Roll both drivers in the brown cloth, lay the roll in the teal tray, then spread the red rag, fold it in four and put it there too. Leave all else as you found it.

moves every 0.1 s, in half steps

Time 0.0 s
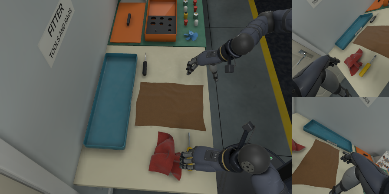C556 R550687401500600500407500537096t515488623i521606624m504606625r487607622l472604602e622663453 L538689310500600500593500463096t515512623i521394624m504394625r487393622l472396602e600680243

hold
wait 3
B501500501
B509500505
B524500513
B540501521
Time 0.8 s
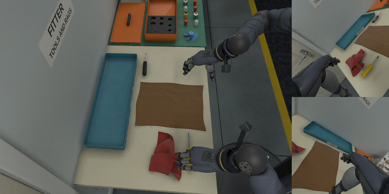C556 R544686401499600500406499535096t515488623i521606624m504606625r487607622l472604602e616663454 L534688309499600500594501465096t515512623i521394624m504394625r487393622l472396602e598680243

B549501526
B549501526
B542501522
L509496496 B529501516
B513500506
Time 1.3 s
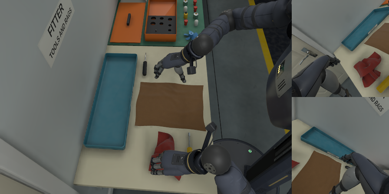C556 R516688400501600500404501527096t515488623i521606624m504606625r487607622l472604602e584663458 L513689307501600500596499473096t515512623i521394624m504394625r487393622l472396602e584679247

L510496499
hold
hold
hold
hold
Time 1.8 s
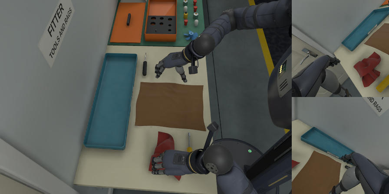C556 R518687400500600500404500527096t515488623i521606624m504606625r487607622l472604602e584663458 L515689307500600500596500472096t515512623i521394624m504394625r487393622l472396602e584679247

hold
hold
hold
hold
R498510500e500510500 L498510500e500510500
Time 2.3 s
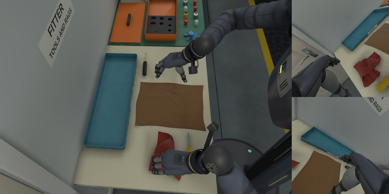C556 R518687400500600500404500527096t515488623i521606624m504606625r487607622l472604602e584663458 L514689307500600500596500473096t515512623i521394624m504394625r487393622l472396602e584680247

R500526500e500526500 L500526500e500526500
R502542500e502540500 L502542500e502540500
R500550500e502546500 L500550500e506544499
R500550500e504546499 L500550500e506544499
R500546500e502544500 L500546500e504542499
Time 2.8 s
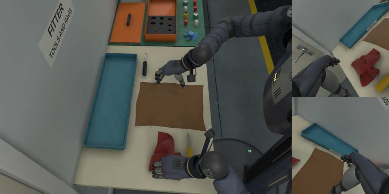C556 R518700400500600500404500527096t515488623i521606624m504606625r487607622l472604602e584674458 L514701307500600500596500473096t515512623i521394624m504394625r487393622l472396602e585689247

R500540500e500540500 L500540500e500542500
R500530500e496536501 L500528500e490540501
Re494522501 L500512500e490526500
hold
hold
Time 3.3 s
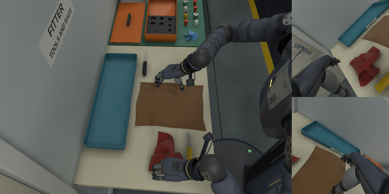C556 R517705400500600500404500527096t515488623i521606624m504606625r487607622l472604602e584681458 L514706307500600500596500473096t515512623i521394624m504394625r487393622l472396602e584697247

hold
hold
hold
Li499500500m500507500r500502500
Li497500500m500533494r500520501l501508504
Li495500500m501556473r501552487l503537506
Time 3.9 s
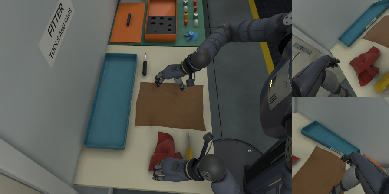C556 R518705400500600500404500527096t515488623i521606624m504606625r487607622l472604602e584681458 L514706307500600500596500473092t515512623i519394624m504415623r487405623l472400605e584697247

Li495500500m502552457r502563458l507561486
Lm502529460r502543447l507555457
Lr502516459l504528453
Lm501503491r501502485l501504471
Lm500501494r500500498l500499493
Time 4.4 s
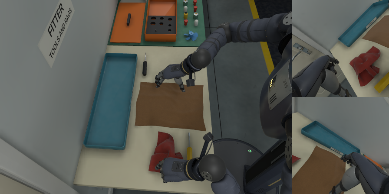C556 R518705400500600500404500527096t515488623i521606624m504606625r487607622l472604602e584681458 L514706307500600500596500473071t515512623i515395624m506457578r490461569l479461562e584697247

Lm500500496r500499497l501499497
Lr500500498l500500498
Rm500498500 Lr500500498
Ri498500500m500481499r500489501l500498501 Lr500500499
Ri496500500m500456485r500458494l502476507
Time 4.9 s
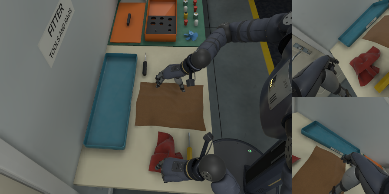C556 R518705400500600500404500527096t515488623i520606624m504595625r487600622l472603603e584681458 L514706307500600500596500473072t515512623i515395624m506457575r490460567l479461560e584697247

Ri495500500m502444462r502436467l506446496
Rm502458456r503448447l507438468
Ri498500500m502481468r502477454l504461454
Rr501497475l502488462
Rm500498493r500500493
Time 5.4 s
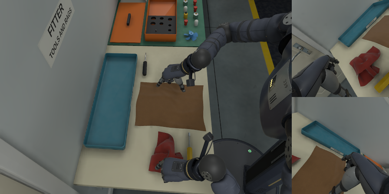C556 R518705400500600500404500527072t515488623i516605624m506544579r490541568l478539563e584681458 L514706307500600500596500473072t515512623i515395624m506457575r490460566l479461560e584697247

Rm500500495r500500498
Rr500500498l500500498
hold
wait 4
R499502504t500501500i500499500 L500500502500502500500t500499500i500502501
R491506522500498502500t500509501i499491501 L505502505500516500500t500491502i500515502
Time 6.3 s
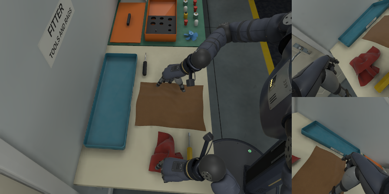C556 R517705400500600500404500527071t515488623i516605624m506544574r490540566l478539560e584681458 L514706307500600500596500472071t515512623i515395624m506457575r490460566l479461560e584697247

R485510545501494504500t500511501i500489501 L507506509500534500500t500489501i500517501
R475518573501490504500t500509502i500492502 L512508514500550500500t500485501
R466524594501488506500t500514502i500486502m500500499r500500499l501500499 L515508518500562500500t500488500i500510500
R459526605501488508500t500504500i500495500m501500500r500500501l501500500 L515508520500566500500t500489500i500512500
R460526607501486508500t500501499i500499499r500500501 L515510520502566500500t500488500i500511500
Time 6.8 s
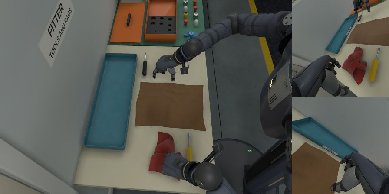C556 R509710420496600501402496518046t515505626i515587627m506544574r490540566l479539559e596675469 L518708311500600499572500431042t515494625i515417626m506457575r490460566l479461560e583689238

R460526609499486508500t500498499i500502499r500500501 L517510518502564500500t500489500i500505500e476470477
R458526611499486508500t500503500i500495500e535468529 L515508518500564500500t500497500i500504500e468478487
R458528610501486508500t500520500i501479500m499500497r500500497l500500498e522470523 L515508520500566500500t501486498i502517497m500500498r500500498l500500498e461480494
R459530605501488508500t500504500i500496500m499500500r500500499l500500499 L515510518502566500500t500498500i500501500m500500499r500500499l501500500e458486502
R467542588501490508500t500497499i500506499 L515512518502566500500t501487498i501510498m500500499r500500499l500500499
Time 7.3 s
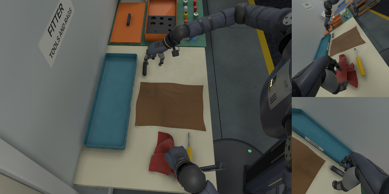C556 R498718450489599500401489505031t515514625i516577626m506544573r490540565l479539559e603668476 L522711316500600500519500402019t516479624i516433624m506457573r490460565l479461559e573682234

R475552564501492506500r500500501l500500501 L515510518500566500500t499504500i498491501m500500501r500500501l500500501
R487554536r500500501 L517508518500566500500i499494501
R496548513500498502500t500498500 L517510518500566500500t499507501
R500528500 L515510518500566500500
R500508500 L515510518500564500500
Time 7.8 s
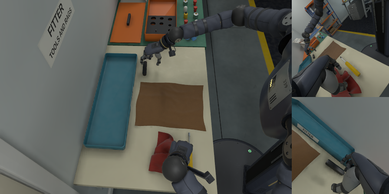C556 R494730459486599500401486501047t515504624i515589625m506544574r490540566l479539560e602671475 L526714321500600500457500410028t515483624i515424626m506457574r490460566l478461560e560683241

L517510520500564498500
L517508520500566498500
L515508518500566500500e447496540
L515510518500566500500e440474529
L513512516500564500500e435464528
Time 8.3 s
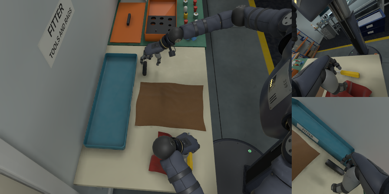C556 R494730460486599500401486501047t515504624i515589625m506544574r490540566l479539560e602670474 L531717327500600500412500452028t515483624i515424626m506457574r490460566l478461560e546683252

L512512514500564500500e436462532
L512512514500564500500e439462536
L512514514500564500500e443464541
L512524514500556500500e454470541
L514534514500542500500e465476536
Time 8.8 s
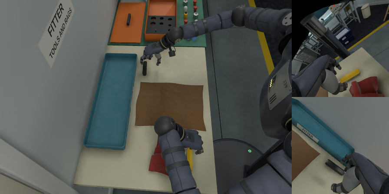C556 R494730460486599500401486501047t515504624i515589625m506544574r490540566l479539560e602671475 L534721331500600500400500509028t515483624i515424626m506457574r490460566l478461560e530673262

L512544510500524500500e480488525
L507548507e496504513
L503530504
L502510500
hold
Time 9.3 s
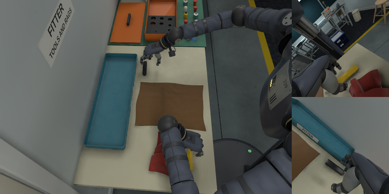C556 R494730459486599500401486501047t515504624i515589625m506544574r490540566l479539560e602671475 L536730332500600500402500520028t515483624i515424626m506457574r490460566l478461560e528673266

hold
hold
R498504500 L502504500
R496508501 L504508499
R496510499500498500500 L506510499500498498500
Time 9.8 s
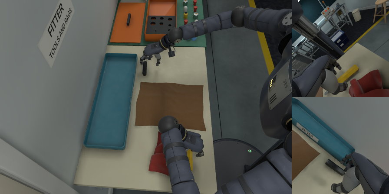C556 R494731460486599500401486501047t515504624i515589625m506544574r490540566l479539560e602671474 L536731332499600500402499519028t515483624i515424626m506457574r490460566l478461560e528673266

R496510499 L508508499
R496508501500498500500 L506508499
R498510500 L504510499
R500510500 L502512500
R502512500 L500512500
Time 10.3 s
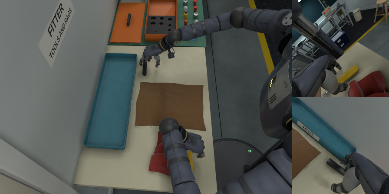C556 R493734460486599500401486500047t515504624i515589625m506544574r490540566l479539560e601672473 L537734332500600500402500519028t515483624i515424626m506457574r490460566l478461560e529675265

R500512500 L500510500
R500512500 L500510500
R500512500 L500512500
R500512500 L500512500
R500510500 L500510500
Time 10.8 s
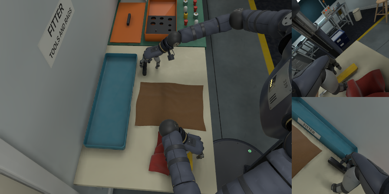C556 R493737460486599500401486500047t515504624i515589625m506544574r490540566l479539560e601673472 L537737332500600500402500519028t515483624i515424626m506457574r490460566l478461560e530676266

R502510500 L500510500
R502500500 L500496500
hold
hold
hold
hold
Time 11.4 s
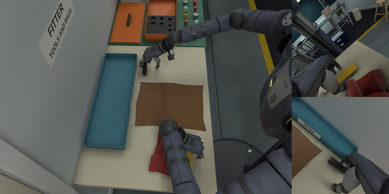C556 R493737460486599500401486500047t515504624i515589625m506544574r490540566l479539560e601673472 L537737332500600500402500519028t515483624i515424626m506457574r490460566l478461560e530676266

hold
R500498500500500498500t500505500i500493500 L500504500500500502500t500494500i500506500
R498498500501500496500 L500508500
R498498498501500496500t500505500 Lt500494500i500506500
R500500498499500496500t500504500i500494500 Lt500495500i500506500
R500500500499500494500t500504500i500494500 Lt500496500i500506500
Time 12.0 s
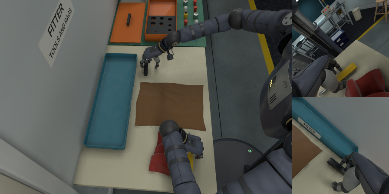C556 R493737459489599500401489500038t515510624i515582625m506544574r490540566l479539560e599673472 L537738332499600500402500519018t515477624i515430626m506457574r490460566l478461560e530676266

R498500500501500494500t500504500 Lt500496500i500506500
R498502500501500496500t500504500i500501500 Lt500495500i500507500
R500502500499500496500t500504500 Lt500495500i500507500
R500502500499500494500t500504500 Lt500499499i500503499
R500502500499500494500t500504500 Lt500494498i501507497m500500499r500500499l501500499
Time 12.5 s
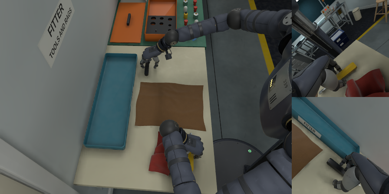C556 R493737460494600500400494500031t515516624i515580625m506544574r490540566l479539560e597672472 L537738332499600500402500519012t515473625i515437626m506457574r490460566l478461560e530676266

R498502500499500494500t500504500 Lt501489497i502511496m500500497r500500497l501500497
R498500500501500496500t500504500 Lt501485496i502513496
R500500500501500496500t500504500 Li502512497m500500497r500500497l501500497
R500502500499500494500t500504500 Lm500500497r500500497l501500497
R500502500499500496500 Lt502487497i502512496m500500497r500500497
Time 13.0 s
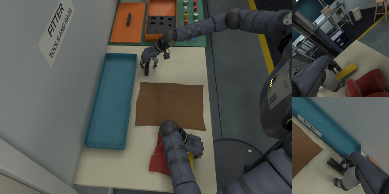C556 R493738460499600500400499500026t515521624i515580625m506544574r490540566l479539560e595672471 L537738332499600500402499519010t515472624i516438626m506456570r490460562l479461556e530676266

Rt500503500 Lm500500497r500500497l500500498
Rt500503500 Lm500500497r500500497l500500498
Rt500503500
Rt500503500 Lm500500497r500499498l500499498
Rt500503500
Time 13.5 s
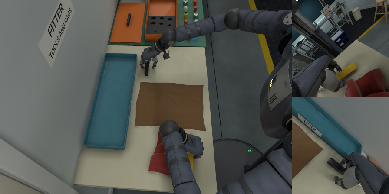C556 R493738460500600500400500500021t516526624i515580625m506544574r490540566l479539560e595672471 L537738332499600500402499519010t515472624i516438625m507456566r491460558l479460552e530676266

Rt500503500 Lm500500497r500499498
R500494500t500503500 L500496500
R500472500t500503500 L500472500m500499498r499499499l500499499
R502446500t500503500 L500446502500498500500
R518432501t500503500 L501436510500492500500
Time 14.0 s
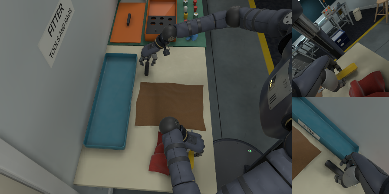C556 R493730459500600500400500500017t516530624i515580625m506544574r490540566l479539560e595670472 L537730333499600500402499517011t515472624i516438625m507455563r490459557l478459551e529674265

R539436502t499503500 L501440522500482500500r500498499l500499500
R562458509 L501460532500462500500
R580486510t500503500 L500482540500444500500
R586498509t500503500 L501496544502438500500
R586500509t500503500 L501500548502436500500
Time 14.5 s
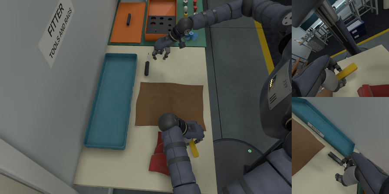C556 R513722462500600500400500500013t515534624i515580625m506544574r490540566l479539560e612662481 L537723343499600500404499474011t515472624i516438625m507455563r490457556l478458551e529674264

R589500511t500503500 L499502549502436500500
R587500511t500503500 L500502551500436500500
R574500509t500503500 L498502551500436500500e509510495
R559500505t500503500 L500500551502438500500
R533500503t500503500 L500502551502438502500
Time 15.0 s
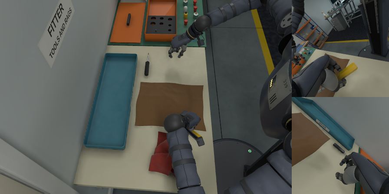C556 R533722464500600500400500500008t515539624i515580625m506544574r490540566l479539560e630651485 L537723357500600500435500424011t515472624i516438625m507455563r490457556l478458551e532677263

R510500500t500503500 L500502551502436502500
Rt500503500 L498502551500436500500
Rt500500499i500499501 L500502551500436500500
Rt500504498i500493500m500500499r500500499l500500499 L500500553502436502500
R500500500t500502500i500497500m501500500r500500501l501500500 L500500551502436502500
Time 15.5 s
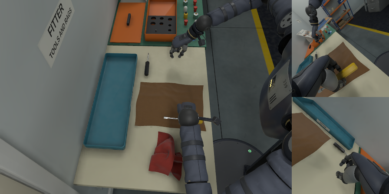C556 R533722464500600500400500500003t516543623i515577625m506544574r490540566l479539559e631650485 L537724371500600500490500400011t515472624i516438625m507455563r490457556l478458551e536685267

Rt500500501i500495500r500500501 L502502550500436500500
Rt500500501i500496500m500500501 L502502550500436500500
L500502551500436500500
Ri500495500 L500502551500436500500
Ri500496500r500500499 L500502551498436502500
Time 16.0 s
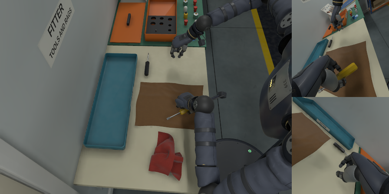C556 R533723464500600500400500500000t516543624i515571625m506544574r490540567l479539560e631650485 L536724385500600501548500412011t515472624i516438625m507455563r490457556l478458551e545698283

Rt499500500i499496500 L500502551498436502500
Ri499495500 L500502553500436500500
Ri500495500 L502502550500438500500
Rt500499500i500495500 L501504548498438500500
Ri500494500 L501506546498438500500e528498593
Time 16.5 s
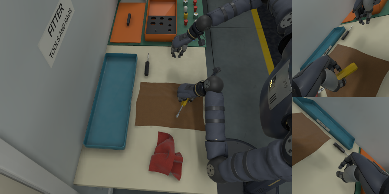C556 R533722464500600500400500500000t515543624i515565626m506544574r490540566l479539560e631650485 L536725399500600501589500455011t515472624i516438625m507455563r490457556l478458551e557705308

Ri500495500 L502510540498446500500e501482577
Ri501494500 L501518532500458502500e486476557
Ri501494500 L499536520500476502500e482482527
Ri501494500 L499548508e480488503
Ri500494500 L498544502e479490493
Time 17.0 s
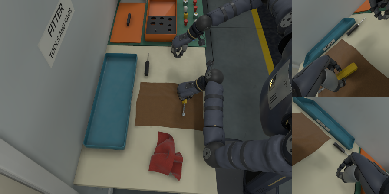C556 R533723464500600500400500500000t515542624i516557626m506544574r490540566l479539560e631650485 L536732405499600500598501479011t515472624i516438625m507455563r490457556l478458551e554701320

Ri500494500 L500532500t503487497e479490495
Rt501504499i501495498m500500499 L500516498e485494496
Rt501511497i502491496m500500497r500501498l500500498 L500504498
Rt501510497r500500497l500500497
Rt500503499i500499500m500500497r500500497
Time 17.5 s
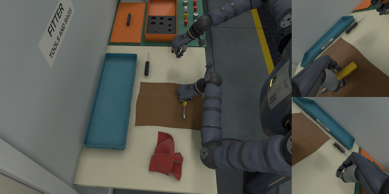C556 R533723464500600500400500500000t515541625i517551625m506544572r490540564l479539557e631650485 L536737405499600500598501479011t516472624i516438625m507455563r490457556l478458551e551700319

Rt500502499i500501500
Rm500500501r500500501l500500501
Rt501506498i501496499m500500501r500500501l500500501
Rt500504499i500499500
hold
Rt500507498i500496499 Lt500487496
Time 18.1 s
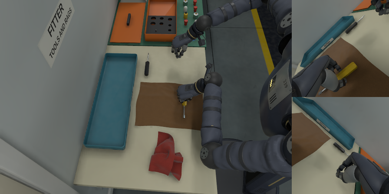C556 R533723464500600500400500500000t514541625i517552626m506544572r490540564l479539558e631650485 L536737405499600500598501479011t516472624i516438625m507455563r490457556l478458551e551700319

Rt501506498m500500498r500501498l500500499
Rl500501498
Rt501505498m500500498
Rm500500498r500500499
R488500498t501502499i501499499m500500499 Lt501493499i501506499
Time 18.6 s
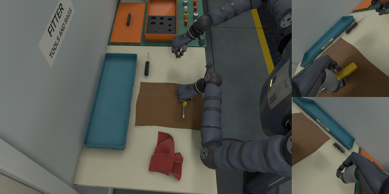C556 R533723464500600500400500500000t514541624i517552626m506544569r490541562l479540556e631650485 L536737405499600500598501479011t515472624i516438625m507455563r490457556l478458551e551700319

R467500495500500502500t500489501i499512502m500500502r500500501l500499501 L500498500t501500500i500501500e490494501
R442500493501500506500t500475500i498526501m500500505r500500502l500499503e457532494 Lt500502500i500499500e488492502
R416500490501500508500t500471500i498529500m500500505r499500503 Lt500503500i500498500
R399500487499500508500t500479499m500500502 Lt500503500i500496500
R391498486499500508500m500500501r500500502l501500501 Lt500506500i500491500m500500502r500501502l500501501
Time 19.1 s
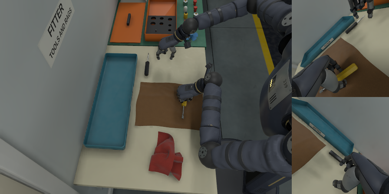C556 R512723462495600499400495500035t515513624i515582626m506544574r490541565l478539559e617660482 L536737405499600500598501479016t516476624i516434626m507455563r490457556l478458551e550699319

R395504486501500508500t500497500i500502499 L500484500t500504500m500501507r500503503l500500503e486490504
R407516488501498508500 L500458500t499502500m500501508r500502506l500501504e463472510
R432530490501500508500 L500442484500504500500m500501507r500501504l501503504e445460494
R465538495t500501500 L497442454500510500500m500500505r500500503l501502505e444468462
R490532498 L493458416500520498500r500500502e453484416
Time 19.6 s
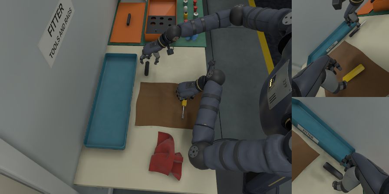C556 R493729459490599500401490499036t515512624i515582625m506544574r490541565l479539559e600670474 L536725398499600501596501474022t515479624i516427626m507456572r490460562l479461557e540692317

Ri500499500 L493480384500528498500r500500502e462490370
L490494366500532500500m500500501r500500502l500500502e470482343
L491500362498534500500r500500502e481468331
L492500366498534500500i499500500r500500502e494452329
L491500370500532500500r500500502e509436329
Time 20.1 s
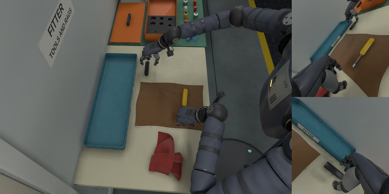C556 R493730459489599500401489500036t515512624i515581625m506544574r490541565l479539559e600670474 L533723362499600500584501446022t515479624i515427626m507456574r490460565l478461560e533685275

L491500388500528498500
R500500500 L493498416498522498500
L496498448498512500500
L497500478500504500500
hold
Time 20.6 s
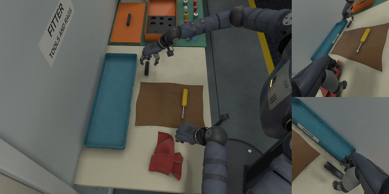C556 R493730459489599500401489500036t515512624i515581625m506544574r490541565l479539559e600671474 L532723346499600500576501435022t515479624i515427626m507456574r490460566l478461560e538672249

hold
hold
R496508499501498492500
R490518501500498484500
R488522502500500486500
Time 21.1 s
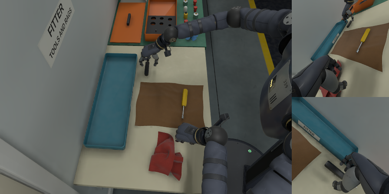C556 R492733459496600500400496499036t515512624i515581625m506544574r490541565l479539559e596671473 L532723346499600500576501435022t515479624i515427626m507456574r490460566l478461560e538672250

R492522501500500490500
R498522500
R500520502 L502500500
R500514500
hold
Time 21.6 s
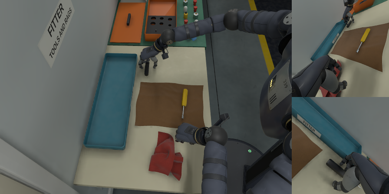C556 R491738460500600500400500499036t515512624i515581625m506544574r490541565l479539559e593672470 L532723346499600500576501435022t515479624i515427626m507456574r490460566l478461560e538673250

hold
hold
Rt500504500i500496500
Rt500505500i500495500
Ri500495500
Rt500504500i500495500
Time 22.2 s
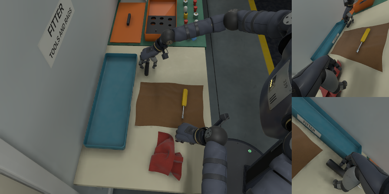C556 R491738460500600500400500499029t515516624i515577625m506544574r490541565l479539559e593672470 L532723347500600500576501435022t515479624i515427626m507456574r490460566l478461560e538673250

Rt500504500i500495500
Rt500504500i500495500
Rt500504500i500495500
Rt500504500i500495500
Rt500504500i500495500
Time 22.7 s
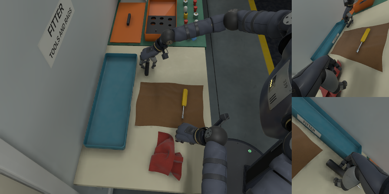C556 R491738460500600500400500499021t515521624i515570626m506544574r490541565l479539559e593672470 L532723346500600500576501435022t515479624i515427626m507456574r490460566l478461560e538673250

Rt500504500i500494500
Rt500504500i500494500
Rt500504500i500494500
Rt500505500i500494500
Rt500501500i500498500
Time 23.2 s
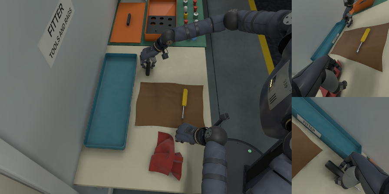C556 R491738460500600500400500499013t515526625i515563626m506544574r490541565l479539559e593672470 L532723346500600500576501435022t515479624i515427626m507456574r490460566l478461560e538673250

Rt501506499i501494498m500500499
Rt501510497i502489496m500500497r500500497l500500498
Rt501514496i502487495
Rm500500497l501500497
Rt501515496i502488496m500500497r500500497
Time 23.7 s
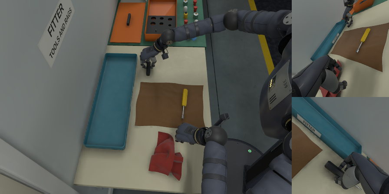C556 R491738460500600500400500499011t515527624i516561625m506544571r490541563l479539557e593672470 L532723347500600500576501435022t515479624i515427626m507456574r490460566l478461560e538673250

Rm500500497l501501498
Rm500500497r500500497l500500498
hold
Rt502513497m500500497r499500497l500500498
hold
hold
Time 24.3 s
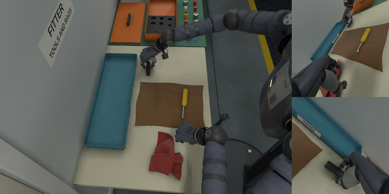C556 R491738460500600500400500499011t515527624i516561625m506544566r490540558l479540553e593672470 L532723346500600500576501435022t515479624i515427626m507456574r490460566l478461560e538673250

Rt502514496m500500497r500501498l500501498
hold
hold
hold
Rm500501499r500502499l500501499
R500494500
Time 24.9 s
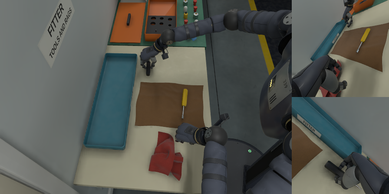C556 R491738460500600500400500499011t515527624i516562625m507544563r490542556l478541551e593672470 L532723346500600500576501435022t515479624i515427626m507456574r490460566l478461560e538673250

R500474500
R502450498
R508436487
R516434469
R531456439e516486514
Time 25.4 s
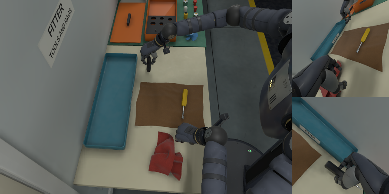C556 R493725456499600500400499499011t515527624i516562625m507545562r490543556l478542551e595668473 L532723347500600500576501435022t515479624i515427626m507456574r490460566l478461560e538673250

R545484410e519500507
R553502397500500498500
R553504395
R553504395
R553504395
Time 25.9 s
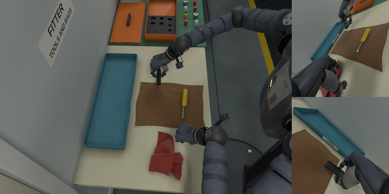C556 R507724430500600500400500499011t515527624i516562625m507545562r490543556l478542551e600672473 L532723346500600500576501435022t515479624i515427626m507456574r490460566l478461560e538673250

R553504395
R553504393
R553506395500502500500
R552506399e482540460
R544516415
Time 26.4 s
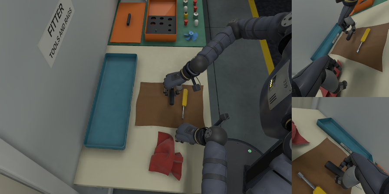C556 R521725401499600500400499500011t515527624i516562625m507545562r490543556l478542551e597683464 L532723346500600500576501435022t515479624i515427626m507456574r490460566l478461560e538672250

R531526439
R517540467
R504546489
R502542500
R500530500
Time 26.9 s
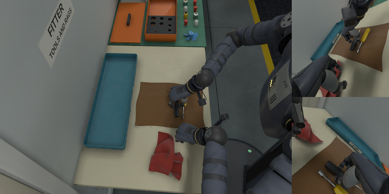C556 R525735393500600500400500500011t515527624i516562625m507545562r490543556l478542551e598689458 L532723347500600500576501435022t515479624i515427626m507456574r490460566l478461560e538672250

R500516500
hold
hold
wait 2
Rt502510498i501491498 Lt500504500i500497500
R500498500t501504499i500497499 L500498500t500506500i500494500
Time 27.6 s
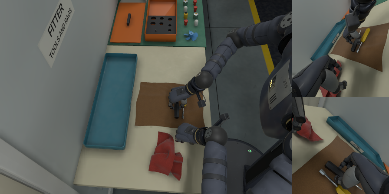C556 R525737393500600500400500500011t515527624i516562625m507545562r490543556l478542551e599690458 L532723346500600500576501435023t515479624i515427626m507456574r490460566l478461560e538672250

Rt500499500i500501500
R500498500t499498500i500502500
Rt499497500i500503500
R500494500t500496500i500504500
R500476500t500489500i500513500m500499505r500498504l500499504
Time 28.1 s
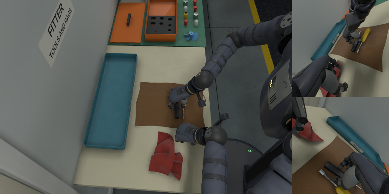C556 R525737393500600500400500500016t515525624i516565625m507545562r490543556l478542551e598690458 L532723346499600500576501435031t515485624i515421626m507456574r490460566l478461560e538672250

R505458503500498500500t500491500i499513500m500498507r500499504l500499503
R523452521500490500500m500498508r500498507l501498506e510466537
R544458540500480500500m500500506l500500503 L505500503
R566472561500472500500m500500505r500500504l500500503 L519500519
R582486575500466498500r500500502l500500502 L536500537
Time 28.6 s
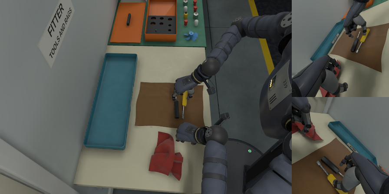C556 R534726400499600501401499486031t515515624i515579626m507543572r490541563l478540557e606679470 L533723348500600500576501435031t515485624i515421626m507456574r490460566l478461560e538674251

R587492580500462498500r500500502 L558502560
R585496578498462500500 L572506576e491566602
R580506573498464500500r500500502l501500501 L574514578e500564609
R568516563500468498500 L565522569e512556595
R542530540500480498500 L543534544
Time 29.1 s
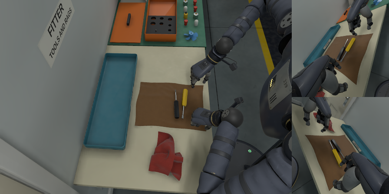C556 R556726420500600500411500454031t515515624i515579626m507543574r490541566l479540559e632651485 L551726367499600500576501435031t515485624i515421626m507456574r490460566l478461560e538690276

R519536517l500499501 L519538519
R507524503 L505526505
R500508500 L500510500
hold
hold
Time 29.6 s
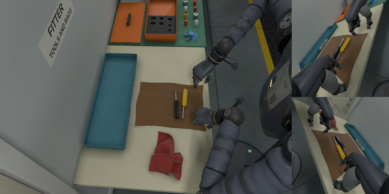C556 R559731423500600500413500451031t515515624i515579626m507543574r490541566l479539560e633650485 L553732369499600500576501435031t515485624i515421626m507456574r490460566l478461560e540693279

R497518496t500504500i500495500 L502516500t500495500i500505500
R497534490t500505500 L502532498t500494500i500506500
R497534492t500505500i500495500 L500534498i500506500
R497526496t500504500i500494500 L498526498t500496500i500507500
R500516498t500504500i500494500 L500514502t500496500i500507500
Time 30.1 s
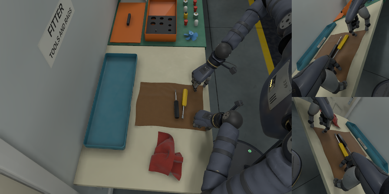C556 R558738421500600500413500452023t515520624i515573625m507543574r490541566l479539560e632655483 L554738369499600501576501435022t515479624i515428626m507456574r490460566l478461560e542694277

R502506498i500494500 L502506502i500507500
R502506498t500504500i501494500 L503506504t501496500i501508499
R502506498t500504500i501493500 Lt500496500i501508499
R502506498t500504500i501493500 L503506504t500495500i501508500
R504506497t500504500i501493500 L501506504
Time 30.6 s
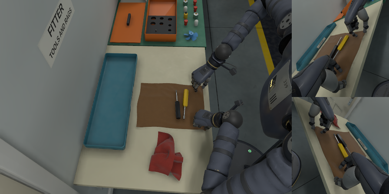C556 R558738421499600500413499451015t515525624i515566626m507543574r490541566l479539560e631656483 L554738370499600501576501435014t514476624i515436626m507456574r490460566l478461560e542695278

R504506497t500504500i501493500 L501506504t502494500i501506500
R502508498t500504500i501493500 L501508504t501495500i501507500
R504508497t500505500i501492499 L503508504t501495500i501507500
R504508497t500505500i501492499 L503508504t500495500i501507500
Rt500505500i501493499 Lt500495500i501508499
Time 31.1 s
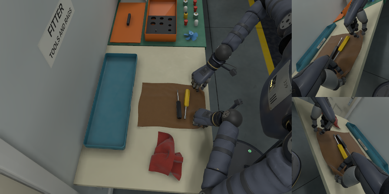C556 R557738419499600500413499452005t515531624i516557626m507543574r490541566l479539560e631657483 L554738371499600501576502435003t515468625i516445626m507456574r490460566l478461560e542695279

Rt500505500i501494500 Lt500495500i501508498
Rt501506500i501495500 Lt501494500
Rt501506500i501495499 Lt501494500
Rt500506500i501494498 Lt501493499
Rt500507499 Lt501492499
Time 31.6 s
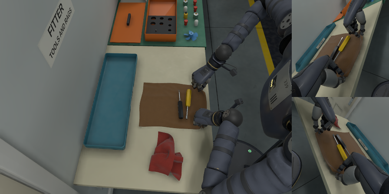C556 R558738419500600500413500452000t514535625i517551626m507543574r490541566l479539560e631657483 L554738371500600501576501435000t514465625i517450625m507456574r490460566l478461560e542695279

Rt500508499 Lt501491499
Rt501509499 Li500501500
Ri499500500 L496508501t502490499i500501500
Rt501508498i500496499 Lt502490497i501506498r500500499l501500499
Rt502512496i502491497m500500498r500500498l500501498 Lt503486495i502511496m500500497r500500497l501500497
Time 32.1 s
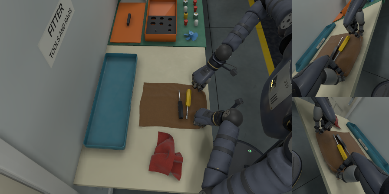C556 R558738419500600500413500451000t514538626i516553626m507543574r490541566l479539560e631657483 L555738371500600501576501435000t513462626i516447626m507456574r490460566l479461560e542695280

Rt502513495i502488496m500500497r500500497l501500497 Lt503486495i502512496
Rm500500497l501501497 Lm500500497r500500497
R500502502m500500497r500500497l501501497 L498502500m500500497r500500497l501500497e494496501
R500490502m500500497r500500497 L498490498m500500497
R498482500m500500497l500500498 L498482498m500500497r500500497
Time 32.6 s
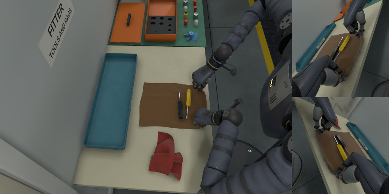C556 R558737419500600500413500452000t514538625i517552626m507543569r490541562l479540555e631656483 L554737371500600500576500435000t513463626i517449625m507456569r490460561l479461555e541695280

R500486500m500500497r500500497l500500498 L500486500m500500497r500500497l500500498
R502494500m500500497l500500498 Lm500500497l500500498
Rm500500497r500500497l500501498 Lm500500497r500499497l500500498
Rm500500497r499501497l500501498 Lm500500497l500499498
Rm500501498 Lm500499498
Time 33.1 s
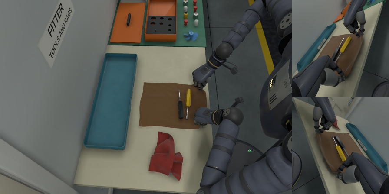C556 R558735420500600500412500452000t514538625i517552626m507543565r490541558l479541552e631655483 L554735371500600500576501435000t513463626i517449625m507456565r491459557l479461552e541694280

Rm500501498l500501499 Lm500499498r499499499
R498496500m500501499r500501499l500501499 L498496500l500499499
R486480500m500501499 L484480500r499498499
R470460502r500501499 L468462503
R454450505r500501499 L452454503l500499500
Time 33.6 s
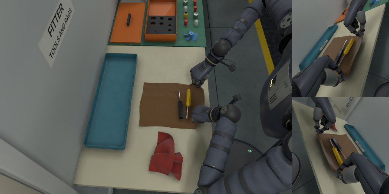C556 R554729420500600500412500452000t514538625i517552626m507545563r490542556l478542551e630654484 L549730372499600500576501435000t513463626i517449625m507455563r490458556l478459551e539693280

R443452509 L440452503e463464497
R431466510 L428464503e464460491
R423482514 L420480504e472464486
R421500514 L420500504e479472483
R425516513e444524488 L424516503
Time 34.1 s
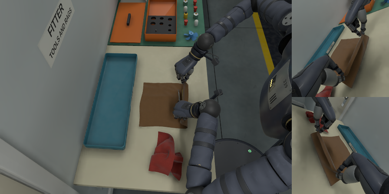C556 R534724423500600500413500451000t514538625i517552626m507545563r490543556l478542551e618658483 L529724373500600500576501435000t513463626i517449625m507455563r490457556l478458551e531683278

R433526512 L432526502
R443532511 L441532501
R461540508 L458540500
R477544506 L474546500
R495542505 L495544497
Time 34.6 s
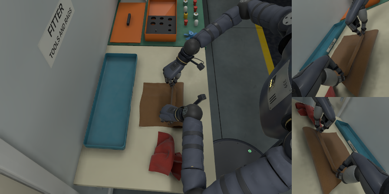C556 R522734424500600499413500452000t514538625i516552626m507545563r490543556l478542551e608664479 L517733374500600500576501435000t513463626i517449625m507455563r490457556l478458551e530683276

R510536502 L510536497
R512520502 L512522496
R507508503
hold
hold
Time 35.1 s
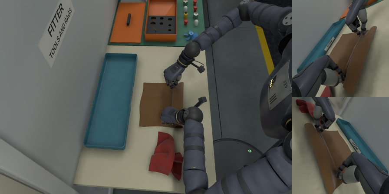C556 R523737424500600500413500452000t514538625i516552626m507545563r490543556l478542551e608666478 L518737374499600501576501435000t513463626i517449625m507455563r490457556l478458551e532685276

Lt503486496
R505500503t501505498i501498499m500499502r500499502l500499501 L502502498t502494498i501502499m500500503r500501502l500501501
Rt501490500i499513501m500499506r500499503l501498505 Lt502507499i499488501m500501506r500501504l501502503
R503498504t500479500i498524500m500497509r500498508l501497506 L502498498t502517499i498475501m499501510r500502508l501502507
R502480502t500477500i498524499m500499508r500499505l501498507 L504480497t501519499i498476499m500501508l501501504
R500456502t500485499i499515499m500500503l500499504 L505458503t500513500i499485499m500500502e486482504
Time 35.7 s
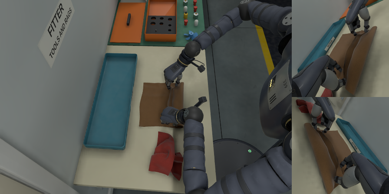C556 R523735425500600500412500452020t515522625i515572626m507542571r490541562l479539557e609665479 L518735374499600500576501435018t515476625i515430626m506457572r490459563l479460557e532684276

R497444521500502500500m500500502r500500502 L517450520500498500500i500496499m500500502r500500502l500500502e484488525
R491444548500506500500m500501502r500500502l500500501 L534454539500496500500t500501500r500500502e489502548
R482456580500512500500 L549474559500496500500e499518573
R475470603500516500500r500500502 L558494574500494500500m500500501l500500501e509528590
R474478607500516500500 L562504576498492500500e518530594
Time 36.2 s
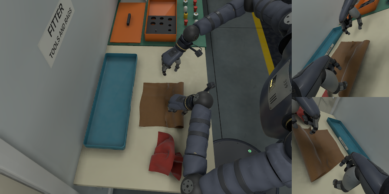C556 R521723438500600500410500457030t515516624i515577626m507544574r490541565l478539559e612657483 L526726383499600501578501437025t515481625i515425625m506457574r490460566l478461558e530686290

R476480599500514500500 L557502572500492500500l501500501e522524590
R481482576500510500500 L547502558500494500500
R488490552500508500500 L534502539
R494494525 L517502520
hold
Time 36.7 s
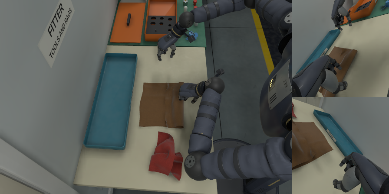C556 R516719459500600500406500467030t515516624i515577626m507544574r490541566l479539559e614653484 L539727399499600500581500441025t515481625i515425625m506457574r490460566l479461559e535690307

hold
L500498498
R500500500 L498502500
L488516500
L474528500
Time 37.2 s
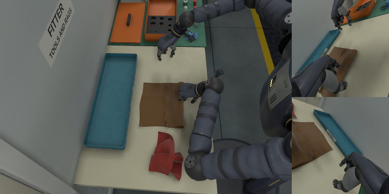C556 R516719459500600500406500467030t515516624i515577626m507544574r490541566l479539559e614653484 L538728399499600500581500441025t515481625i515425625m506457574r490460566l479461559e535690307

L456524503
L442516505
L432506506e479480495
L426500507e477476497
L422498508e480478499
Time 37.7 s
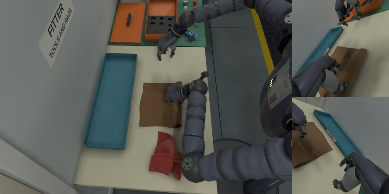C556 R515719459500600500406500467030t515516624i515577626m507544574r490541566l479539559e614653484 L522732401499600500581500441025t515481625i515425625m506457574r490460566l479461559e531687305

L422500508e482480503
L422498508e482480505
L424500507e485480508
L424502507t500498500e487480510
L425498509e488480512
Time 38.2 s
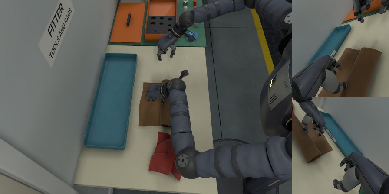C556 R515719459500600500406500467030t515516624i515577626m507544574r490541566l479539559e614653484 L501732403500600500581500441025t515481625i515425625m506457574r490460566l479461559e527681307

L434484506e486478512
L456470503e487478508
L512468498e493492495
L570474494e504510485
L605488488e513524482
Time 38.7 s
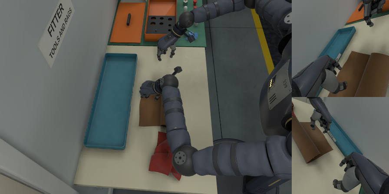C556 R515719459500600500406500467030t515516624i515577626m507544574r490541566l479539559e614654484 L498726403500600500581500441025t515481625i515425625m506457574r490460566l479461559e525678307

L613498487e518528487
L598506489e519526495
L568504494e516518500
L536502497e509510503
Le502504502
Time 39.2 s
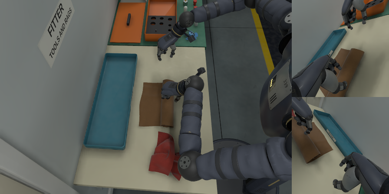C556 R515719459500600500406500467030t515516624i515577626m507544574r490541566l479539559e614653484 L520726401499600500581501441025t515481625i515425625m506457574r490460566l479461559e529684305

hold
hold
L524506498
L546514497500498498500
L538528496
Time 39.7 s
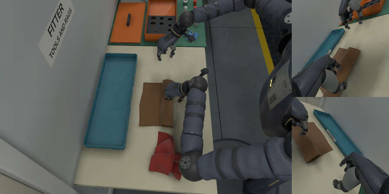C556 R515719459500600500406500467030t515516624i515577626m507544574r490541566l479539559e614653484 L525727400500600500581500441025t515481625i515425625m506457574r490460566l479461559e531686306

L508534499
L470524502e495494497
L438508505e484482498
L424504505e482480501
L422500508e482480503
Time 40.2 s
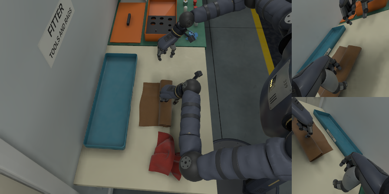C556 R515719459500600500406500467030t515516624i515577626m507544574r490541566l479539559e614653484 L516732401500600500581499442024t515481625i515426625m506457574r490460566l479461559e530685306

L424498507e485478506
L426498507500500502500e487480508
L430498506502500514500e491488505
L434496506504500528500e494494503
L438494505504500540500
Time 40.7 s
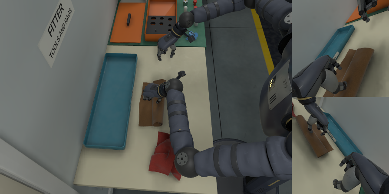C556 R515719459500600500406500467030t515516624i515577626m507544574r490541566l479539559e614653484 L496731404491600501581508442025t515481625i515426625m506457574r490460566l479461559e526680307

L442492505505500546500
L452482503504500538500t501499500
L468470503503500522500t502500500
L514468500502500498500t501500500
L566478494498500476500e495496491
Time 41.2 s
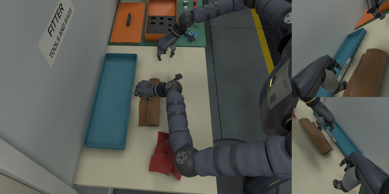C556 R515719459500600500406500467030t515516624i515577626m507544574r490541566l479539559e614653484 L486725404468595503577528442024t515480624i515426625m506457574r490460566l479461559e526680307

L598492489497500464500e501502492
L605504488496500460500e507510495
L588510491495500464500
L562508495496500474500
L534504497498500486500
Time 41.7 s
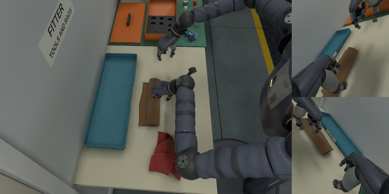C556 R515719459500600500406500467030t515516624i515577626m507544574r490541566l479539559e614653484 L511725402498600500581502442024t515480624i515426625m506457574r490460566l479461559e527682306

L512502498499500494500
hold
hold
L494520501
L486536502
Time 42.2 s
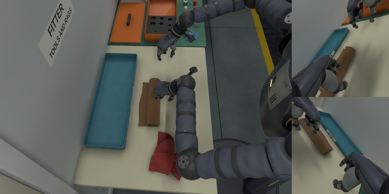C556 R515719459500600500406500467030t515516624i515577626m507544574r490541566l479539559e614653484 L512727402500600500581500442024t515480624i515426625m506457574r490460566l479461559e528683306

L468530503
L446514506
L432504506e485480508
L430506504500500502500e485480510
L438502505502500516500e493488507
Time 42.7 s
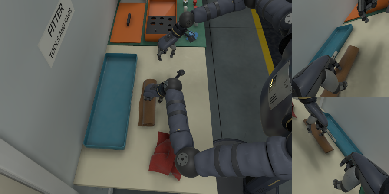C556 R516719459500600500406500467030t515516624i515577626m507544574r490541566l479539559e614654484 L498732403500600500581500442024t515480624i515426625m506457574r490460566l479461559e526680308

L448494506503500532500
L456490503505500548500
L462486502506500552500
L468474501503500536500
L473462494502498514500
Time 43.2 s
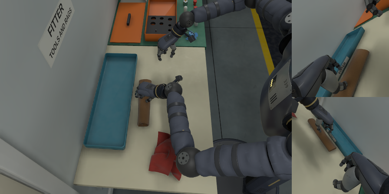C556 R516719459500600500406500467030t515516624i515577626m507544574r490541566l479539559e614653484 L484728405465594503575530442025t515481624i515426625m506457574r490460566l479461559e527681308

L490462461502484488500e484486474
L509474424503468469500e489494453
L519484400504460461500e497502442
L523492395504460459500e503504437
L517498414501468465500
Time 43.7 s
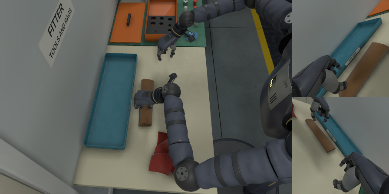C556 R515719459500600500406500467030t515516624i515577626m507544574r490541566l479539559e614653484 L486722388485599500592514462025t515481624i515426625m506457574r490460566l479461559e525680295

L513500439500476476500
L507500469500488486500
L502500490499496494500
hold
hold
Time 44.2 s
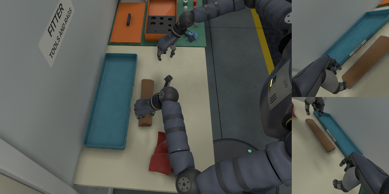C556 R515719459500600500406500467030t515516624i515577626m507544574r490541566l479539559e614653484 L489721377501600500597500476025t515481624i515426625m506457574r490460566l479461559e526680290

R485502482500504500500t500496500i500504500 L500502500500498500500t500504500i500496500
R468504460500510500500t500488500i500513500 L500504498500494500500t500513500i500488500
R451504441500516500500t500488500 L500510498500494500500t500516500i500484500
R439506428500518500500t500491500 L500516498500494500500
R436506423500518500500 L500518498
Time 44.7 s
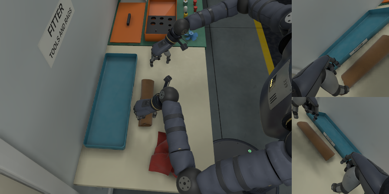C556 R506720447500600500403500477047t515504624i515590626m507544574r490541566l479539559e603659480 L489723376501600500598499480046t515495625i515411626m506457574r490460566l479461559e527681291

R436508425502520500500 L500520498
R443516434502518502500 L500518498
R455526444500516502500e446528462 L500516500
R473536466 L500512500
R487536484 L502510500
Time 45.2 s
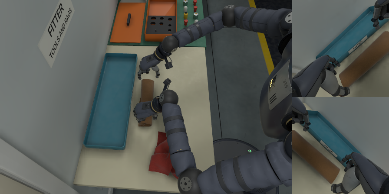C556 R492726431500600500400500491049t515503624i515590626m507544574r490541566l479539559e587668470 L488728376501600500598499481049t515497624i515409625m506457574r490460566l479461559e528683291

R497526494500500500500
hold
L500500500
hold
R500504502t500505500i500497500 L500504500t500496500i500504500
R500522502t500506500i500496500 L500522500500498500500t500495500i500505500
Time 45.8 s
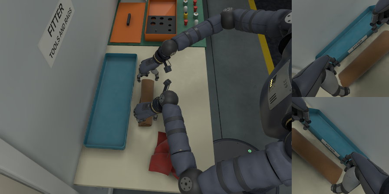C556 R491729430500600500400500491049t515503624i515590626m507544574r490541566l479539559e587669469 L489729376501600500598499481049t515497624i515409625m506457574r490460566l479461559e528683291

R500540500500498500500t500506500i500496500 L502540498i500505500
R500542498t500505500i500496500 L502544498t500496500i500505500
R498534498t500505500i500496500 L500536500t500496500i500505500e504506501
R500520500t500504500i500496500 L500520500t500496500i500505500
Rt500504500i500496500 Lt500496500i500505500
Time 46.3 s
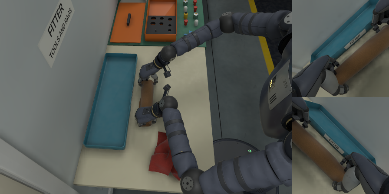C556 R491738430500600500400500490037t515512624i515584626m507544574r490541566l479539559e587673466 L489738376500600500598500482038t515490624i515418625m506457574r490460566l479461559e530686292

Rt500503500i500495500 Lt500496500i500505500
Rt500503500i500495500
Rt500503500i500495500 Lt500497500i500505500
Rt500504500i500495500 Lt500496500i500505500
Ri500495500 Li500505500
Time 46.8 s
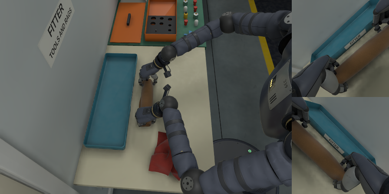C556 R491738430500600500400500490030t515516624i515578626m507544574r490541566l479539559e587673466 L489738376500600500598500482031t515485624i515421625m506457574r490460566l479461559e530686292

Rt500504500i500494500 Lt500496500i500505500
Rt500504500i500494500 Lt500496500i500505500
Rt500504500i500494500 Lt500496500i500505500
R500502500t500504500i500493500 Lt500496500i500506500
Rt500504500i500493500 Lt500496500i500506500
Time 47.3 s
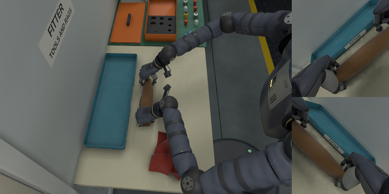C556 R491738430500600500400500490022t515521624i515571626m507544574r490541566l479539559e587673466 L489738376500600500598500482025t515480625i515425626m506457574r490460566l479461559e530686292

Rt500504500i501493499 Lt500496500i501506500
Rt500504500i501492499 Lt500496500i501507500
Rt500504500i501493500 Lt500495500i501507500
Rt499504500i500495500 Lt500495500i500508500
Rt499505500i500494500 Lt500495500i500508499
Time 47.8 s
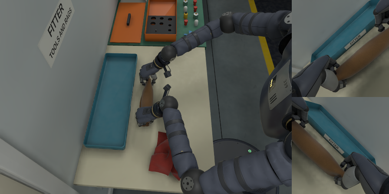C556 R491738430500600500400500490013t515526624i515564626m507544574r490541566l479539559e587673466 L489738376500600500598500482016t515474625i515430626m506457574r490460566l479461559e530686292

Rt500505500i501493500 Lt499495500i500509499
R500502500t500505500i501493500 Lt500495500i501509499
Rt500505500i501492499 Lt500495500
Rt500506500i501491499 Lt500494500i501507500
Rt500506500i501491499 Lt499494500i500507500
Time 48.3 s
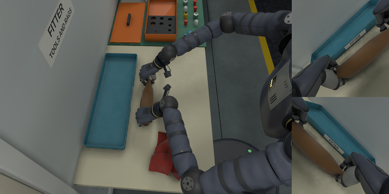C556 R491738430500600500400500490005t515531625i516558627m507544574r490541566l479539559e587673466 L489738376500600500598500482007t516469625i516438626m506457574r490460566l479461559e530686292

Rt500507500i501494499 Lt499493499i500507499
Rt500505499 Lt499492499i501510499
Rt500512496i502486496m500500499r500500499 Lt499492499i501506499
Rt501521492i504477491m500500497r500500497l501501498 Li501505499
Rt502527489i505471487 Lt500489497i502514496
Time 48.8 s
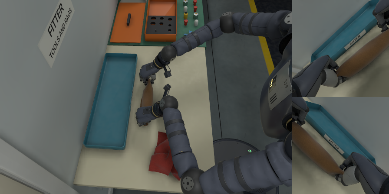C556 R491738430500600500400500490001t516533625i516555626m507544573r490541565l479539559e587673466 L489738376500600500598500482001t516464626i515441627m506457574r490460566l479461559e530686292

Rm500500497r500500497l501500497 Lt501481493i504523492m500500497r500500497l500500498
Rm500500497r500500497l500500498 Lt502474489i506530488
Rm500500497l500500498 Lm500500497r500500497l501500497
Rm500500497r500500497l500500498 Lm500500497r500500497
Rm500500497l500501498 Lm500500497l501499498
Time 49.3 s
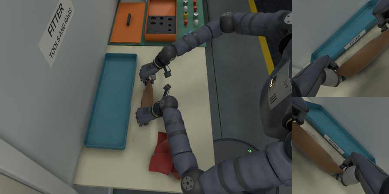C556 R491738430500600500400500490000t516534625i517554626m507544568r490541561l479540555e587673466 L489738376500600500598500482000t517462625i516446626m506456570r490460563l479460556e530686292

Rm500500497r500500497l500501498 Lm500500497r500500497l500500498
Rm500500497l500501498 Lm500500497r500500497l500500498
Rm500500497r500501498l500501498 Lm500500497l500500498
R500498502m500501498l500501498 L499498496m500500497r500499497l500499498
R500482502m500501498r499501499 L499482496m500500497l500499498
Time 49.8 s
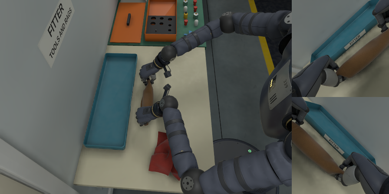C556 R491738430500600500400500490000t516534625i517554626m507544564r490541557l478541552e587673466 L489737376500600500598500482000t517462625i516446626m506456566r490460559l479460553e530686292

R498472502r499501499 L500474498i505526488m500499498r500499498l500499498
R498478502 L500480498m500499498r500499498
Rr500501499 Ll500499499
Rr500501499 Lr500499499
Lr499498499
hold
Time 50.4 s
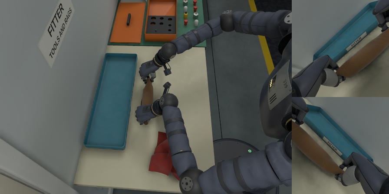C556 R491734430500600500400500490001t516534625i517554626m507545563r490543556l478542551e587671467 L489734376501600500598499482000t517462625i516446626m506455563r490457556l478458551e529685291

hold
Re505512495
Re510528486
Re513536482
Re513538478
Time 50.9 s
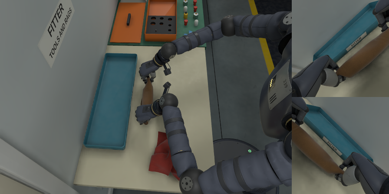C556 R491734430500600500400500491001t516534625i517554626m507545563r490543556l478542551e589676465 L489734376501600500598499482000t517462625i516446626m506455563r489457556l478458551e529685291

Re513540476
Re512538474
R500484500e508524483 L500484498
R500458500 L500458498
R498436502 L496434501
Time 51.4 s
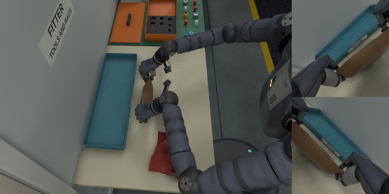C556 R491728430500600500400500491001t516534625i517554626m507545563r490543556l478542551e591683460 L489728376501600500598499482000t517462625i516446626m506455563r489457556l478458551e528684291

R495422507 L493422505
R477430520 L475432520
R453450537500502500500 L451456538e474466542
R435472552 L433478551500502500500
R428488559500502500500 L423492556500504500500
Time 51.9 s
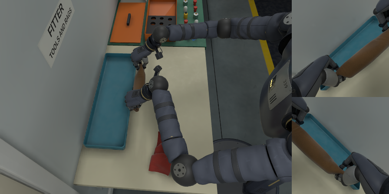C556 R480715439500600500400500492001t516534625i517554626m507545563r490543556l478542551e583677461 L477715385501600500598499481000t517462625i516446626m506455563r489457556l478458551e523676300

R426496560500502500500 L424498556
R426498560 L425500556500502502500
R428500559500504502500 L425504556500502502500
R430506557 L425508556500504502500e504452590
R444522547 L442524543e504450580
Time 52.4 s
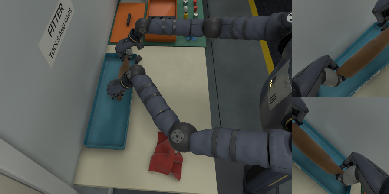C556 R461717454500600499400500494001t516534625i517554626m507545563r490543556l478542551e566668452 L457716400501600499598499478000t517462625i516446626m506455563r489457556l478458551e522666323

R466540529502502502500 L463542526e511466561
R484554513 L481556511e515484546
R495556505 L492560503e519498534
R500550502 L496552499
R500542502 L500544498
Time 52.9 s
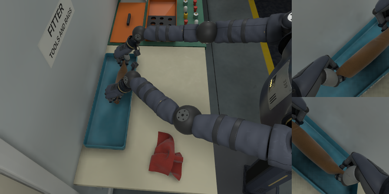C556 R458731457500600500400500494001t516534625i517554626m507545563r490543556l478542551e557665442 L453730403501600500598499478000t517462625i516446626m506455563r489457556l478458551e526661336

R500534502 L500538498
R502530498 L500536498
R504522497 L500526498
R502508500e485484482
Re488484488 L502504498500500500500e500502500
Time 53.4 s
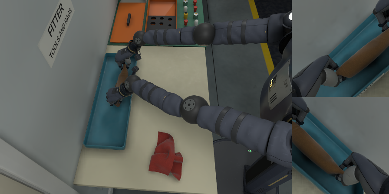C556 R458736457499600500400499495001t516534625i517554626m507545563r490543556l478542551e553662436 L454736403500600500598500478000t517462625i516446626m506455563r489457556l478458551e532661345

L500504498e495506491
Re498500500 Le497504496
Re495494495
Re493488493
Re493492493 L500502498
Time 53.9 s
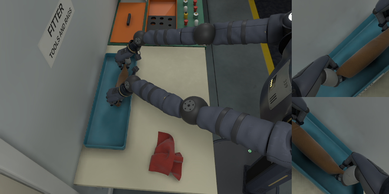C556 R458736457500600500400500495001t516534625i517554626m507545563r490543556l478542551e553663436 L453736403500600500598500478000t517462625i516446626m506455563r489457556l478458551e532662344

Le497502494
hold
hold
hold
Rt501521492i503478490m500500501r500500501e488484490 Lt500480492i504521491m500500501r500501501
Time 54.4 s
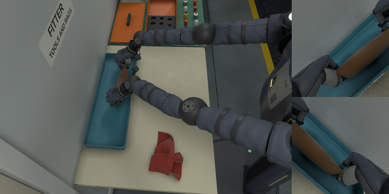C556 R458736457500600500400500495001t516534625i517554626m507545563r490543556l478542551e553663436 L453736403500600500598500478000t517462625i516446626m506455563r489457556l478458551e531662343

R498498500t500504498i500498498m500499505r500500503l500499501e483478484 L500500498t499498498i501502498m500501505r500500503l501502503
Rt499487499i498521500m499501508r500498508l501498505e483476484 Lt498517500i499481500m500501506r501503508l501501505
R500498500t499481500i498525499m500499510r500498505l501498508 Lt498523499i499478499m500501510r500502506l501502507
Rt499479500i498526498m500498505r500499503 Lt498526500i499474499
Rt499489500i499511499m500499504r500500502 Lt499513500r500500502l500502503
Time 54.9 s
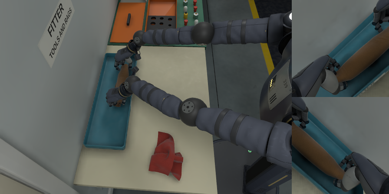C556 R458736457500600500400500495031t515515624i515579625m506543573r490541562l479539559e551659434 L453737402500600500598499478031t515485624i515422625m506457573r490460563l479460558e531662343

Rt500497500i500502500 Lt500504500i500494500r500500502l500500502
R498496498r500500502e505506505 L500496502t500499500i500501500r500500502l500500501
R496482501r500500502e525526531 L498484500r500500502
R500470502e535536547 L500472500t500499500i500502500
R504466499 L500466500
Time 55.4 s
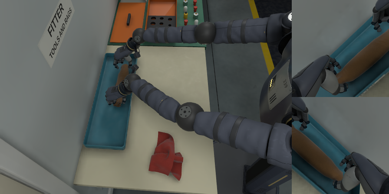C556 R458732457500600500400500494032t515514625i515579625m506544574r490541565l479539559e555664439 L453733403500600500598500478032t515486624i515421625m506457574r490460566l478461559e528662339

R502448498 L502452500
R503428493r500499501 L502434498e467478454
R516432473500494498500 L511434482500504498500e462486433
R534452444502486498500 L527446462500512498500
R548474418502478498500 L541466439500518498500
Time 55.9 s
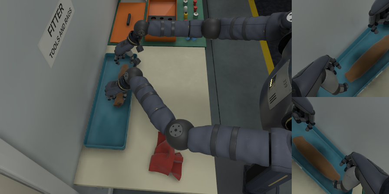C556 R463717449501600501401501488032t515514625i515579625m506544574r490540566l479539559e564668450 L457717397500600499596500472032t515485624i515421625m506457574r490460566l478461559e519660322

R558488400502474498500 L557486419497524496500
R563498391501472496500 L565498407497528494500
R566502389501472496500 L568502403497528494500e498506365
R566502389499472496500 L570502402497528496500e507498370
R566502387499470496500 L571502404497530496500e516496376
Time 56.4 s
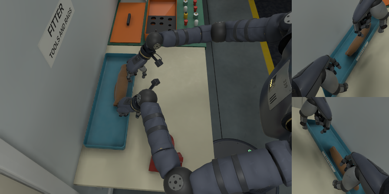C556 R481717420503600504407504463032t515514625i515579625m506544574r490540566l479539559e575676455 L475716372502600497586497449032t515485624i515421625m506457574r490460566l478461559e516663286

R566502387501470496500 L571504404497530494500e525492383
R566500387501472496500 L570504402497530494500e532486388
R566500387501472496500 L570502402497530494500
R566502389501472494500 L570504402497530494500
R566502389501472494500 L569502405497530494500
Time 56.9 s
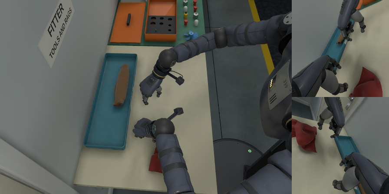C556 R499717390505600507420509440032t515514625i515579625m506544574r490540566l479539559e576681451 L494717346504600493569492428032t515485624i515421625m506457574r490460566l478461559e526659256

R566502391501472496500 L569502405497530494500
R566500389501472496500 L568504403497530496500
R568500389501472496500 L568502403497530496500
R568502389501472496500 L571502404497530494500
R566502391501472496500e474508447 L571502404497530494500
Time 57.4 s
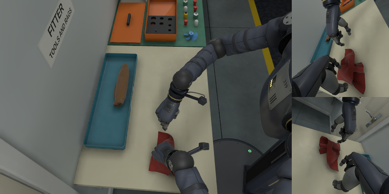C556 R518718359507599511439512421032t515514625i515579625m506544574r490540566l479539559e572686439 L513717319505599489546488412032t515485624i515421625m506457574r490460566l478461559e544648231

R562510400502474498500e472500452 L562514414497526496500
R552526413502476498500e481506454 L550532430497522496500
R535542438500484498500 L533544453497514496500
R518550469500492498500 L515548476498506498500
R507540493 L505536493
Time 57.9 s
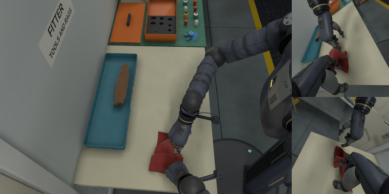C556 R528727342507599513453515413032t515514625i515579625m506544574r490540566l479539559e569689428 L523727305505599487533486407032t515485624i515421625m506457574r490460566l478461559e557642223

R502518500 L502516500
R500504502 L500504502
hold
L500500500
R500512498 L498510500
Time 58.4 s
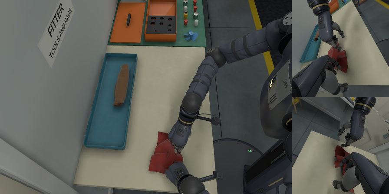C556 R528728342506599513452514413032t515514625i515579625m506544574r490540566l479539559e569690428 L523728305505599487533486407032t515485624i515421625m506457574r490460566l478461559e556642223

R499534494 L498532502
R501544494 L501544504
R502538500 L498540502
R509524519 L500526500
R523512545
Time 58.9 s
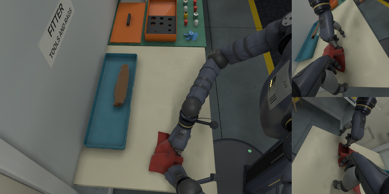C556 R529737344506599513453514413032t515514625i515579625m506544574r490540566l479539559e573693428 L523737306505599487533486407031t515485624i515422625m506457574r490460566l478461559e554647225

R532502566 L502502500500500500500
R533502574
R531502572
R531502572i500499500
R531502568
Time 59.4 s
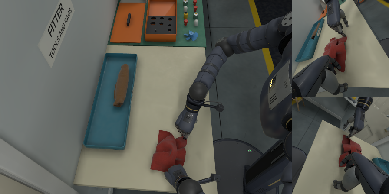C556 R538737363506599512452514413032t515514625i515579625m506544574r490540566l479539559e583691446 L523737306505599487533486406031t515485624i515422625m506457574r490460566l478461559e554647225

R529502560
R521494543 L500492502i500498501
R509480521 L501474504
R495472497498500500500 L497466509502508502500
R483474478492500503500 L495476519509524503500i500501500
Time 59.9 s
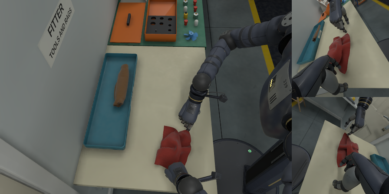C556 R540733369506599511452512413032t515514625i515579625m506544574r490540566l479539559e589688454 L523732307504599488528488405032t515485624i515420626m506457574r490460566l478461559e554645224

R475482465491500505500 L492490529512536502500
R468492460489500506500 L489498536514540502500e470508519
R470498462487500506500 L491498534514536502500
R475500469489500506500 L494498527512528500500
R487500480493500505500 L498500516508518501500
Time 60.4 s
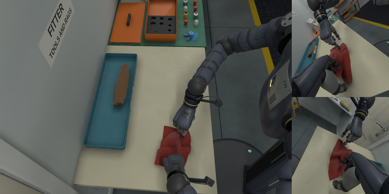C556 R533731359501600501452501412032t515514625i515579625m506544574r490540566l479539559e585691448 L521731316501600500498500400032t515485624i515421626m506457574r490460566l478461559e549647228

L499500506502508502500
L500500502500502500500
R500500500 L500500500
hold
hold
hold
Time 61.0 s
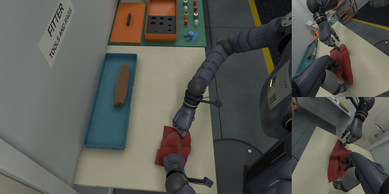C556 R532731358500600500452500412032t515514625i515579625m506544574r490540566l479539559e585691447 L521731316500600500496500400032t515485624i515421626m506457574r490460566l478461559e548648229

R505500495500490500500 L509500503500514500500
R511500490500480500500 L517500506500528500500
R511500490500476500500 L519500505500530500500
R509500493500478500500 L517500504500526500500
R507500495 L510500502500516500500
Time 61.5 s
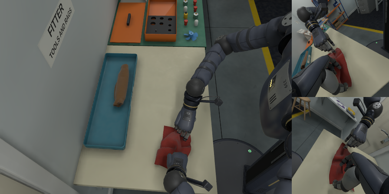C556 R535731357500600500467500406032t515514625i515579625m506544574r490540566l479539559e582689447 L524731317500600500476500403032t515485624i515421626m506457574r490460566l478461559e546649230

L504500501
hold
hold
R498518500t500504500i500496500 L502518500t500496500i500505500
R498534500t500505500i500495500 L502534500t500495500
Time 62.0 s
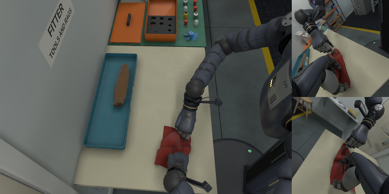C556 R535734356500600500468500405029t515516625i515577625m506544574r490540566l479539559e582690447 L525734317500600500473500404029t515484625i515423626m506457574r490460566l478461559e546650231

R500536500i500495500 L500536500i500506500
R500528498500498500500t500504500i500495500 L500528502t500496500i500507500
R499516496t500504500i500495500 L503514504t500496500i500507500
R499506494i500495500 L503508504t500496500i500506500
R497506492t500505500i500495500 L501508506t500495500i500507500
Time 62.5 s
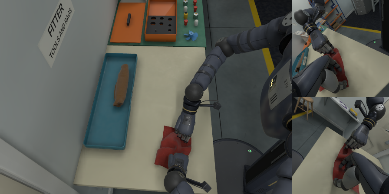C556 R535738355499600500468500405022t515520625i515570625m506544574r490540566l479539559e583691445 L525738319500600501473501404019t515478625i515432626m506457574r490460566l478461559e545653232

R497508492t501506500i500495500 L501508506t500495500i500507500
R497508492t500506500i500495500 L501508504t500495500i500506500
R499506492t501506500i500495500 L501508504t500495500i501507500
R497508492t500506500i500495500 L501508504t500495500i501507500
R497508490t501506500i500495500 L501508504t500494500i501506500
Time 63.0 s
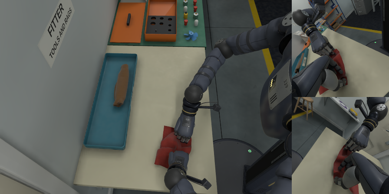C556 R534738353500600500468500405013t514525625i516562625m506544574r490540566l479539559e582692444 L526738321500600501473501404007t515471625i516442626m506457574r490460566l478461559e544654233

R497508490t500507499i500495500 L501508504t500494500i501507500
R499508492t501507499i501495500 L501508504t500494500i501507500
R499508496t501507499i501495500 L500508502t500494500i501506499
Rt501505500i501495500 Lt500493499i501506498
Rt500504500i500495500 Lt500493500
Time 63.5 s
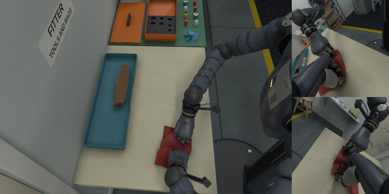C556 R533738351499600500468500405002t515532624i516555626m506544574r490540566l479539559e581692442 L526738322500600500473500404000t515465625i517449625m506457574r490460566l478461559e543654234

Rt500504500i500495499 Lt500497499i500501500
Rt500504500i501494499 Lt501493498i501505499m500500499r500500499
Rt500504500i501494498 Lt501488496i501510497m500500497r500500497l501500497
Rt501503500i501496499
Ri500498499 Lm500500497r500500497
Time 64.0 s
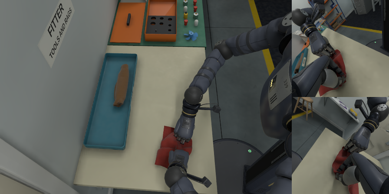C556 R534738352499600500468500405000t514535625i517551626m506544574r490540566l479539559e581692442 L526738322500600500473500404000t514464625i517450625m506457572r490460563l479461557e543654234

Rt501507498i501493498m500500498r500501498l500500499 Lm500500497r500500497l501499498
Rt501510497i501490497m500500497r500500497l500500497 Lm500500497l501499498
Rm500500497 Lm500500497r500500497l500500498
Rm500500497r500500497 Lm500500497r500500497l500500498
Rm500500497r500500497l501501498 Lm500500497l500500498
R498500500m500500497l501501498 L500500500m500500497r500499497l500499498
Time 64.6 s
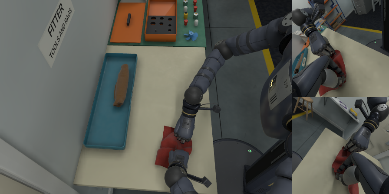C556 R534738352500600500468500405000t514536624i517551625m506544570r490540562l479540556e581692442 L526738322500600500473500404000t514464625i517450625m507456566r490460559l479460553e543654234

R498484500m500500497r500500497l501501498 L500484500m500500497l500499498
R498468500m500500497l500500498 L500468500m500499498
R500460502m500500497r500501497l500500498e487482508 L502460500r499499499l500499499
R504466501m500500497l500500498 L502466500m500499499
R502482500m500500497r500501498l500501498 L500482500r500498499
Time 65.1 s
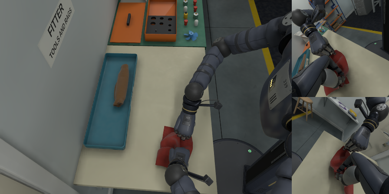C556 R534731352500600500468500405000t514536625i517551625m506544565r490541558l479540553e579689444 L526730322500600500473500404000t514464625i517450625m506455563r490458556l478458551e544651232

Rm500501498r500501498
hold
R500500500m500501499r499501499l500501499
Rr499501499
R499490504 L498492502
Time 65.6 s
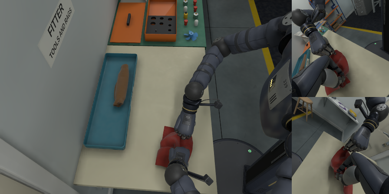C556 R534730352500600500468500405000t514536625i517551625m506545563r490542556l478542551e579689444 L526730322500600500473500404000t514464625i517450625m507455563r490457556l478458551e544651232

R490470512r500501499 L491470509
R481446519 L482446517
R474424528 L475426522e483476507
R469414535 L470416527
R462412540 L464412532
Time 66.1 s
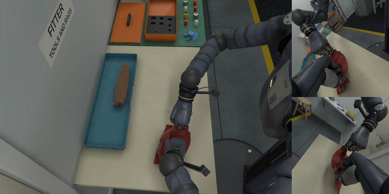C556 R528714358499600500468500405000t514536625i517551625m506545563r490543556l478542551e574682448 L521715326500600500473500404000t514464625i517450625m507455563r490457556l478458551e541646234

R454416543 L459416537500498498500
R445424551500498500500 L448424542500492500500
R436432558500496500500 L439430550500486500500
R429442565500496498500 L430438557500484500500
R424448570500494498500 L424446560500482500500e450482556
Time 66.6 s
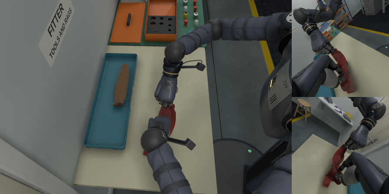C556 R512694372500600500470500404000t514536625i517551625m506545563r490543556l478542551e567669452 L506694339501600500482500402000t514464625i517450625m507455563r490457556l478458551e530643244

R420452571500494500500 L422450560500480500500
R419454569502494502500 L420450561500480500500
R421454568502494502500 L420452563500480502500
R430462569500496500500 L438466558500480502500
R449484566500496500500 L473500547500484500500
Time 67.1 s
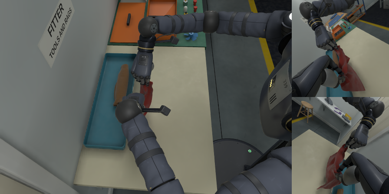C556 R491682391500600500476500403000t514536625i517551625m506545563r490543556l478542551e560658451 L485682356501600500500500400000t514464625i517450625m507455563r490457556l478458551e518639261

R478512554500496500500 L509534531500488502500
R518540528 L538554510e506512489
R548558507 L554560496
R560564497502500502500 L560560493
R562564497 L562562493
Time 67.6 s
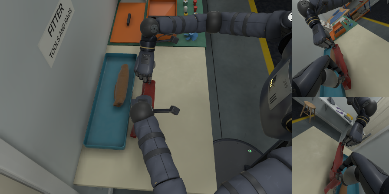C556 R496693398500600500478500403000t514536625i517551626m506545563r490543556l478542551e567664456 L494695359500600500506500400000t514464625i517449625m507455563r490457556l478458551e519643260

R564568496 L566566494
R570570496500498500500e557534530 L570568494500502500500
R574568495 L574566493
R578568494500498498500 L576566493500502500500
R578568494500496498500 L574566493
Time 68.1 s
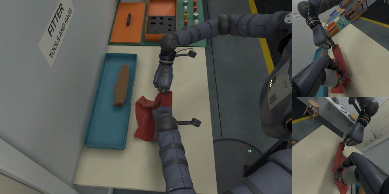C556 R515711397500600501479500402000t514536624i517551626m506545563r490543556l478542551e583673463 L514713357500600500504500400000t514464625i517449625m507455563r490457556l478458551e523651255

R576570495 L574566493500502500500
R576570495500498500500 L574566493500502498500
R574566495 L570562494
R566556496500498500500 L564552494500502500500e516534500
R560548495 L556542496
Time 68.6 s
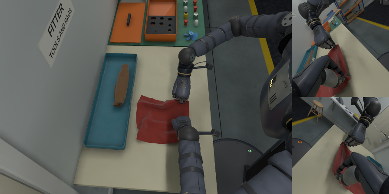C556 R535729395500600500481500402000t514536624i517551626m506545563r490543556l478542551e599679468 L533730356501600500503500400000t514463625i517449625m507455563r490457556l478458551e528662254

R552538496 L548534495i502510496
R546532497 L544530495
R542528498 L540526496
R534522497 L532520497
L516510498
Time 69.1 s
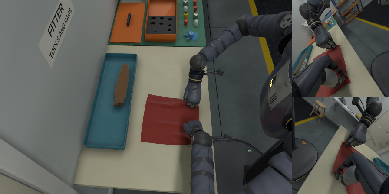C556 R548738394500600500481500402000t514536624i517551626m506545563r490543556l478542551e609681469 L544738355500600500503500400000t514463625i517449626m507455563r490457556l478458551e533670254

R504502499
hold
hold
R501502506t501508497i501492497m500500501r500500501 L499504494t501491497i501509497
R501504510t501498499i500504500m500499504r500498502l501498502 L500506490t501502499i500496500m500501504r500502502l501501502
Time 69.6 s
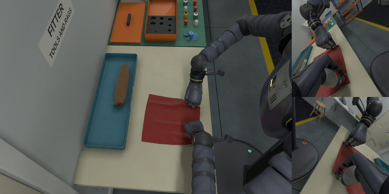C556 R548738395500600500481500402000t514536624i517552626m506545563r490543556l478542551e609681470 L545738355500600501503501400000t514463625i517448626m507455563r490457556l478458551e533670253

R502504512t501484500i499521501m500500507r500498506l501498506 L500506486t500517500i498479501m500501509r500502506l501501503
R502504514t501476501i499526500m500499510r500498509 L500504484t501525500i498470500m500500508r500502509l500502505
R502502514i499528499l500499504 L500504486i498472498m500500507
R500496510t500487500i499524498m500499504 L499500490t500515500i499477498m500501503
R497476505t499492499i499517497m500500502r500500502l500500502 L497490494t500507500i500485498m500501503r500500502l500500502
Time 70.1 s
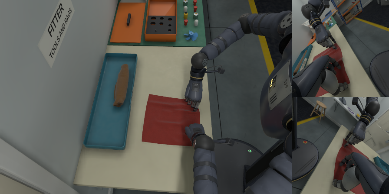C556 R549738398500600500481500402031t515515625i515578625m506544573r490540565l479540557e611679471 L545738352500600501503501400031t515484624i515421625m507456572r490460565l478460556e535668250

R488452502t500497499i500504499l500500502 L498474498t500502500i500496500
R456448501t500501500i500496501 L499460504t500499500i500504501
R420460504i500493502 L500454510500504500500i500507501l501500502
R389472505500498500500i500495501 L496454525500512500500i500506501
R374480507l501499501 L494460539500518500500
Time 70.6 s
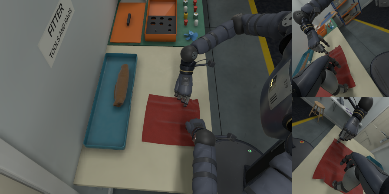C556 R533727399500600501482500402036t515513624i515582625m506544574r490540566l478540559e598678468 L545728354500600500499500400035t515488624i515418625m507457574r490460566l479461559e531664252

R372484507i500499500 L498478551500516500500
R375486505500498500500 L502498554500510500500e468506559
R387492491 L506512552
R403504472 L505518548
R432520452 L507522545500500500500
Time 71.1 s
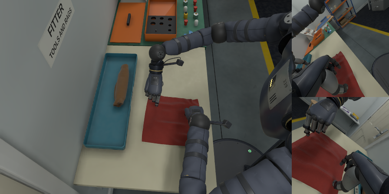C556 R501725397501600500483500401035t515513624i515581625m506544574r490540566l479539560e573677453 L545727367500600500490500400035t515488624i515419626m507457574r490460566l479460559e524667266

R460530437e458504448 L506520542
R481532438 L505516534
R493526451 L506512523
R500514472 L504506514
hold
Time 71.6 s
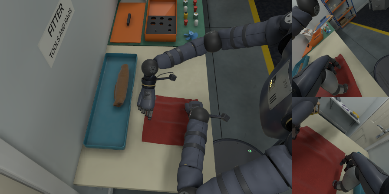C556 R495731383500600501483501401035t515513624i515581625m506544574r490540566l479539560e566678442 L546731375500600500490500400035t515488624i515419626m507457574r490460566l479460559e523672275

hold
hold
hold
R498518498500502500500t500503500i500496500 L499518496500502500500t500498500i500504500
R497536496500504500500t500504500i500495500 L499534494500504500500t500497500i500505500
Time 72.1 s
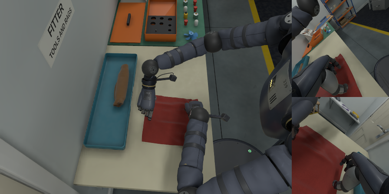C556 R495732383500600500482500402034t515513624i515581625m506544574r490540566l479539560e566679441 L546733375500600500490500401034t515487624i515420626m507457574r490460566l479460559e524672275

R500538498t500504500i500495500 L499536496500504500500i500505500
R498528500t500504500i500495500 L500528498t500496500i500506500
R500514500t500504500i500496500 L502516500t500496500i500506500
Rt500504500i500496500 Lt500496500i500505500
Rt500504500i500496500 L500508498t501495500i501506500
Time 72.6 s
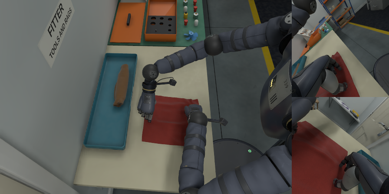C556 R495738383500600500481500402025t515519625i515574625m506544574r490540566l479539560e567681439 L546738375500600501488501401026t514483624i515427626m507457574r490460566l479460559e525674275

R500506502t500505500i500496500 Lt501495500i500506500
Ri500496500 Lt501495500i500506500
Rt500505500i500496500 Lt501495500i500506500
Rt500505500i500496500 Lt501495500i501507500
Rt500505500i500496500 Lt500495500i501507500
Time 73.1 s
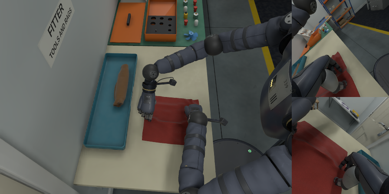C556 R495738383500600500481500402018t515523625i515569625m506544574r490540566l479539560e567681440 L546738375500600501488501401017t515478625i515434626m507457574r490460566l479460559e525674275

Rt500506500i500496500 Lt500495500i501507500
Rt500506500i500495500 Lt500495500i501507500
Rt500506500 Lt500495500i501507500
Rt500506500i500495500 Lt500494500i501508500
Rt500506500i500495500 Lt500494500i501508499
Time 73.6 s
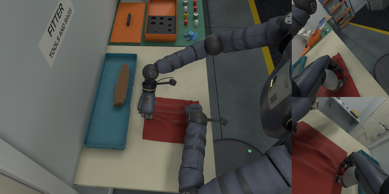C556 R495738383500600500481500402009t515530625i515563625m506544574r490540566l479539560e567681440 L546738375500600501488501401006t515471625i516443627m507457574r490460566l479460559e525674275

Rt500506499i500495500 Lt500494500i501508498
Rt500506499i500495500 Lt500494500i501508498
Rt500506500i500495500 Lt500494500
Rt500504500i501495500 Lt500497499
Rt500504500i501494500 Lt500494498i500502499
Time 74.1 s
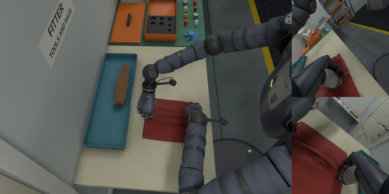C556 R495738383499600500481500402000t515537625i516557626m506544574r490540566l479539560e567681439 L546738375500600500488500401000t515467625i517450625m507457574r490460566l479460559e525674275

Rt500506499i501494499 Lt501489497i501507498m500500498r500500498l500500499
Ri501493499 Lt501487497i501509497m500500497r500500497l500500497
Rt500506500i500497499 Lm500500497
Rt500507498i501492498m500500499r500500499l500500499 Lm500500497r500500497
Rt501512496i502487496m500500497r500500497l500500498 Lt502486496i502510496m500500497r500500497l501499498
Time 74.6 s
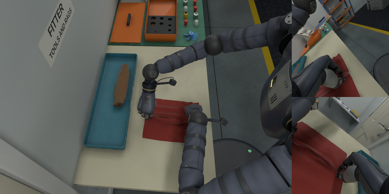C556 R495738383499600500481500402000t515538626i516556627m506544574r490540566l479539559e567681440 L546738375500600500488500401000t514466625i517451625m507457571r491460563l479460557e525674275

Ri502486495l501500497 Lm500500497l501499498
Rt501512496m500500497r500500497 Lm500500497r500500497l500499498
Rm500500497r500500497l501501497 Lm500500497l500500498
Ri502488496m500500497r500500497 Lt501485496m500500497r499500497l500500498
R500502502m500500497r500500497l500500498 L498502498m500500497l500500498
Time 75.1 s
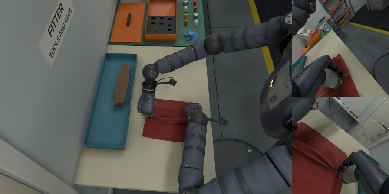C556 R495738383499600500481500402000t515539625i516554626m506544570r490540562l479539556e567681440 L546738375500600500488500401000t514466625i518451625m507457567r491460559l479459554e525674275

R500492502m500500497r500500497l500500498 L498492498m500500497r500499498l500499498
R500486500m500500497l500500498 L498484498i501510496m500499498
R500480500m500500497r500501497l500501498 L500478500l500499499
R502482500m500500497l500501498 L502482500m500498499r499499499
hold
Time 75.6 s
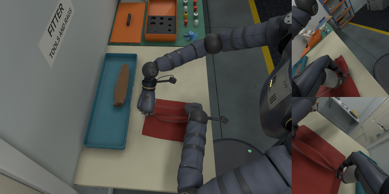C556 R495734383500600500481500402000t515539625i516553626m506544565r491540558l479540553e567680441 L546734375500600500488500401000t514466625i517451625m507456563r491459557l478458551e524672274

R500498500m500501498r499501499l500501499 L500498500r499499499
Lr500498499
Rr499502499l500501499
hold
R501486508 L503486510
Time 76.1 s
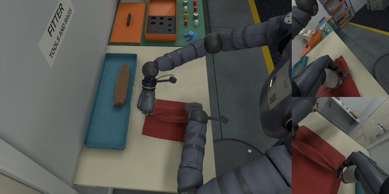C556 R495734383500600500481500402000t515539625i516553626m506545563r490542556l478542551e567680441 L546734375500600500488500401000t514466625i517451625m507455563r490457556l478458551e524672274

R503464522r500501499 L504466524
R506444538 L506444538
R507430547 L507430547e473472549
R510424551 L508422551
R510422551e509462543 L507422549
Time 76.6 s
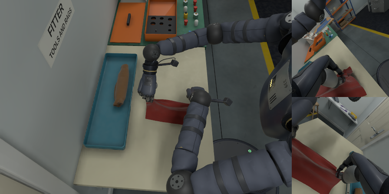C556 R497716394500600500481500402000t515539625i516553626m506545563r490543556l478542550e569674450 L548716386500600500488500401000t514466625i517451625m507455563r490457556l478458551e518667285

R509422543 L507422544
R505424536 L505426536
R501460504 L503460504
R494508460 L494508462
R488542433 L488542435
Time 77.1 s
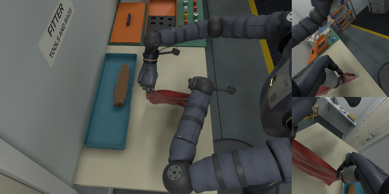C556 R497707395500600500481500402000t515539625i516553626m506545563r490543556l478542550e568669454 L548707387500600500488500401000t514466625i517451625m507455563r490457556l478458551e516661290

R487554429 L487554427
R490558433 L490558433
R491558439 L493558438
R491556441 L493558440
R491558439 L490558437
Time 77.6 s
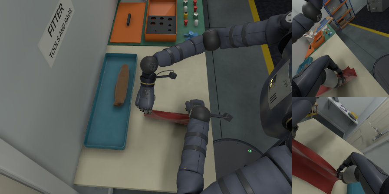C556 R494721379500600500481500402000t515539625i516553626m506545563r490543556l478542550e563675441 L545721371500600500488500401000t514466625i517451625m507455563r490457556l478458551e522666269

R490554437 L490554437
R491548439 L491550439e524492444
R491540443 L491542443
R492534449 L492534447
R493526453 L493528453
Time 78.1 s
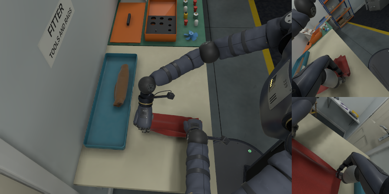C556 R491734361500600500481500402000t515539625i516553626m506545563r490543556l478542550e560680427 L543735353500600500488500401000t514466625i517451625m507455563r490457556l478458551e529664254

R493522455 L493522456
R495516468e490498477 L495514468
Re495498495 L498506486
R500500500
hold
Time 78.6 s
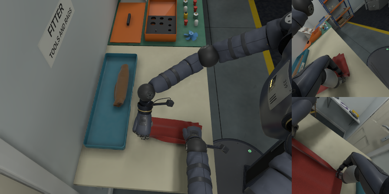C556 R490737356500600501481501402000t515539625i516553626m506545563r490543556l478542550e558680421 L542737348500600500488500401000t514466625i517451625m507455563r490457556l478458551e532663249

hold
R500500500t500507498i501494498m500500501r500500501l500500501 Lt502490497i501504498m500501501r500501501
R500498500t500489500i499512501m500499505r500500503l501499503 L500498500t501507500i499485503m500501505r500502504l501502503
Rt500472500i499530500m500501507r500498508l501498507 Lt501524499i498463502m500500508r500503508l500501505
Rt500467499i499533499m500499509r500498506l501498505 Lt501528499i498462501m500501510r500501506l501502507
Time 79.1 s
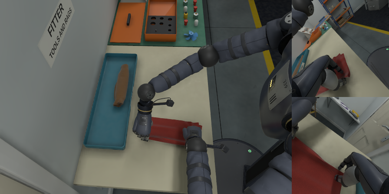C556 R490737356500600500481500402020t515523626i515571627m506545569r490541561l479540555e558680422 L542737348500600500488500401021t515479625i516430628m507456569r490460561l478460555e532662249

R500484502t500475499i500525498r500499503l500499503 L498484500t500523499i499472498r500501503
R502460502i500511499m500499504r500500502l500500502 L496460499r500500502l501501503
R512452510498512498500i500504500r500500502l500500502 L488452498501488496500r500500502
R523460521493532495500m500500501 L479462497505468491500r500500502l500500501
R533476531489546492500r500500502l500500502 L471476496506454489500r500500502
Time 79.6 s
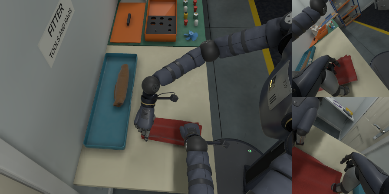C556 R494727359502600497466498406047t515505624i515589626m506544574r490541564l478539558e560680429 L538728347504600503504503400046t515495624i515412626m507457574r490460565l479461559e533659246

R540486536486554490500 L467488495508446487500
R542494538486556488500 L463492495508442487500
R542496540486556488500r500499501l501500500 L461494494508442487500
R544496540488558488500 L461496494508442487500
R544496540488558488500 L461496494508442487500
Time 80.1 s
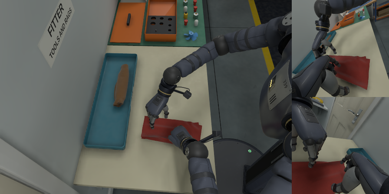C556 R506726369507598482422494437047t515505624i515589626m506544574r490540566l479539559e578688445 L528726346513598515555506417046t515496624i515412626m507457574r490460566l479461559e541663240

R544496540488556490500 L463496495510442486500
R544496540486556490500 L465496495510442486500e516520500
R542498534486558488500 L467500499508442487500e511524506
R539500531488558488500 L472502502508442487500
R533506517488550490500 L475508510506448487500
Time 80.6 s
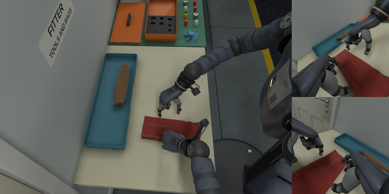C556 R517725378502595468401498486047t515505624i515589626m506544574r490540566l479539559e597695450 L519725347513594530591501458046t515496624i515412626m507457574r490460566l479461559e546670240

R527516502491540491500 L478514517505462491500
R516524485495526495500 L484520527503478495500
R506530473 L493526535
R502524473 L500522528
R500510486 L502510512
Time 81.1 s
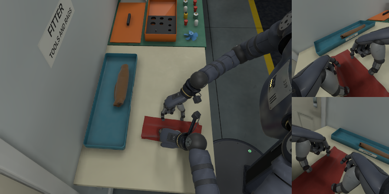C556 R520731374500593464400501502047t515505624i515589626m506544574r490540566l479539559e604701444 L516731354512593534596499471046t515496624i515412626m507457574r490460566l479461559e545680249

hold
hold
R500502500t500501500 L500502500t500499500i500499500
R503518495500502500500t500505500i500496500 L499518494500502500500t500495500i500503500
R506534489500504500500 L500534490500504500500
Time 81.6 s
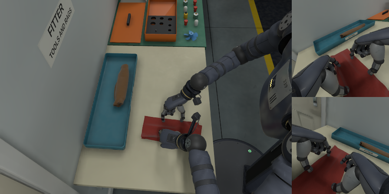C556 R520733373500593464400501503043t515507624i515587626m506544574r490540566l479539559e604702443 L516733353512593534595499470044t515493624i515413626m507457574r490460566l479461559e546680249

R505536491500504500500t500505500i500496500 L503536491500504500500t500495500
R502530498t500504500i500496500 L501530496t500496500i500504500
R500518500t500504500i500495500 L500516500t500496500
Rt500504500 Lt500496500i500504500
Ri500495500 Li500504500
Rt500504500 Lt500496500
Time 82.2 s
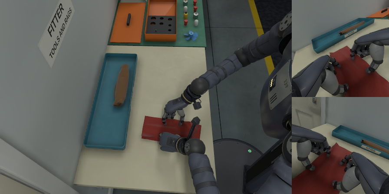C556 R520738372499593464400500504034t516513624i516581626m506544574r490540566l479539559e606704441 L517738352512593534595499469036t515488624i515417626m507457574r490460566l479461559e547681248

Ri499495500 Li500504500
R502504502t499504500i499495500 Lt500496500i500504500
Rt499504500 Lt499496500i500504500
Ri500495500 Li500504500
Rt500504500i500495500 Lt499496500i500505500
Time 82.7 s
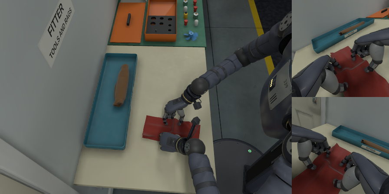C556 R520738372499593464400500504028t515518624i515577626m506544574r490540566l479539559e606704441 L517738352512593534595499469031t516484624i515420626m507457574r490460566l479461559e547681248

Rt500504500i500495500
Rt500504500i500494500 Lt499496500i499505500
Rt500504500i500494500 Lt499496500i499505500
Rt500504500i500494500 Lt499496500i499506500
Rt500504500i500494500 Lt499496500i500506500
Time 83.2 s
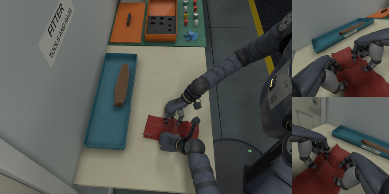C556 R520738372499593464400500504019t516523625i515570626m506544574r490540566l479539559e606704441 L517738352512593534595499468025t516480625i515425626m507457574r490460566l479461559e547681248

Rt500504500i500494500 Lt499496500i500507500
Rt500505500i500493500 Lt499495500i500508500
Rt499505500i500493500 Li500508500
Rt499505500i500492500 Lt499495499i500508499
Rt499505500i500492500 Lt499495499i500508499
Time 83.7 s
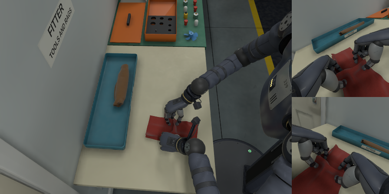C556 R520738372499593464400500504009t515528625i516562627m506544574r490540566l479539559e606704441 L517738352512593534595499468014t516475624i515435626m507457574r490460566l479461559e547681248

Rt500505500i501492499 Lt499495500i500508500
Rt500506500i501491499
Rt500506500i501491499 Lt500497500i501506500
Rt499506500 Lt500495500i501508499
Rt499507499i501492498 Lt500495500i501508500
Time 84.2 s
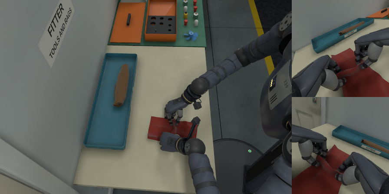C556 R521738372499593464400500504000t516534625i517553626m506544574r490540566l479539559e606704441 L517738352512593534595499468004t516470625i516444626m507457574r490460566l479461559e547681248

Rt499504499i500496499 L500506498t499495500i501506500
Rt499508498i501492498m500500499r500500499 Lt499495500i501505499
Rt500512496i502488496m500500497r500500497l500500498 Lt499494500i501506499
Rt500515495i502485494 Lt498494500
Rm500500497r500500497l501500497 Lt499493498i501506498
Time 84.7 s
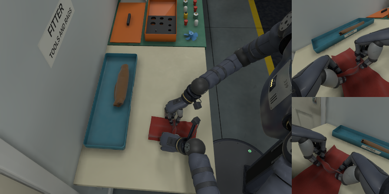C556 R521738372499593464400501504000t516535625i516552626m506544571r490540564l479539558e606704441 L517738352513593534595499468000t517467626i517449625m507457574r490460566l479461559e547681248

Rm500500497r500500497 Lt499489496i501510496m500500498r500500498l500500498
Rm500500497r500500497l501501498 Lt499485495i502514495m500500497r500500497
Rm500500497r500500497l500500498 Lm500500497l501500497
Rm500500497r500500497l500500498 Lm500500497r500500497
Rm500500497l500500498 Lm500500497r500500497l501499498
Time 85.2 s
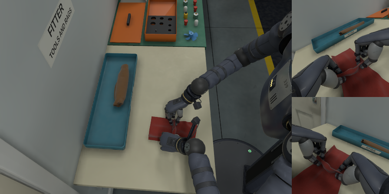C556 R521738372499593464400501504000t516536625i516552626m506544567r490540560l479540554e606704441 L517738352512593534595499469000t517466625i517450625m507456570r490460562l479461556e547681248

Rm500500497r500501497l500501498 Lm500500497l501500498
Rm500500497l500501498 Lt500485495m500500497r500500497l500500498
Rl500501498 Lm500500497l500500498
Rm500501498r500501499 Lm500500497r500499497l500500498
Rl500501499 Lm500500497l500499498
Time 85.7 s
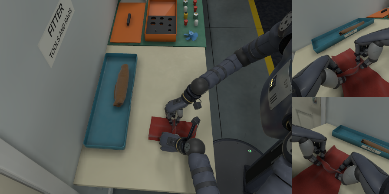C556 R521738372499593464400501504000t516536625i516552626m506544563r490541557l478541552e606704441 L517738352512593534595499469000t517466625i517450625m507456566r490460559l479460553e547681248

R498498502r499501499 L500498498l500499498
R498480502r499501499 L500480498m500499498r499499498e490488498
R498472502r499502499 L500472500l500499499
R500482500 L500482500m500499499r499499499l500499499
R502494500 Lr500498499
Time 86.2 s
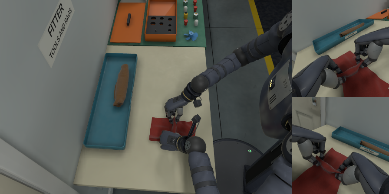C556 R520734372499593464400501504000t516536625i516552626m506545563r490543556l478542551e605703441 L517734352513593534595499469000t516466625i517450625m507455563r490458556l478459551e546680248

hold
hold
hold
R482480505e477490506 L482478503
R463458508 L463456508
R447440510 L445440510
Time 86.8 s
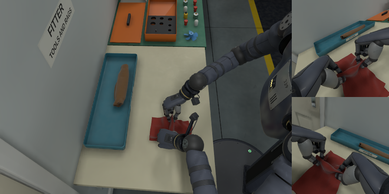C556 R517729373499593464400501504000t516536625i516552626m506545563r490543556l478542551e600702442 L513729353512593534595499469000t516466625i517450625m507455563r490457556l478458551e543677248

R439432511 L439434511
R435426512 L435426512
R437426512 L437426512
R437426512 L437426512e460462518
R445434510 L445434510
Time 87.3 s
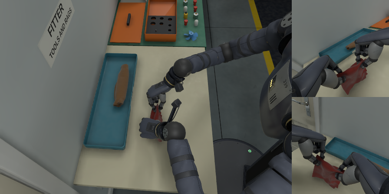C556 R499710376500593464400501504000t516536625i516552626m506545563r490543556l478542551e583694441 L496710356513593534595499469000t516466625i517450625m507455563r490457556l478458551e533669253

R486466502 L486466502
R531504493 L531504493
R561534489 L561532489
R569550488 L569548488
R567560490 L567558488
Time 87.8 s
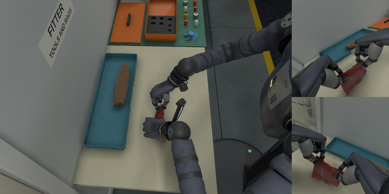C556 R507712374499593464400501504000t516536625i516552626m506545563r490543556l478542551e588697441 L503711354512593534595499469000t516466625i517450625m507455563r490457556l478458551e536670250

R565560490e563522513 L565562488
R565560488 L565562488
R565560488 L565558488
R565556488 L565554488e534522487
R561550489 L563550488e533520489
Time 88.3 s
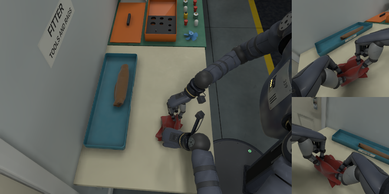C556 R524728371499593464400501504000t516536625i516552626m506545563r490543556l478542551e605702443 L521727351512593534595499469000t516466625i517450625m507455563r490457556l478458551e546677246

R557542489 L559542489e531518489
R553534490 L555534492
R549526491 L549526491
R544522493 L543522491
R526512496 L526512496
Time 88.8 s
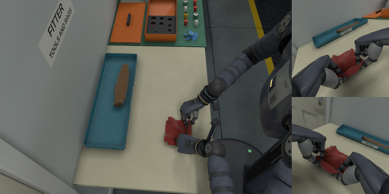C556 R537736369499593464400501504000t516536625i516552626m506545563r490543556l478542551e619704444 L534736349512593534595499469000t516466625i517450625m507455563r490457556l478458551e554682244

R508504499
hold
hold
hold
R492474501 L492474501
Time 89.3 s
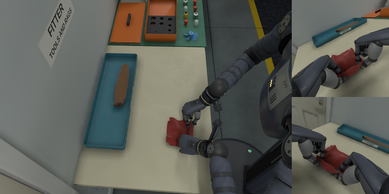C556 R540737369499593464400501504000t516535625i516552626m506545563r490543556l478542551e619704444 L536737349512593534595499469000t516466625i517450625m507455563r490457556l478458551e554682244

R482446503 L482446503
R474422504 L472424504i503513495
R468410505e438488503 L468412505e460466504
R468406505 L468406505e456462507
R467406507 L467406507e457466509
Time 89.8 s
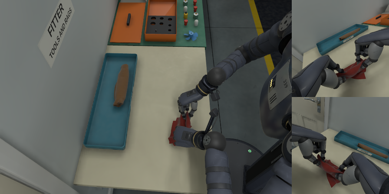C556 R533716370499593464400501504000t516535625i516552626m506545563r490543556l478542551e606702444 L529716350512593534595499469000t516466625i524452625m507455563r490457556l478458551e546675244

R455412509 L457414509500500500500i495511495e457468512
R439422509501500504500 L441424509501500504500e462468514
R417442513502498512500 L417442513502496512500t501485496i497512495e468476515
R399460515503496520500 L399458515503492520500e474486518
R388474519502496524500 L389472517504492524500e479496521
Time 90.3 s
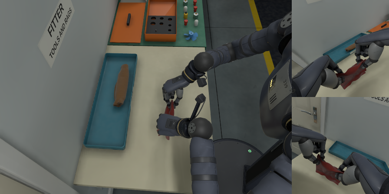C556 R513698373492594465400493503000t516536625i516552626m506545563r490543556l478542551e587696442 L510698353504594535596507472000t512465625i518451625m507455563r490457556l478458551e536668248

R384484520502498524500 L387484517504492524500e481500523
R381488518502498524500 L385488517506492523500i501514494e482504527
R379488518502498524500 L383490516506492523500e482506529
R381492518502498524500 L383492516504492524500e481508535
R383496518502496524500 L385496515504492524500e482510539
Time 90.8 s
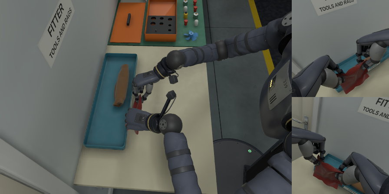C556 R480694377474591466404472499000t516536625i516552626m506545563r490543556l478542551e575690439 L477694357482591538594528479000t513466625i520452625m507455563r490457556l478458551e531669256

R389502517503498522500 L391502514503494522500t503484495e483510537
R395508514503500520500 L399510511503496520500e485510537
R401516511501500518500 L402516509503498518500e486510539
R402522511501500518500 L406522508502498516500e486510541
R406528510503502518500 L410528507502500516500e488512544
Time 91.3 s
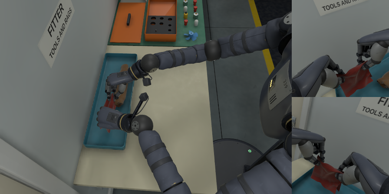C556 R451696381460585467410457497000t516536625i516552626m506545563r490543556l478542551e563682432 L448696361466585539588543483000t513465625i520452625m507455563r490457556l478458551e526671267

R410532509502500516500 L414534507500500514500e489512548
R422540506501500510500 L424540505500500510500e487510550
R434544506 L438542505e489508548
R458536506 L460534504e493506535
R477522508 L480526503e497506521
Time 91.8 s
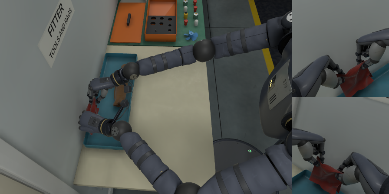C556 R432705382454583468413451497000t516536625i516552626m506545563r490543556l478542551e552670420 L429705362460583539585549483000t513465625i520452625m507455563r490457556l478458551e523672279

R486518504 L490518501
R488516504 L492516501
R484516504 L490518500
R483516507 L490518500500498498500
R490514503500502500500 L494516499
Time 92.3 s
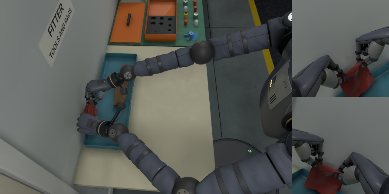C556 R428709383454583468413450497000t516536625i516552626m506545563r490543556l478542551e547664411 L426710363460583539586549483000t513465625i520452625m507455563r490457556l478458551e522673282

R508516501502502498500 L508516497500500498500
R520516499501500496500e511512543 L520516499499500496500
R526520498e512510551 L522514499499500496500
R524520498499500496500e512510541 L522514499499500496500
R532526495499498492500e516520538 L528520496499500494500
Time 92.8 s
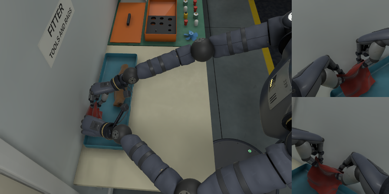C556 R432714383456584468412453498000t516536625i516552626m506545563r490543556l478542551e549666418 L430715362463584539587546483000t513465625i520452625m507455563r490457556l478458551e524676281

R542532496499498490500e527536543 L542530496501500492500
R552538496499500490500e537548541 L552536496500500490500
R556536498499502490500 L554538496498502488500
R554536498499500490500 L552536496498502488500
R552540496500500488500 L552538496499500490500
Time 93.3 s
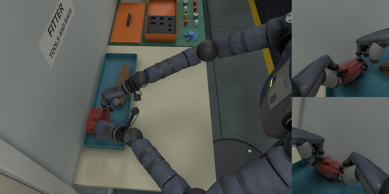C556 R446724382464587467408461498000t516536625i516552626m506545563r490543556l478542551e558678427 L444724361471588538591538482000t513466625i520452625m507455563r490457556l478458551e529680275

R548538495500500488500 L548538495500500490500
R540536496499500490500 L538536496500500490500
R530532498499500490500 L530532498499500490500e505502491
R526532500500498490500 L528530498499500490500
R520524499499498492500 L520524497499500492500
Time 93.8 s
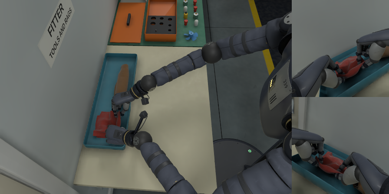C556 R456734381473590467404471498000t516536625i516552626m506545563r490543556l478542551e564684430 L454734360479590538594529483000t513466625i520452625m507455563r490457556l478458551e532683272

R510514499499500496500
L502502500
hold
hold
R500498500t500512496i502488496m500500501 L500498500t503486495i499511495r500500501
Rt500505498i501497499m500499504r500500503l501498502 Lt503493498i498502499m500501504r500502503l501501503
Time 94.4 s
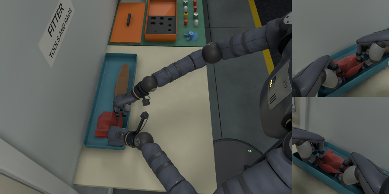C556 R457735381474591466404472498000t516536625i516552626m506545563r490543556l478542551e565684430 L456735360481591537595527483000t512465625i518451625m507455563r490457556l478458551e533684272

Rt499496499i499508500m500499506r501497505l501498506 Lt503502499i497488501m500501506r500501505l501502507
R500496500t499493500i498517501m500498508r500497509 L500494500t503507500i497482501m500502508r500502505l501502505
R502482500t499493500i498518500m500499508l500499504 L500474500t503508500i497483500m500501507r500501504l500501503
R502464498i499510499m500500506r500500504 L494452501t501506500i498490499m500500503r500500502l500500502
R500456486t500498500i500501499m500500502r500500502l500500502 L468452501496502503500i500498500m500500502r500500502l500500502
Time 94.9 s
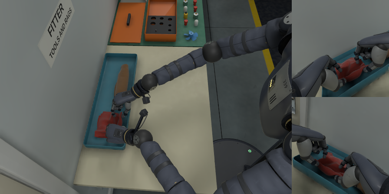C556 R458730380474591467404472498012t515528625i515568625m507543574r490540565l478539557e565684432 L454729360480591537594528482012t515472624i515434625m507457572r490459562l478460557e532681271

R498458472m500501501 L442466503493502505500t500499500m499499502r500500502
R495484466i500498500r500500501 L426486503491502505500t500499500r500500502l500500502
R495514468l501500501 L426506503491502505500r500500502e469474547
R497532480t500501500 L447524500
R501536492 L476538500498500502500r500501501
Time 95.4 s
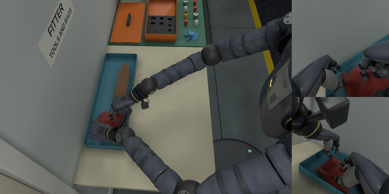C556 R456731373475591466404472498012t515528625i515565625m507544575r490540566l479539559e563684427 L437729360477592531593530479011t515471624i515434626m506456574r490459565l478460560e524675280

R502536498 L494544499r500501501
R502530500 L500540500
R500518500 L502526500
hold
Rt500497500 Lt500502501
Rt500496500 Lt500503501
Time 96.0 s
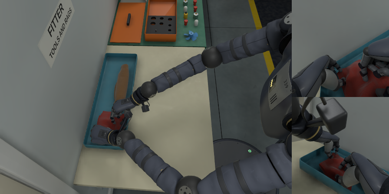C556 R457735373475591466404472498008t515531624i515565625m507544575r490540566l479539559e563685424 L437735360477592532593531479009t515469624i515434626m506456574r490460566l478460560e525678284

Lt500504501
Rt500495501
R500492502t500494501 L498490500t500505501
R500474502e498492514 L496466501
R500452502t500495501 L500440498
R502436502t500501500 L509426495t500499500
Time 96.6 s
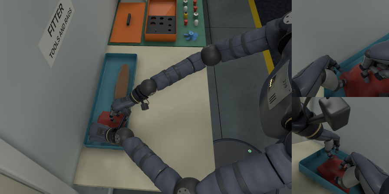C556 R456730373475591466404473498014t515526625i515565625m507544575r490540566l479539559e563683427 L437729360477592531593531479014t515474625i515434626m506456574r490460566l478460560e524675281

R513434508502500500500 L532432481496500499500e496472448
R528438514506498497500 L558442469491502495500e505470428
R548452525511496494500t500502500 L581460457489504494500e514476421
R568462532513494494500 L592472454489506492500e522478420
R578472537515494492500 L598478451489506492500e527478425
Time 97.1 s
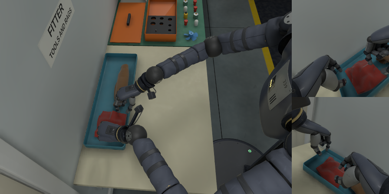C556 R467716379478594473403475494012t515528625i515565625m507544575r490540566l479539559e567682440 L453715351481595525593526475012t515472625i515434626m506456574r490460566l478460560e526669263

R581476538517494491500 L600478451489504492500e530476429
R581476538517492491500 L600478451488504490500
R583478538515492490500 L600480451486504490500
R578478537515494490500 L596480451487504492500
R572480536515494492500e530476548 L592480454489504492500
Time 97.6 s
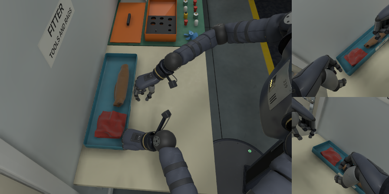C556 R489709390486598486402484486011t515528625i515565625m507544575r490540566l479539559e577678455 L480709337488598515594516469012t515472625i515434626m506456574r490460566l478460560e535662246

R559484528511496492500e522476539 L577484462491504491500
R541488520507496495500 L556490471493504493500
R522496511505498495500 L532496483
R507500503
hold
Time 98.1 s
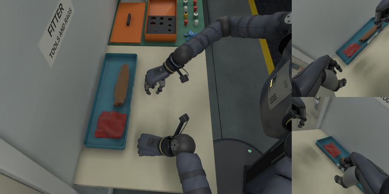C556 R499706394490599492402489483011t515528625i515565625m507544575r490540566l479539559e581674462 L493706331492599510594511467012t515472625i515434626m506456574r490460566l478460560e540658238

hold
hold
hold
hold
hold
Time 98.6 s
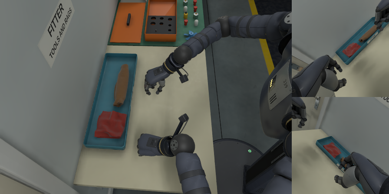C556 R499706394491599492402489483011t515528625i515565625m507544575r490540566l479539559e581674462 L493706331492599510594510466012t515472625i515434626m506456574r490460566l478460560e540658239

hold
hold
hold
hold
hold
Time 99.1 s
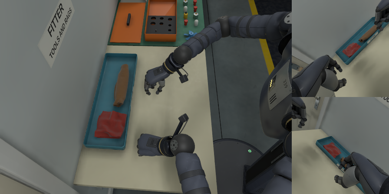C556 R499706394491599492402489483011t515528625i515565625m507544575r490540566l479539559e581674462 L493706331492599510594510466012t515472625i515434626m506456574r490460566l478460560e540658239

done
